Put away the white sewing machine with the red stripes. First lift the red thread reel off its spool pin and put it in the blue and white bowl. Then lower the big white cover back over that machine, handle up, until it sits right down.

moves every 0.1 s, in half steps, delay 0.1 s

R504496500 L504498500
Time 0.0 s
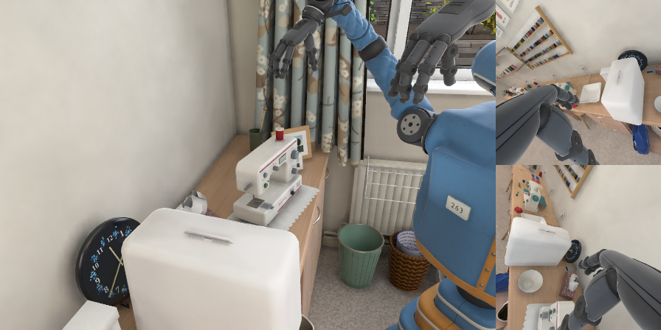C528 R537563501500600500411500454096t517487622i529606624m506607625r482607621e606561551 L575546392500600500589500546096t517513622i529394623m506393625r482393621e647537356

R503504508500502500500t500506502i499494501m500494500r501494500
R501518524500506502500t500511502i499489501m500488500r501488500
R501534546500512502500t500511501i499489501m500488500r501488500
R500550564498518502500t500512500i499488500m500488500r501489500
R499558573500522504500t500510500i499488500m500488500r501488500
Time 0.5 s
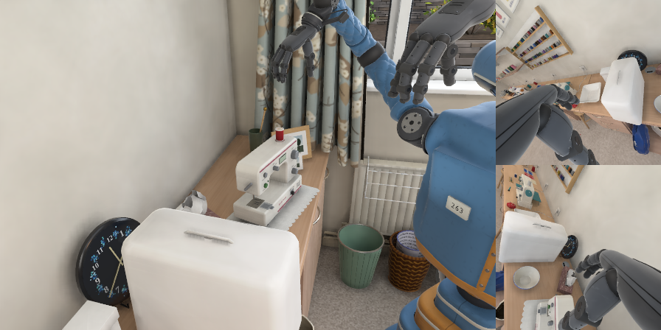C528 R536571511499600499408498462077t517500624i528593625m506594625r483594621e607571558 L575546392500600500589500546096t517513622i529394623m506393625r482393621e647537357

R499560575500522504500t500511500i499489500m500488500r501489500e512572533
R499560577500522502500t500505500i500498500m500498500r501494500e526564529
R499562579500522502500t500516499i500494500m500497500r500496500e543548523
R499564579502522504500t500502500i500498500m500498500
R500564581502524504500t500507500i500494500m500496500
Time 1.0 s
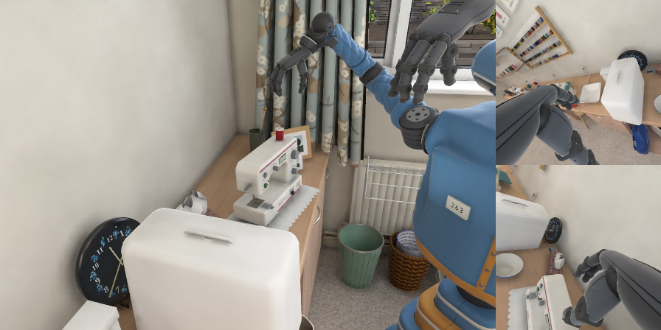C528 R534589533495600499402495482050t517516624i527581625m506584625r484582621e617587565 L575546392500600500589500546096t517513622i529394623m506393625r482393621e647537356

R498564581500524504500t500496500i500501500m500498500
R498564581500522504500i500501500
R499560579500522502500
R499558575500522502500 L504498498
R499548561500518504500
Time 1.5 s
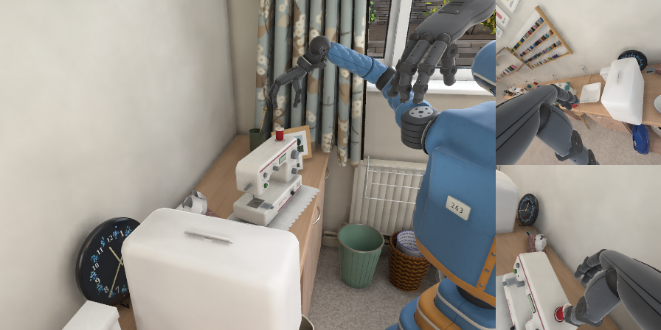C528 R532608555493600500400493504053t517512624i527582625m506582625r484582621e630592567 L575546392500600500589500546096t517513622i529394623m506393625r482393621e647537356

R501532542500512504500
R503516526
R503504510500502500500
R502498500
hold
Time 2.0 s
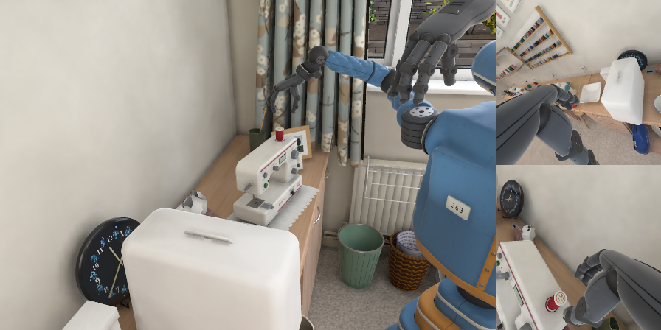C528 R532613561492600500401492510053t517512624i527582625m506582625r484582621e633593567 L575546392500600500589500546096t517513622i529394623m506393625r482393621e647537356

hold
hold
R504496500
R506492497
hold
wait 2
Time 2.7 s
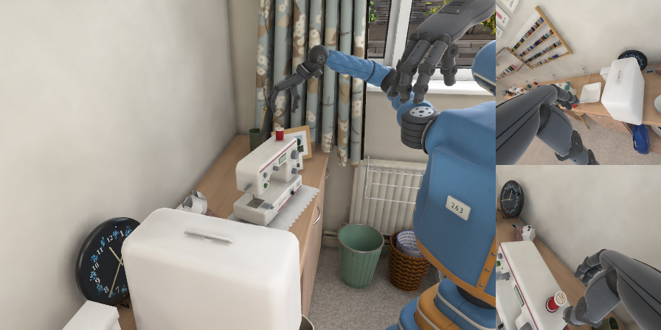C528 R532612561491600500401491510053t517512624i527582625m506582625r484582621e633593567 L575546392500600500589500546096t517513622i529394623m506393625r482393621e647537356

R496516500
R490536501
R488552499
R488558499502502502500
R494554499
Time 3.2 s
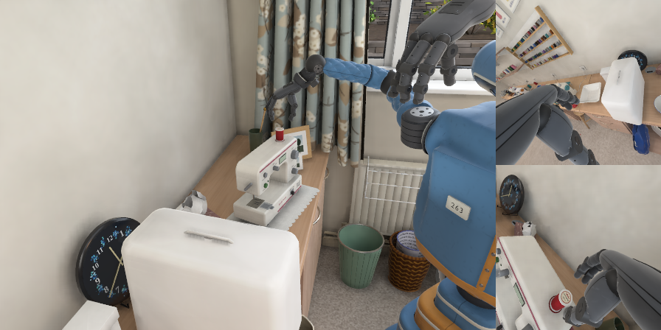C528 R529624561491600501401491510054t517512624i527582625m506582625r484582621e633595567 L575546392500600500589500546096t517513622i529394623m506393625r482393621e647537356

R498546500500500500500
R502538500
R502532500
R502516500
hold
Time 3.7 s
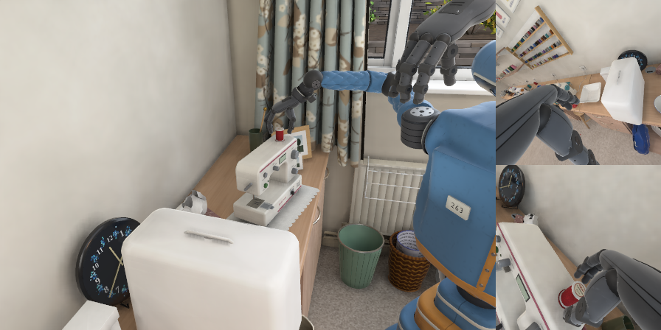C528 R528634561491600501401491510054t517512624i527582625m506582625r484582621e634596567 L575546392500600500589500546096t517513622i529394623m506393625r482393621e647537356

hold
Rt500503500i500497500m500497500r500497500
Rt500505500i500495500m500495500r500495500
Rt500505500m500495500
Rt500504500i500495500m500495500r500495500
Rt500504500i500495500m500495500r500495500
Rt500504500i499494500m500495500r500495500
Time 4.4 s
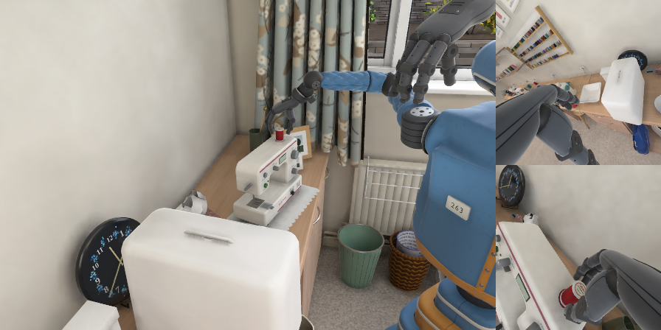C528 R529634561492600501401491510042t517517624i526576625m506576625r485576621e634596567 L575546392500600500589500546096t517513622i529394623m506393625r482393621e647537356

Rt500504500i499494500m500495500r500495500
Rt500504500i499494500m500495500r500495500
Rt500504500i499494500m500495500r500495500
Rt500504500i499494500m500495500r500495500
Rt500504500i499494500m500495500r500495500
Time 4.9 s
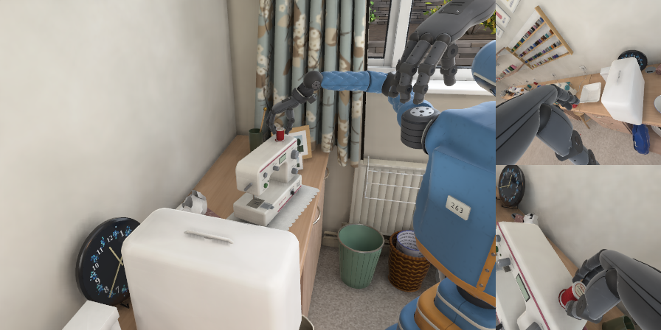C528 R528634561491600501401491510029t517522624i525567625m506568625r486568621e634596567 L575546392500600500589500546096t517513622i529394623m506393625r482393621e647537356

Rt500501500i500498500m500499500r501493500
Rt500507498i500495498m500498499
Rt501513497i499492497m500497498
Rt501516496i499490497m500496498
hold
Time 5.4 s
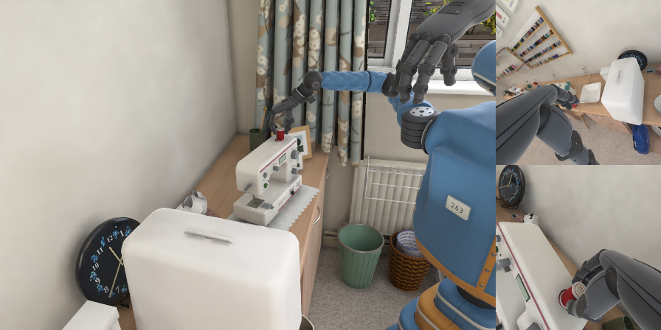C528 R528634561492600501401492510026t517524623i525565625m506567625r486561621e634596567 L575546392500600500589500546096t517513622i529394623m506393625r482393621e647537356

Rt502516496i499490497m500494498r500499500
hold
hold
R504478500e494506501
R504458500
R504446500
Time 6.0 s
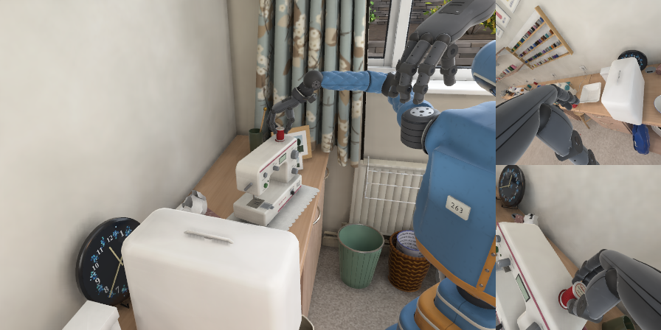C528 R528631561491600501401491510025t516525623i525565625m506567624r486560621e633597567 L575546392500600500589500546096t517513622i529394623m506393625r482393621e647537356

R503438496
R500426484500498500500
R496424468500492500500
R490450437500486500500
R483482409500480500500
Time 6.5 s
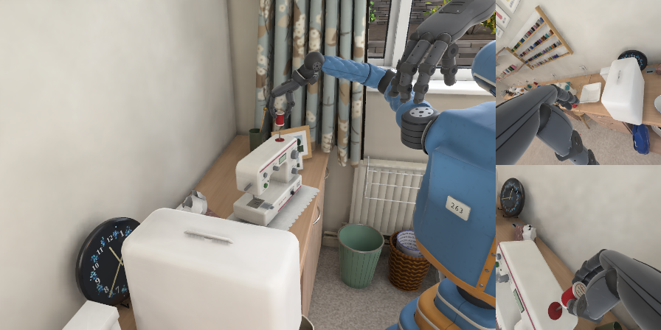C528 R528614556491600501401491507025t516525623i525565625m506567624r486560621e628593567 L575546392500600500589500546096t517513622i529394623m506393625r482393621e647537356

R482496397500478500500
R484500397500478500500
R484500397500478502500t503515496e445510498
R482500397500478502500e435514496
R482500397498476500500
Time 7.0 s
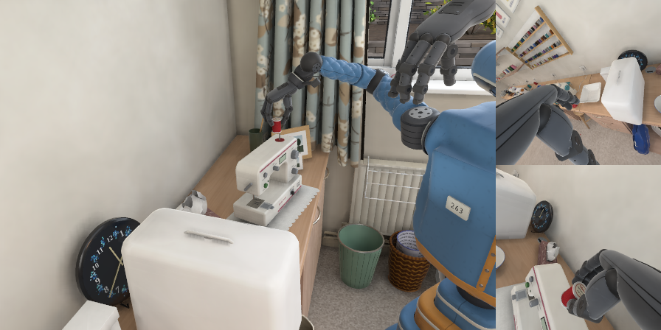C528 R522614528491600500401491486025t516525623i525565625m506567624r486560621e613594566 L575546392500600500589500546096t517513622i529394623m506393625r482393621e647537356

R482500397498476500500
R484500397500478500500
R484500397500478500500
R484504397500478500500
R482510399498478500500
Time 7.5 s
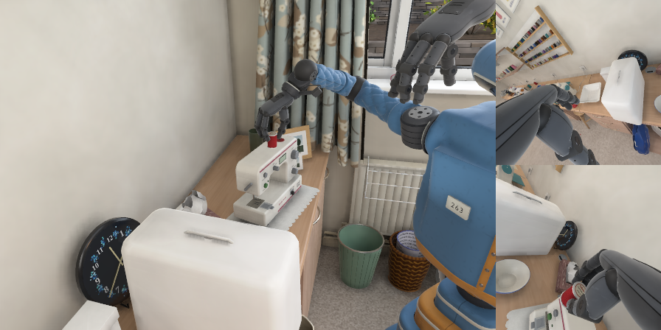C528 R517615500492600497407492464025t517525623i525565625m506567624r486560621e591599560 L575546392500600500589500546096t517513622i529394623m506393625r482393621e647537356

R482522403498476502500
R485534407500476502500
R488552415500478500500
R487566425498482500500
R491578441498484500500
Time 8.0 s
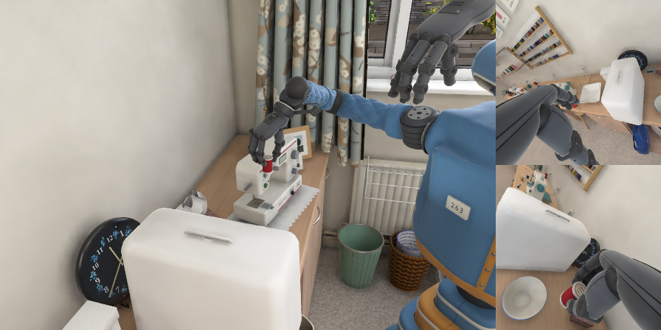C528 R512626474493600496417492445025t517525623i525565625m506567624r486560621e575607550 L575546392500600500589500546096t517513622i529394623m506393625r482393621e647537356

R494586452500484502500
R495592460500486502500
R495592462500486500500
R496588466500488500500
R496582470498490502500
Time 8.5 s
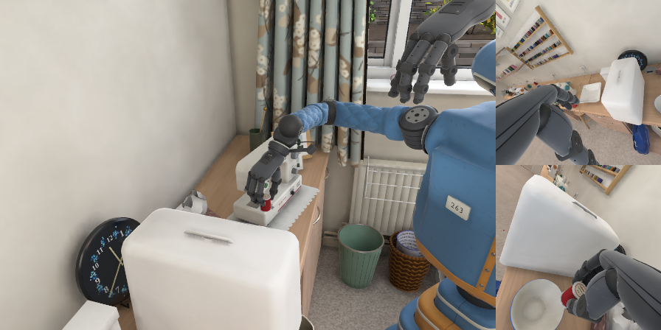C528 R509651461494600495425492434025t517525623i525565625m506567624r486560621e571615546 L575546392500600500589500546096t517513622i529394623m506393625r482393621e647537356

R497560478498492502500e488518485
R502538486500494500500
R501514492
hold
hold
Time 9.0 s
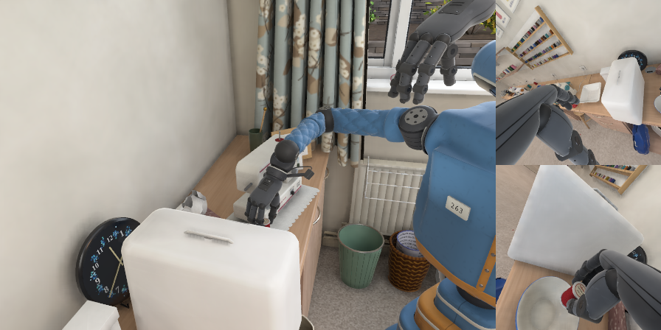C528 R508664457494600494429491430025t517525623i525565625m506567624r486560621e569618544 L575546392500600500589500546096t517513622i529394623m506393625r482393621e647537356

hold
R504516500
R506540499
R506564499
R504578500
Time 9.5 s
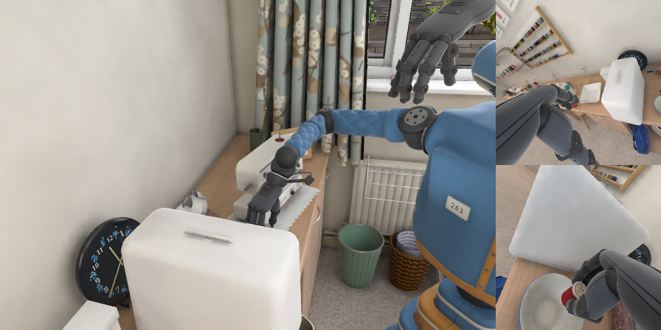C528 R509672457494600494429491430025t517525623i525565625m506567624r486560621e569620543 L575546392500600500589500546096t517513622i529394623m506393625r482393621e647537356

R504574500
R506560497
R504544498
R502534500
R504528500
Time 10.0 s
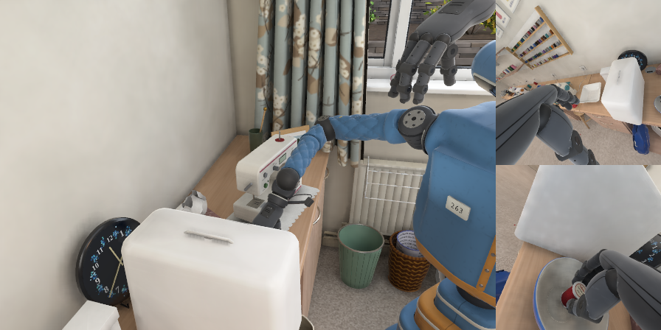C528 R509689457494600494429491430025t517525623i525565625m506567624r486560621e569626541 L575546392500600500589500546096t517513622i529394623m506393625r482393621e647537356

R504522500
R502512500t503515497
hold
hold
R502500500
Rt502512498i499492498m500496499
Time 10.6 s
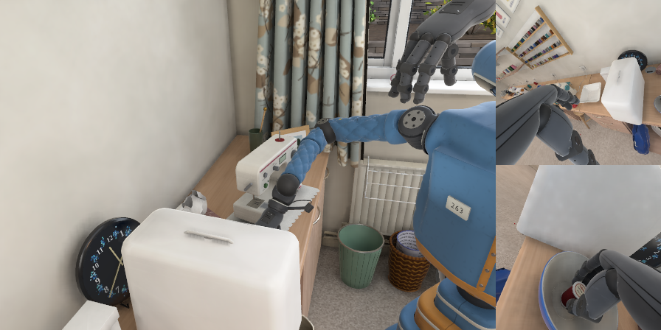C528 R509692457494600494429491430026t517523624i525566625m506567625r486560621e569628541 L575546392500600500589500546096t517513622i529394623m506393625r482393621e647537356

Rt501504500i500497500m500499500
Rt500499500i500501500m500501500r500501500
Rt500499500i500501500m500501500r500502500
Rt500498500i500502500m500502500r500503500
Rt500498500i500502500m500503500r500503500
Rt500495500i501507500m500506500r499507500
Rt500492500i501511500m500509500r499515500
Rt500495500
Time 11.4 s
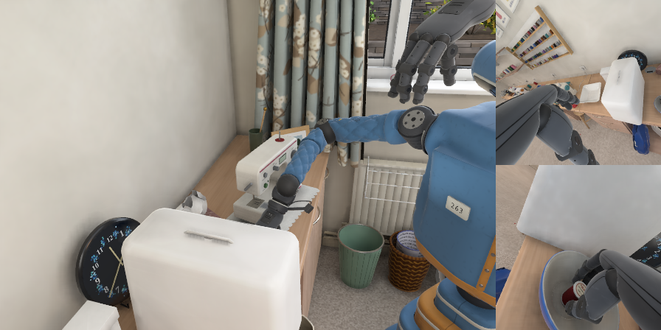C528 R509693457494600494429491430036t517519624i526571625m506572625r486566621e569628541 L575546392500600500589500546096t517513622i529394623m506393625r482393621e647537356

Rr499510500
hold
hold
R502492500
R502476500
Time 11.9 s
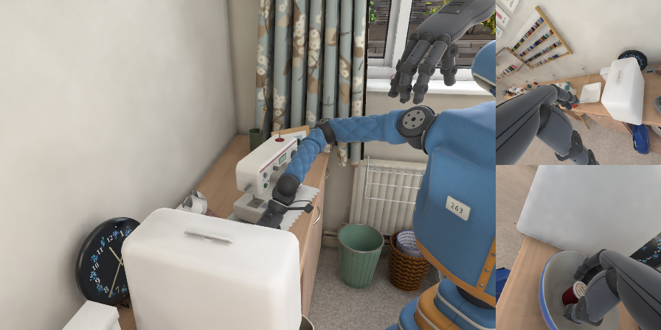C528 R509692457494600494429491430046t517515624i526578625m506578625r485578621e569628541 L575546392500600500589500546096t517513622i529394623m506393625r482393621e647537356

R504458500
R504444500
R502434500
R502416498
R502404500
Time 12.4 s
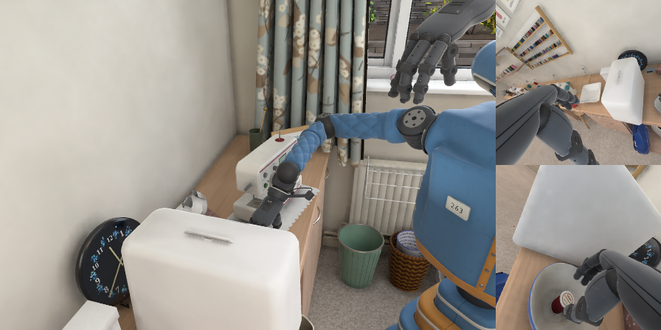C528 R509676457494600494429491430046t517515624i526578625m506578625r485578621e570622543 L575546392500600500589500546096t517513622i529394623m506393625r482393621e647537356

R502402500
R502410500
R502432500e491480495
R502454500
R502476500
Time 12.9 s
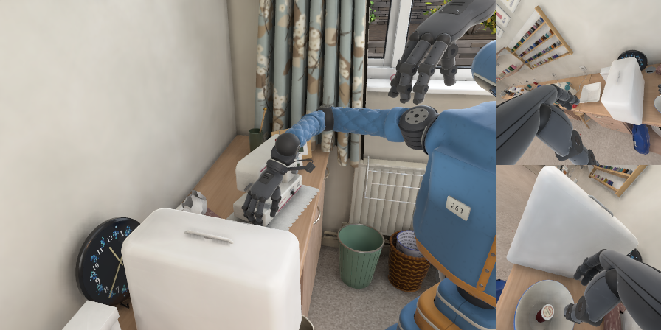C528 R509656457494600494429491430046t517515624i526578625m506578625r485578621e569616544 L575546392500600500589500546096t517513622i529394623m506393625r482393621e647537356

hold
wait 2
Rt499497501i500504501m500496498r500499499
Rt499489501i501512501m500480488r501486494
Rt500479500i502520500m500472472r502467476
Rt501477498i502519499m500472459r502465458
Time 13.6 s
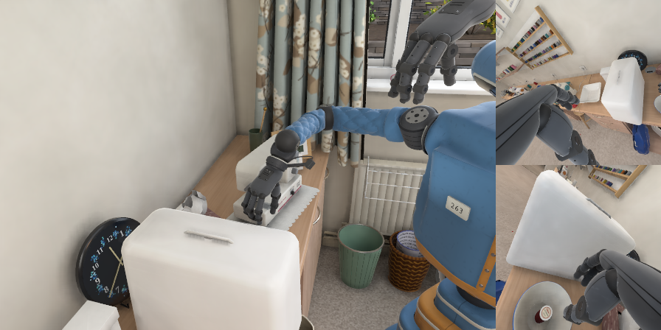C528 R509655457494600494429491430050t516509625i527586626m506565618r485570618e569616544 L575546392500600500589500546096t517513622i529394623m506393625r482393621e647537356

Rt501482497i502515497m500485464r501477455
Rr500493469
Rm500499492r500499489
Rm500500497r500501496
hold
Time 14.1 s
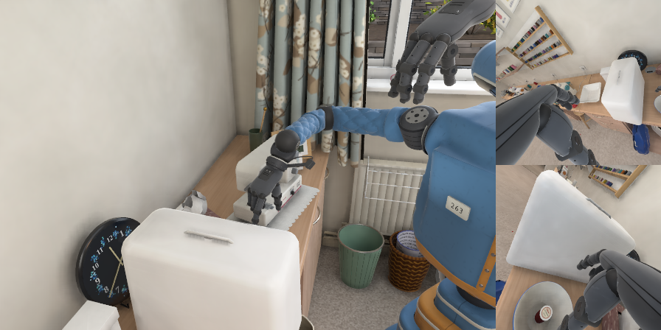C528 R509655457494600494429491430071t517487622i529605623m506544575r487540568e569616544 L575546392500600500589500546096t517513622i529394623m506393625r482393621e647537356

Rm500500499
Rr500500499
hold
R502494498t500507502i500495502
R502478496t500513502i499488502
R499458492t500516499i499484499
R497432488500502498500t500513496
R494410485500504496500t500511490i499491491
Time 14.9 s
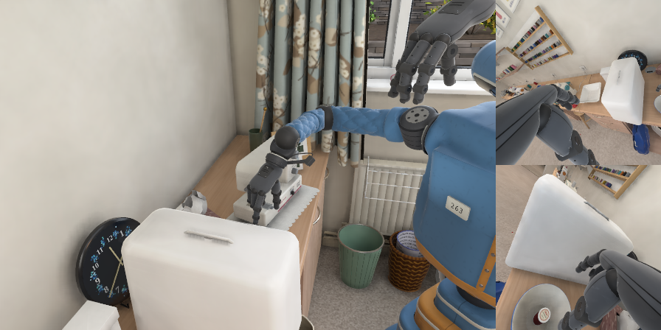C528 R508649456494600494429491430049t517502623i528590624m506544575r487540567e567615542 L575546392500600500589500546096t517513622i529394623m506393625r482393621e647537356

R489398477500504496500t500512486i499489486
R486396469500504496500t500510490i499490490
R479404456499504494500t500507499i499493499m500500499r500500499
R471416443497504494500t500500497i500500497m500499500r500499500
R463434428497506494500t500501500i500499499m500499500r500499500e451472409
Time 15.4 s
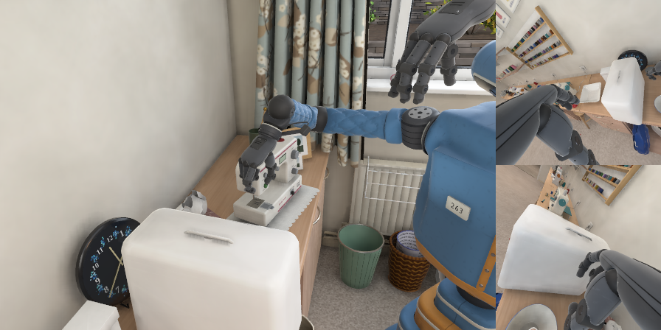C528 R503623447499600493426494433027t517517612i527577614m506544574r487540566e554611525 L575546392500600500589500546096t517513622i529394623m506393625r482393621e647537356

R458452416499506494500t500508497i499491495m500500498r500500498
R455470409499506494500t500500498i500500498m500501500r500501500
R453484407497506494500t500502499i500498499m500501500r500501500
R451490409497506494500t500496499i501504500m500500502
R456494415498506496500i500502500m500500501r500500501
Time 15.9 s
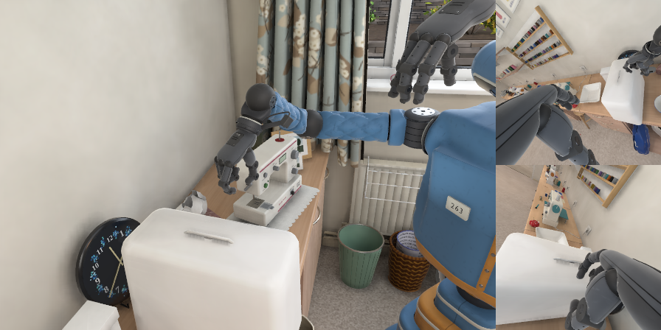C528 R490614423506599491422499437024t517519608i526574609m506544574r487541566e545603495 L575546392500600500589500546096t517513622i529394623m506393625r482393621e647537357

R466496432498506498500
R476496454
R487498477
hold
R502498502500502500500
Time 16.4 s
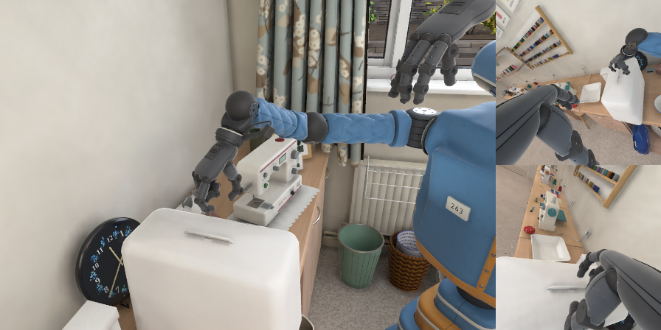C528 R483613410508599490420500439027t517517608i527576609m506544575r487541567e545599481 L575546392500600500589500546096t517513622i529394623m506393625r482393621e647537357

hold
hold
R504498500
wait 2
R504498502
hold
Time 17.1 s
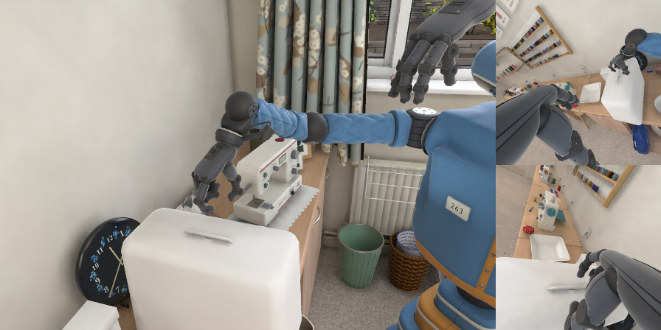C528 R483613410509599490420501440027t517517608i527576609m506544575r487541567e545599482 L575546392500600500589500546096t517513622i529394623m506393625r482393621e647537357

hold
hold
R491510493t500505500i500495500
R478526486
R470538481498498500500i500495500
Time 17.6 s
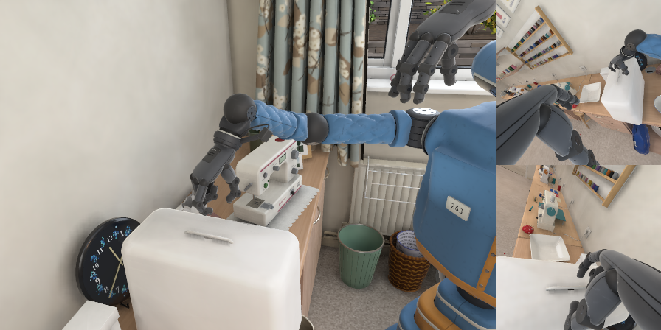C528 R480616409509599490420501440022t517520608i526573609m506544575r487541567e545600479 L575546392500600500589500546096t517513622i529394623m506393625r482393621e647537357

R467542480t500503500i500495500
R478538485i500495500
R491530493t500502500
R498526498t500502500
R502526500t500503500
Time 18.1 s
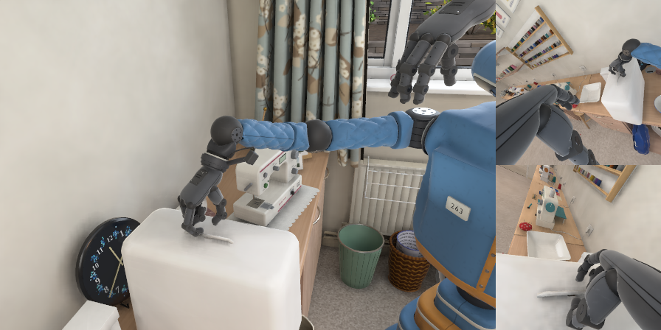C528 R474627405509599489421500439015t518524608i526567609m506544575r487541567e546603473 L575546392500600500589500546096t517513622i529394623m506393625r482393621e647537357

R504524500t500500499i500498499
R504522500t500503498i500495498m500500498r500500498
R504510500t500500499i500499500m500499500r500499500
Rt500503499i500498499m500500499r500500499
R504500502t499500501i500503501m500500501r500500501
hold
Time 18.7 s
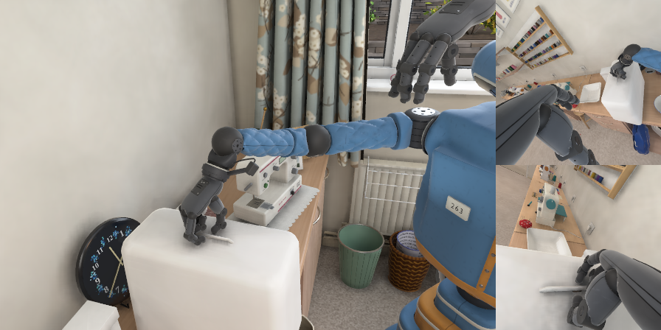C528 R474632405509599489421500439010t518527606i526564608m506544574r487540566e546606474 L575546392500600500589500546096t517513622i529394623m506393625r482393621e647537357

Rt499499502
R504504500
R504508502
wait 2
Rt500501502i500498501
Rt500504501i500496500
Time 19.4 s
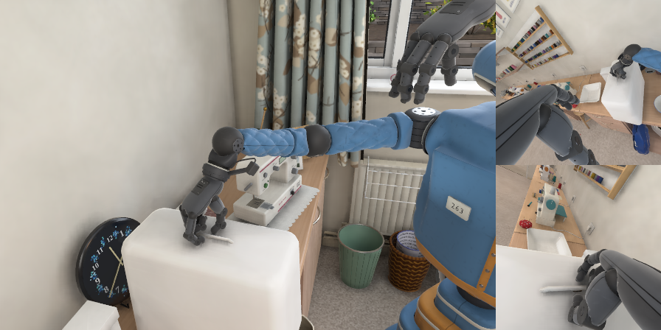C528 R474632405509599488421500439011t517528607i526566609m506544575r487540567e546606474 L575546392500600500589500546096t517513622i529394623m506393625r482393621e647537357

Ri500495500
Ri500495500
Ri500495500
Ri500495500
R502508500t500502501i500495500
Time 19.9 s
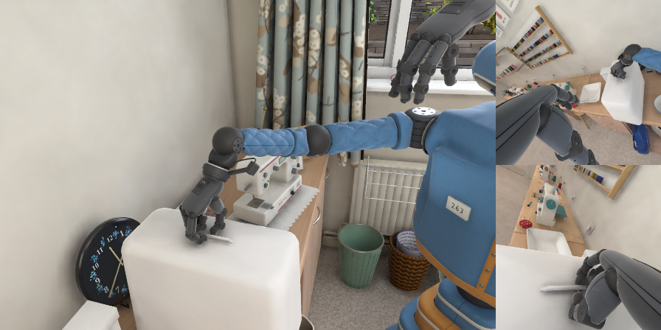C528 R474632405509599488421500439003t518531607i525559609m506544575r487540567e546606474 L575546392500600500589500546096t517513622i529394623m506393625r482393621e647537357

Ri500501500
Rt499503501
Rt499503501
Rt499503501
Rt500503501
Rt500503501
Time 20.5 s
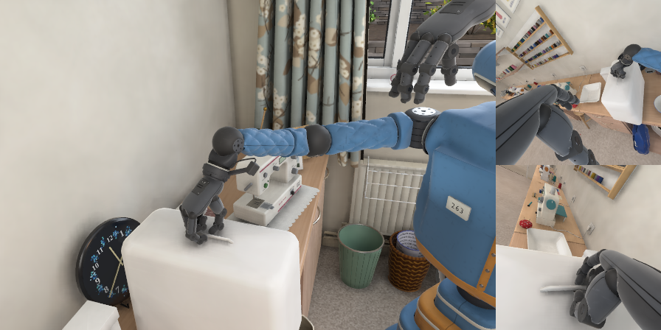C528 R475632405509599488421500439000t518536607i525559608m506544575r487540567e546606474 L575546392500600500589500546096t517513622i529394623m506393625r482393621e647537357

hold
Rt500502501
Rt500502501
Rt499499501
Rt500502499i500495498m500500499r500500499
Rt501508496i499490495m500500497r500500497
Rt502513494i499487493
Rm500500497r500500497
Rt502512495m500500497r500500497
Rm500500497r500500497
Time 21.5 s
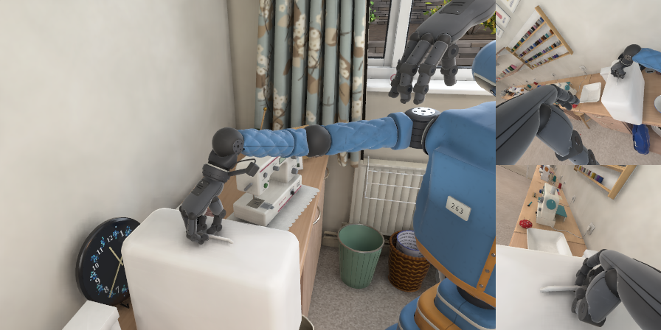C528 R474632405509599488421500439000t517539605i525556607m506544571r487540563e546606474 L575546392500600500589500546096t517513622i529394623m506393625r482393621e647537357

Ri499489494m500500497r500500497
Rm500500497r500500497
hold
R502502502m500500497r500501497
R502500502
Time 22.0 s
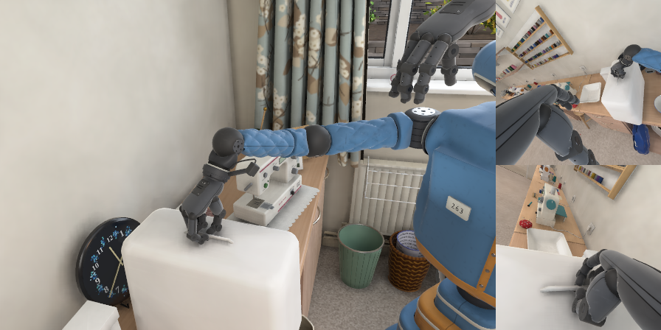C528 R474632405508599488421500439000t517539605i525556607m506544567r487541559e546606474 L575546392500600500589500546096t517513622i529394623m506393625r482393621e647537357

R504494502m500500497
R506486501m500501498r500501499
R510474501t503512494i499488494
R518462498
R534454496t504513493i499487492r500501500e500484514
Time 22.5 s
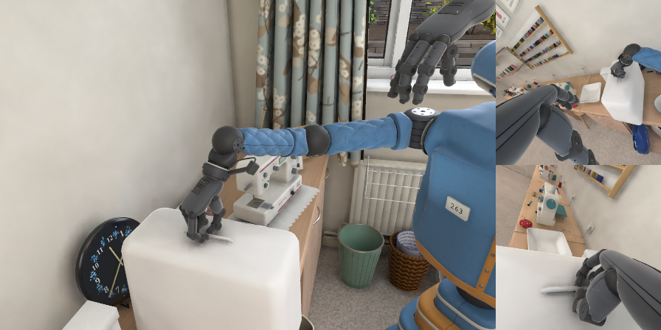C528 R475630405509599489420501439000t516540606i525555608m506545564r487542557e546605475 L574546392500600500589500546096t517513622i529394623m506393625r482393621e647537357

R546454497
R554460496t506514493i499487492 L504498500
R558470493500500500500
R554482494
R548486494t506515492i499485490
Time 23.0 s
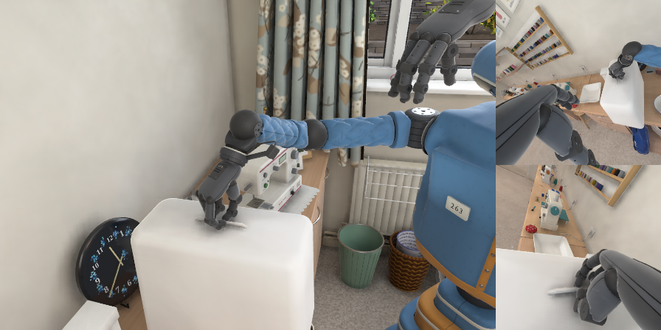C528 R488621404508599489420500440000t515541607i525555609m506545564r486543557e545605483 L575546392500600500589500546096t517513622i529394623m506393625r482393621e647537357

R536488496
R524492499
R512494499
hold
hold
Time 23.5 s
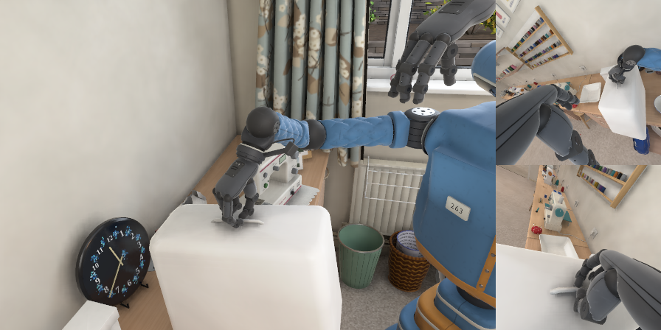C528 R494620403508599489420500440000t514541607i525554610m506545564r486543557e545606485 L575546392500600500589500546096t517513622i529394623m506393625r482393621e647537357

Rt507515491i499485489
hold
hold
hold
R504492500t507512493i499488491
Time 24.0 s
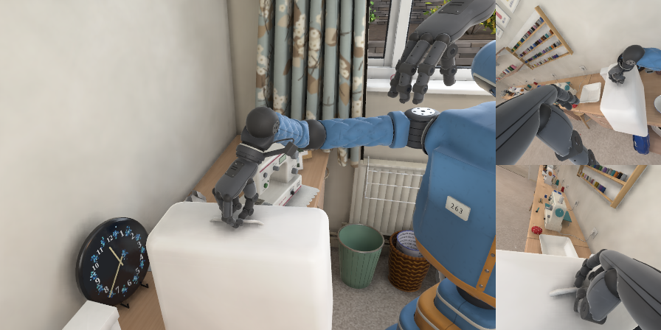C528 R494620403509599489420500439000t514541608i525554610m506545564r486543557e545606485 L575546392500600500589500546096t517513622i529394623m506393625r482393621e647537357

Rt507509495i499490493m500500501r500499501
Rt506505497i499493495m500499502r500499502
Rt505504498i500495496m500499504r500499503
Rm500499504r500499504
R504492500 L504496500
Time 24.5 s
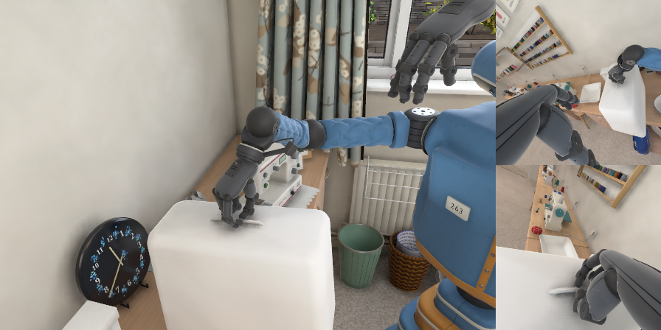C528 R494620403509599489420500439000t515540608i525555610m506544567r487542559e545606484 L575546392500600500589500546096t517513622i529394623m506393625r482393621e647537357

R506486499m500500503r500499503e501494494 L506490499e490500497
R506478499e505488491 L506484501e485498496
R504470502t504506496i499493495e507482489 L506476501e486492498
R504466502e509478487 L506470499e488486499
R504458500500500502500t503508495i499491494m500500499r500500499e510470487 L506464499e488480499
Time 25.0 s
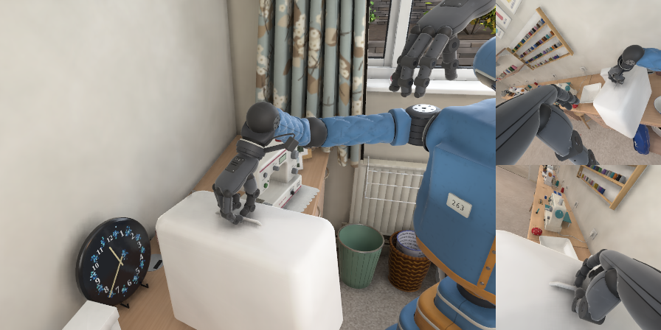C528 R494616403508599489420500439000t517539609i525556611m506544570r487541563e546602483 L575542392500600500589500546096t517513622i529394623m506393625r482393621e645534357

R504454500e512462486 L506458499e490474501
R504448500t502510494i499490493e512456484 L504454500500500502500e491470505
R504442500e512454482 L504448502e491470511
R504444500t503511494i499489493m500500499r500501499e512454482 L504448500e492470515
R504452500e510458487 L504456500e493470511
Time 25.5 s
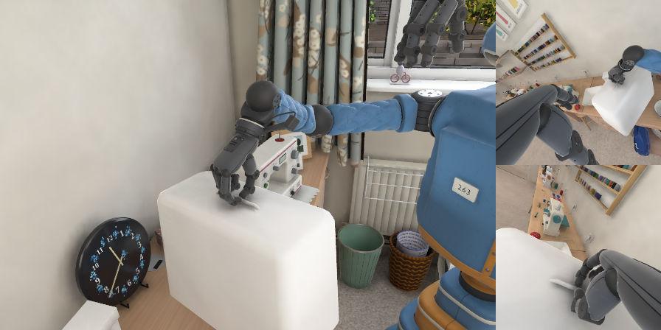C528 R494603403508599489420499439000t517539609i525556611m506544569r487541562e549590480 L576529393500600500589500546096t517513622i529394623m506393625r482393621e643525359

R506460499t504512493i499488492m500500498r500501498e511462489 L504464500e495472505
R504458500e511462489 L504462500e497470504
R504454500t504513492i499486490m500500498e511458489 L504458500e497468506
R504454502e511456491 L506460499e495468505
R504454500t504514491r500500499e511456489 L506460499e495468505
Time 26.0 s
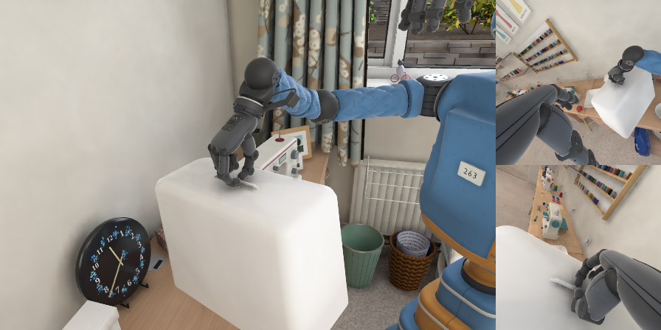C528 R495592403508599489420500439000t518539609i525556611m506544567r487542560e552579479 L575518393500600500589500546096t517513622i529394623m506393625r482393621e643516360

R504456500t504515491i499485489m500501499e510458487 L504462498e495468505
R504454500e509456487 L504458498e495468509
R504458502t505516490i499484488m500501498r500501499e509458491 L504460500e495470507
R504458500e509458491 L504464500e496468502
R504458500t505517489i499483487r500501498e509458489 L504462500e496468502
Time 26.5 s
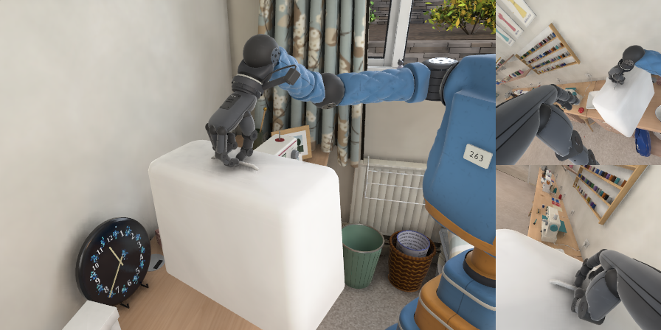C528 R495582403508599489420500439000t518539609i525556611m506545565r487542558e554568477 L575508393500600500589500546096t517513622i529394623m506393625r482393621e643507362

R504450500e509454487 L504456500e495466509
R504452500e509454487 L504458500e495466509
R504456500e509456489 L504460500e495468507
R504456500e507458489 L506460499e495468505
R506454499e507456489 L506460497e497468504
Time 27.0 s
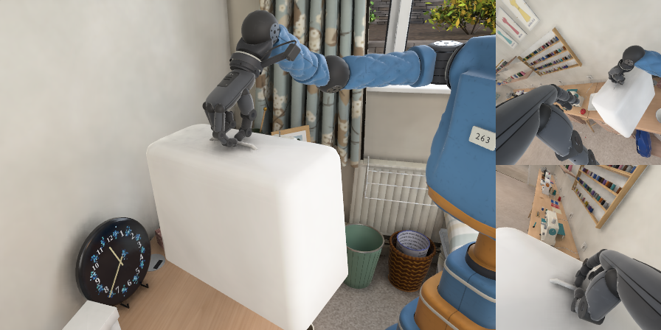C528 R494571403508599489420500440000t517539609i525556611m506545564r486543557e556557475 L575497393500600500589500546096t517513622i529394623m506393625r482393621e643497363

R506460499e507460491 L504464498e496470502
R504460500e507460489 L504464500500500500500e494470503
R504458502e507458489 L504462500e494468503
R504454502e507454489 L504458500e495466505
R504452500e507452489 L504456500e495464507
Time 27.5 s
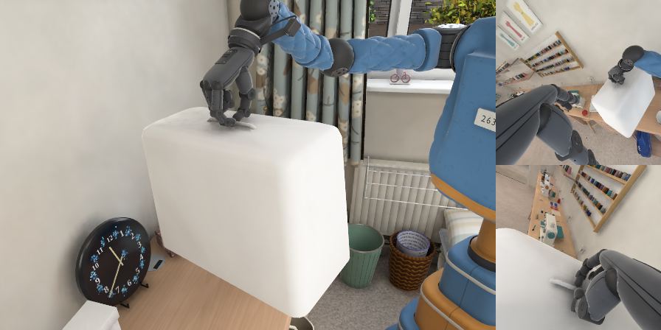C528 R494561403508599489420500439000t517539609i525556611m506545564r486543557e558546474 L575487392500600500589500546096t517513622i529394623m506393625r482393621e642488364

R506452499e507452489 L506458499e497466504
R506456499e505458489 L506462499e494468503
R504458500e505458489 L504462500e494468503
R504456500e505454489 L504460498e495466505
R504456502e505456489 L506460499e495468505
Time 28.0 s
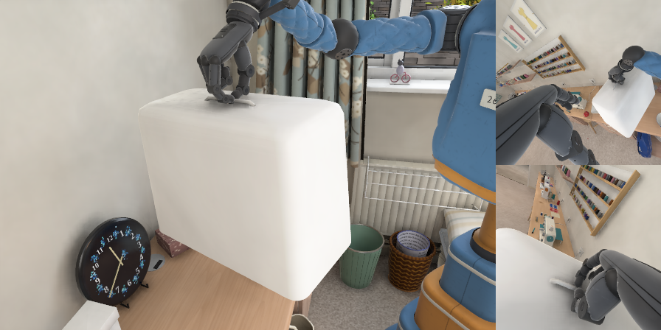C528 R494550403508599489420500439000t517539609i525556611m506545564r486543557e559535473 L575476392500600500589500546096t517513622i529394623m506393625r482393621e642478365

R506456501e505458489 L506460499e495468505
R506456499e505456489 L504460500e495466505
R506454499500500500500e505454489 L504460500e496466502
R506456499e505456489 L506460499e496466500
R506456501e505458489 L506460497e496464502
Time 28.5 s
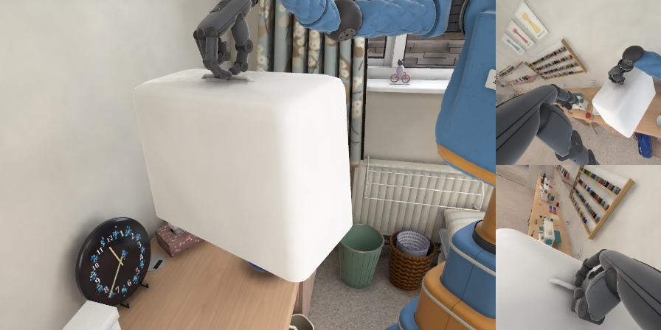C528 R494539403508599489420500439000t517539609i525556611m506545564r486543557e560525472 L575465392500600500589500546096t517513622i529394623m506393625r482393621e641468365

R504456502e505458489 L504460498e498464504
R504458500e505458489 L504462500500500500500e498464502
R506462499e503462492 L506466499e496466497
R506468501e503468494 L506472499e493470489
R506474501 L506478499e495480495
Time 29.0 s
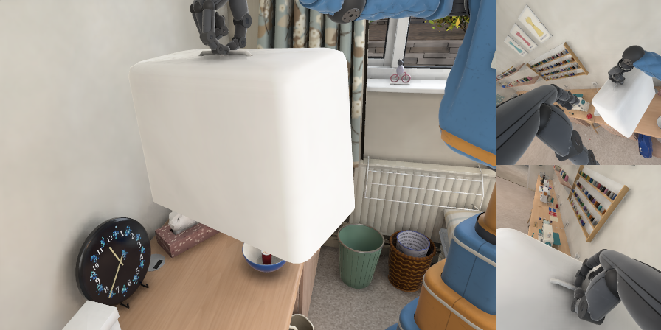C528 R494530403508599489420500440000t517539609i525556611m506545564r486543557e560516471 L575456392500600500589500546096t517513622i529394623m506393625r482393621e641458364

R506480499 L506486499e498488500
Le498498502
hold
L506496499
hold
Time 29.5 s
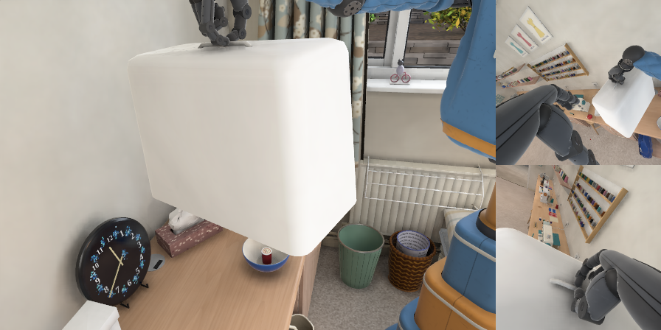C528 R494528403508599489420500439000t517539609i525556611m506545564r486543557e560514471 L575454392500600500589500546096t517513622i529394623m506393625r482393621e641457364

hold
R507494507500502500500
R510498517500504500500
R512502529500508500500
R514502537502510500500
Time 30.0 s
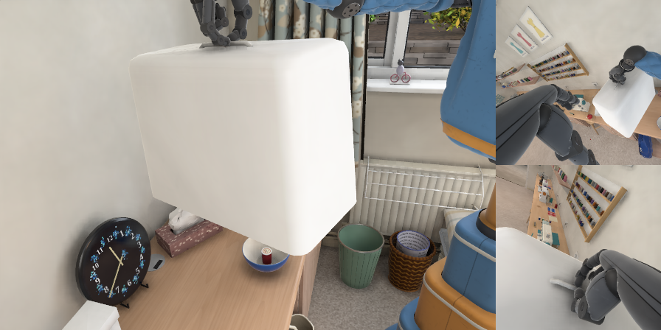C528 R495528405508599489419500441000t517539609i525556611m506545564r486543557e559518475 L575454392500600500589500546096t517513622i529394623m506393625r482393621e641457364

R518504546502514500500
R519508554502516500500
R522512566502518500500
R525512576504522500500
R526514585504524500500e507542560
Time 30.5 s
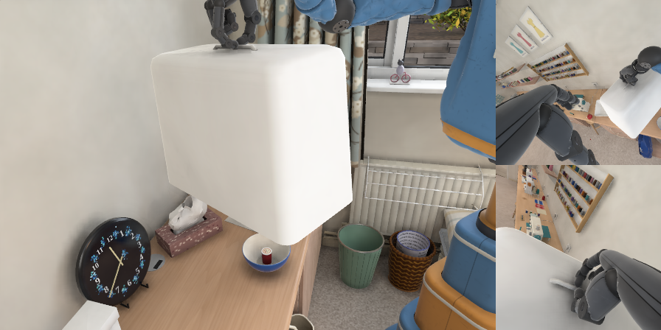C528 R499533421506599489411500455000t517539609i525556611m506545564r486543557e559528490 L575454392500600500589500546096t517513622i529394623m506393625r482393621e641457364

R527518593504526500500e512542567
R528520597504530500500
R528518599504530500500
R528518599506528499500
R526516602506530499500
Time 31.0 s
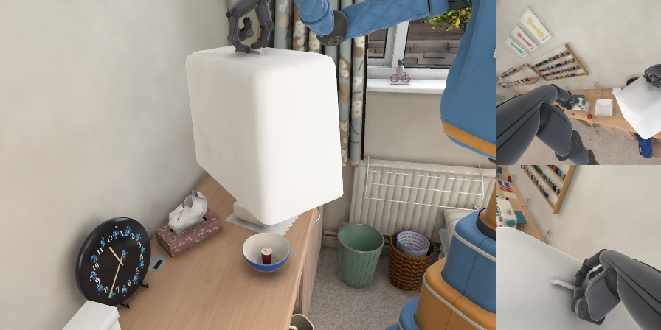C528 R505539447503600491402501480000t517539609i525556611m506545564r486543557e563538511 L575454392500600500589500546096t517513622i529394623m506393625r482393621e641456364

R526516602504530498500
R526514602504530498500
R524512602506530499500e534490583
R522512602506530499500e539474592
R520510602504528500500
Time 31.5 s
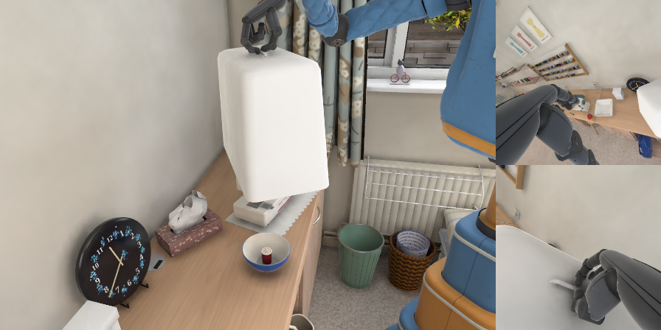C528 R511545476501600495400501508000t517539609i525556611m506545564r486543557e573538534 L575454392500600500589500546096t517513622i529394623m506393625r482393621e641456363

R520508602504528500500
R520506600504528500500
R520504596506528499500
R517502593506526499500
R516502587504524500500
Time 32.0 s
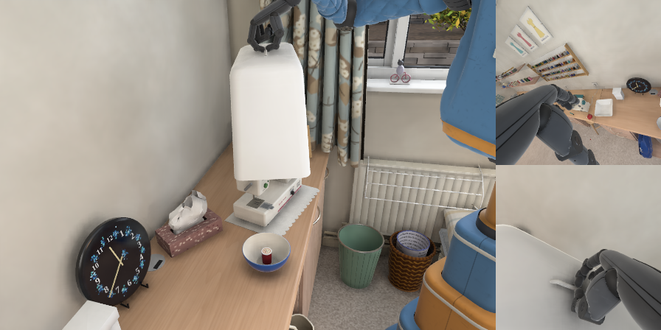C528 R515549504500600498406500535000t517539609i525556611m506545564r486543557e587529554 L575454392500600500589500546096t517513622i529394623m506393625r482393621e641457363

R514498569502520500500e544420547
R510496547502514502500e534380534
R509494539504512502500e532364518
R511494545502512500500
R513494555502514500500
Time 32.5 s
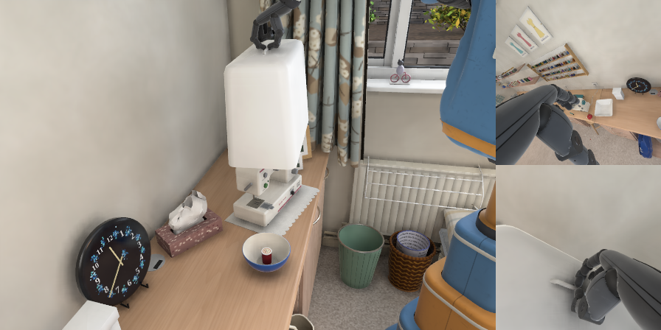C528 R517551520500600501413499549000t517539609i525556611m506545564r486543557e598500562 L575454392500600500589500546096t517513622i529394623m506393625r482393621e641457364

R514496563502518500500
R513496559502516500500
R510496551502514502500
R509496541502512502500
R508494533504510500500
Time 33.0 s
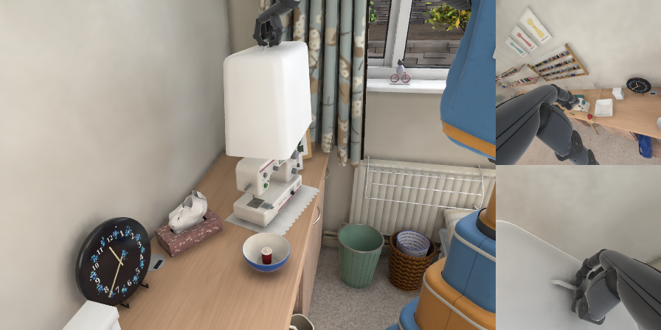C528 R519552536500600502421498561000t517539609i525556611m506545564r486543557e605490563 L575454393500600500589500546096t517513622i529394623m506393625r482393621e641457364

R507494525502508500500
R506494519502506500500
R506494515502504500500
R505494511
R507492505500502500500
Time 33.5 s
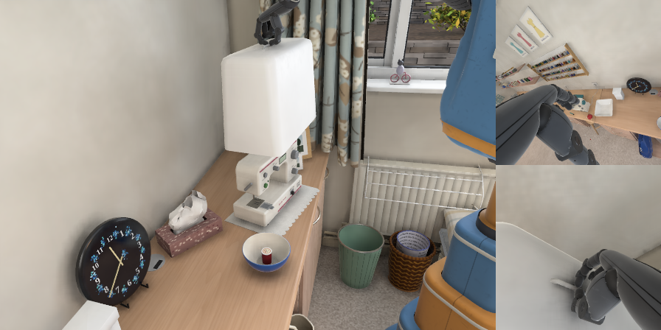C528 R519552542500600504425498566000t517539609i525556611m506545564r486543557e606488563 L575454392500600500589500546096t517513622i529394623m506393625r482393621e641457364

R506492503
hold
hold
R504494498
R502498498500502500500
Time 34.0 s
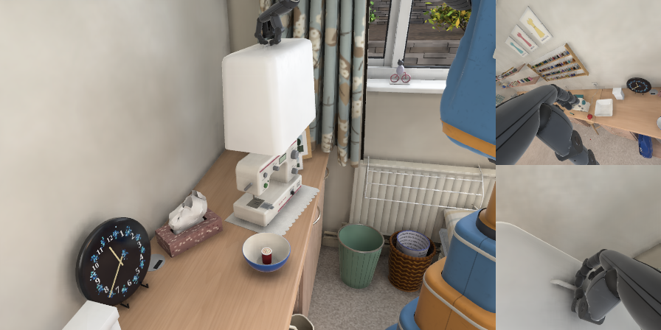C528 R520552543500600503425498566000t517539609i525556611m506545564r486543557e606488563 L575454392500600500589500546096t517513622i529394623m506393625r482393621e641457364

R502502500500504500500
R502506500502506502500
R500512500502506502500
R498516498500508500500
R498520498500510500500
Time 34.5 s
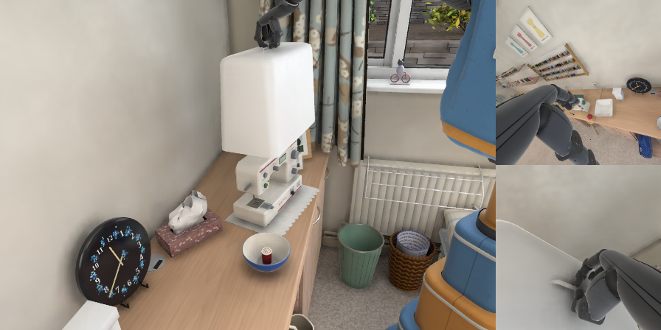C528 R519556543500600504428497570000t517539609i525556611m506545564r486543557e603492563 L575454392500600500589500546096t517513622i529394623m506393625r482393621e641457364

R498526498500508500500
R498530500500506500500
R502536500500506500500
R502544500
R502552500
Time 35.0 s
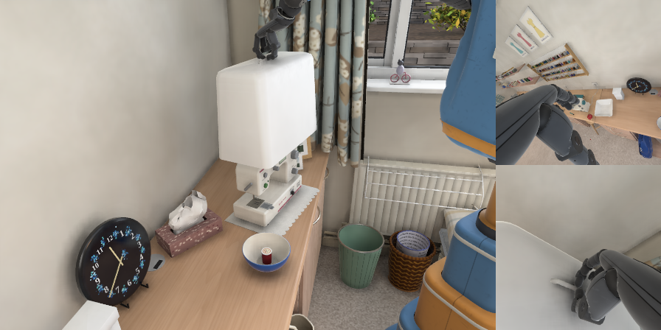C528 R517566543501600504434498575000t517539609i525556611m506545564r486543557e599499563 L575454392500600500589500546096t517513622i529394623m506393625r482393621e641457364

R504560498500502500500
R504564498
R504566500
R504568500
R506568497
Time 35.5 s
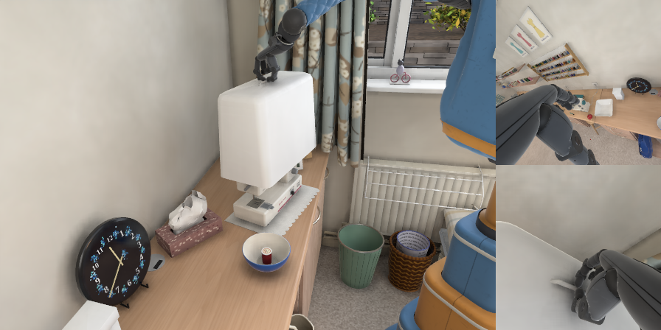C528 R517585543501600503434498575000t517539609i525556611m506545564r486543557e596511562 L575454392500600500589500546096t517513622i529394623m506393625r482393621e641457364

R506562497
R504556500
R504546500
R504534500
R504522498
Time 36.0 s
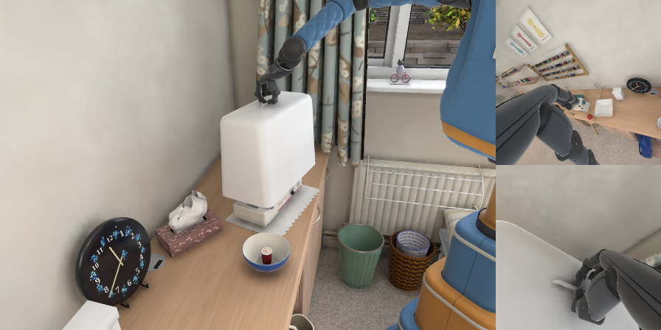C528 R517603543501600503434498575000t517539609i525556611m506545564r486543557e594522561 L575454392500600500589500546096t517513622i529394623m506393625r482393621e641457364

R504510498
R504500500
hold
hold
hold
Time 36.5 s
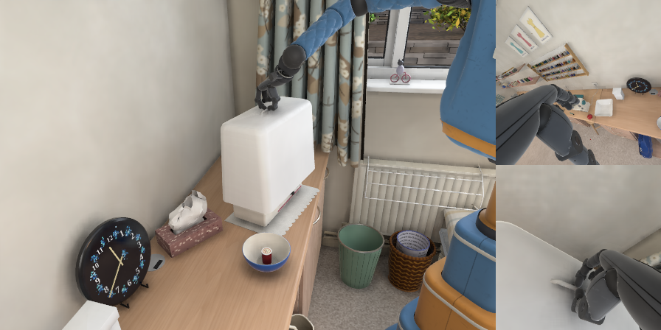C528 R517606543501600504434498575000t517539609i525556611m506545564r486543557e594524560 L575453392500600500589500546096t517513622i529394623m506393625r482393621e641457364

R504506498
R504520498
R504540498
R502550498500498502500
R503552496
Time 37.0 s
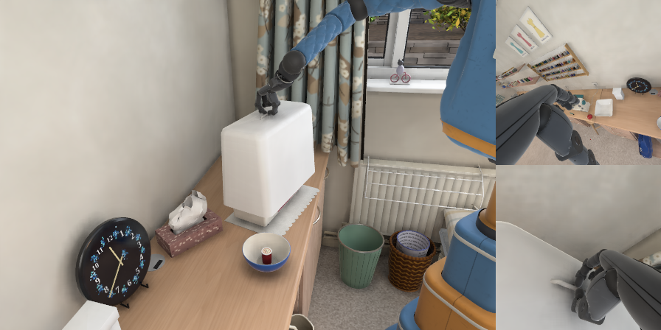C528 R517614543501600504434498575000t517539609i525556611m506545564r486543557e594531559 L575454392500600500589500546096t517513622i529394623m506393625r482393621e641457364

R503544496
R503536496 L506498497
R503528496
R503522496
R503520496
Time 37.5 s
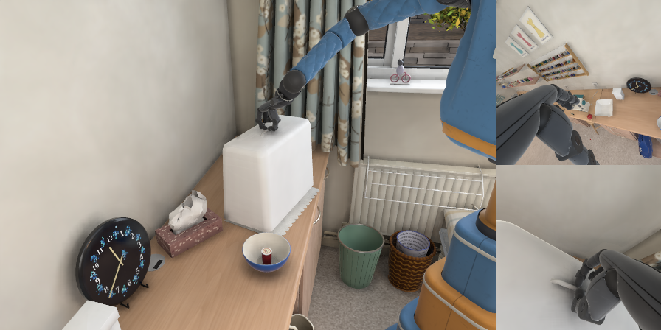C528 R517627542500600504434498575000t517539609i525556611m506545564r486543557e594540555 L575454392500600500589500546096t517513622i529394623m506393625r482393621e641457364

R503514496
R503508496
R504502498
hold
hold
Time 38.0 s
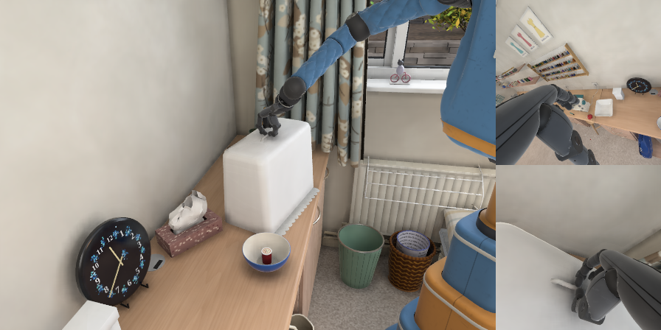C528 R517630542500600504434497575000t517540608i525556610m506545564r486543557e594543554 L575453392500600500589500546096t517513622i529394623m506393625r482393621e641457364

R504506498t504512494i499487491m500500499
Rt501504498i499495497m500500499
R506504497t500499500i500501500m500500501
Rt500498500i500502500m500500501
Rt500498500i500502500
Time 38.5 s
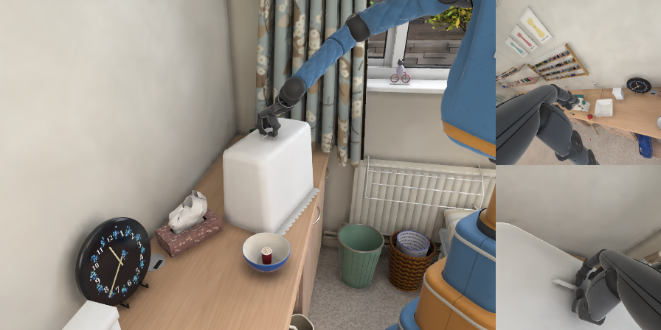C528 R516630542499600504434497575000t517539607i525556610m506545564r486543557e593543554 L575454392500600500589500546096t517513622i529394623m506393625r482393621e641457364

Rt500497501i500503501
Rt500494501i500505500m500500501r500499501
Rt501487502i501511500m500499505r500499505
Rt501485501i501511499m500499507r500497507
Rt501486501m500499507r500498507
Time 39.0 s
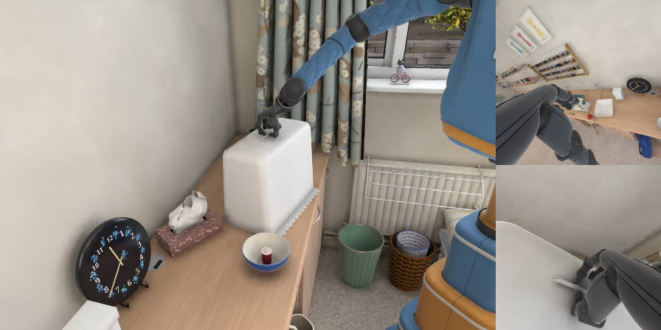C528 R517631542500600504434497575007t517531608i526565610m506544567r487542559e594543554 L575454392500600500589500546096t517513622i529394623m506393625r482393621e641457364

Rt500491500i500501500m500500505r500499505
Rt500495499i500498500m500500503r500500503
Rt500498499i500497500m500500502r500500502
Rt500500499
Rt500498500m500500501
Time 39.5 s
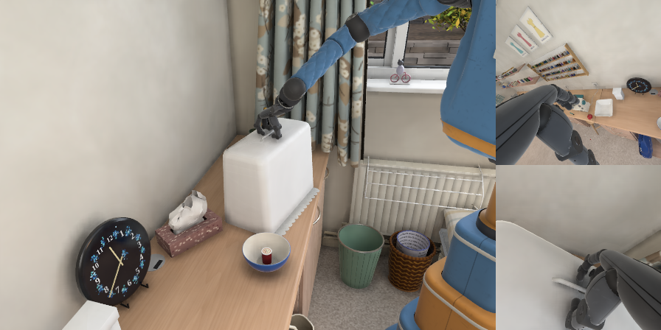C528 R517631542500600504434497575018t518521606i526567609m506544574r487540566e594543554 L575454392500600500589500546096t517513622i529394623m506393625r482393621e641457364

Rt499503501
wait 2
Rt500503501i500499500
Rt501507498i500493497m500500498r500500499
R502496502t501512496i499488494m500500497r500500497
R502482502t501512496i499489495
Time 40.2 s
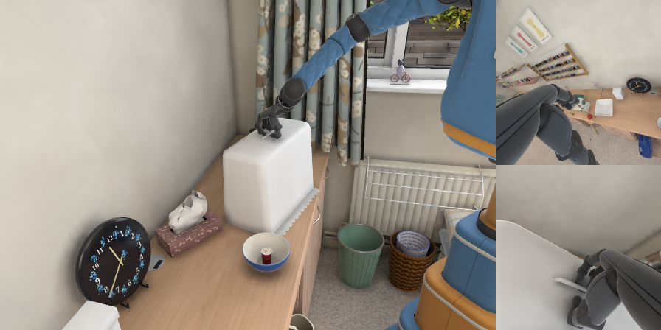C528 R517631542500600503434498575006t518529606i525560606m506544573r487540565e594543554 L575454392500600500589500546096t517513622i529394623m506393625r482393621e641457364

R504464500t499497502i500506503m500500502r500500501
R508454497i501510505
R509450495i501510504
R519440492t500497501
R529432488
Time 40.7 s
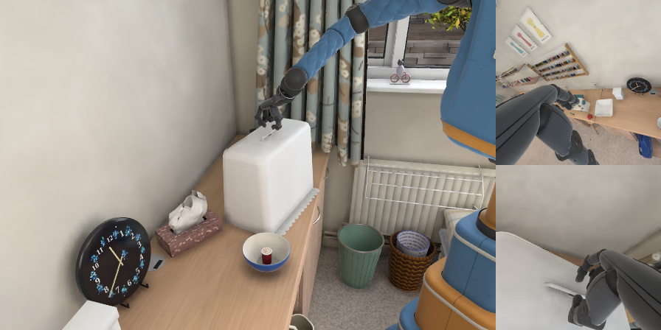C528 R519619541500600504434497575012t517527608i526566609m506544575r487540566e594534558 L575454392500600500589500546096t517513622i529394623m506393625r482393621e641457364

R533430486
R534432484
R529446487
R519464492
R510480497
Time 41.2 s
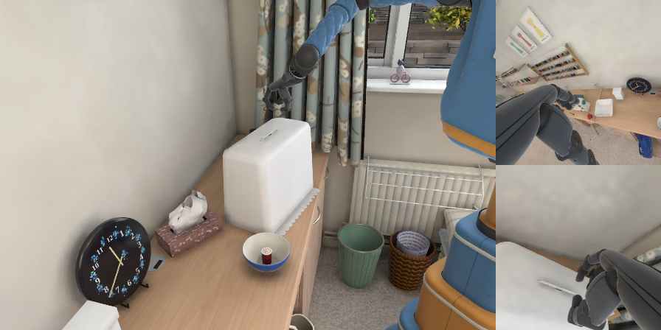C528 R526604537500600504434497575012t517527608i526566609m506544575r487540566e595518562 L575454392500600500589500546096t517513622i529394623m506393625r482393621e641457364

hold
hold
hold
hold
hold
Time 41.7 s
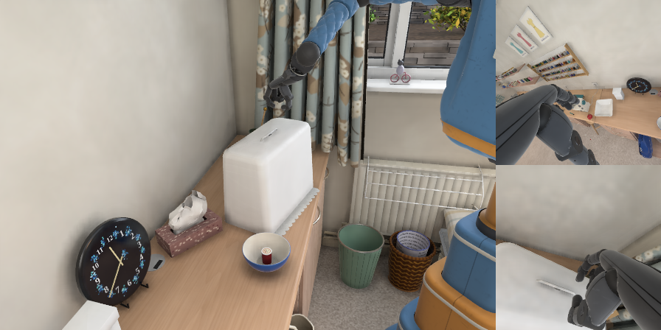C528 R526604538500600504434497575012t517527608i526566609m506544575r487540566e595517562 L575454392500600500589500546096t517513622i529394623m506393625r482393621e641457364

hold
hold
hold
hold
hold
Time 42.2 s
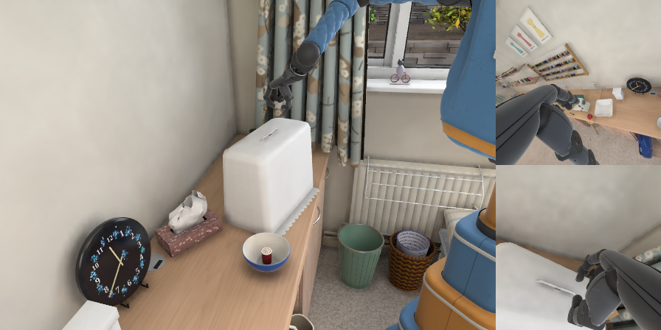C528 R526604538500600504434497575012t517527608i526566609m506544575r487540566e595517562 L575454392500600500589500546096t517513622i529394623m506393625r482393621e641457364

done
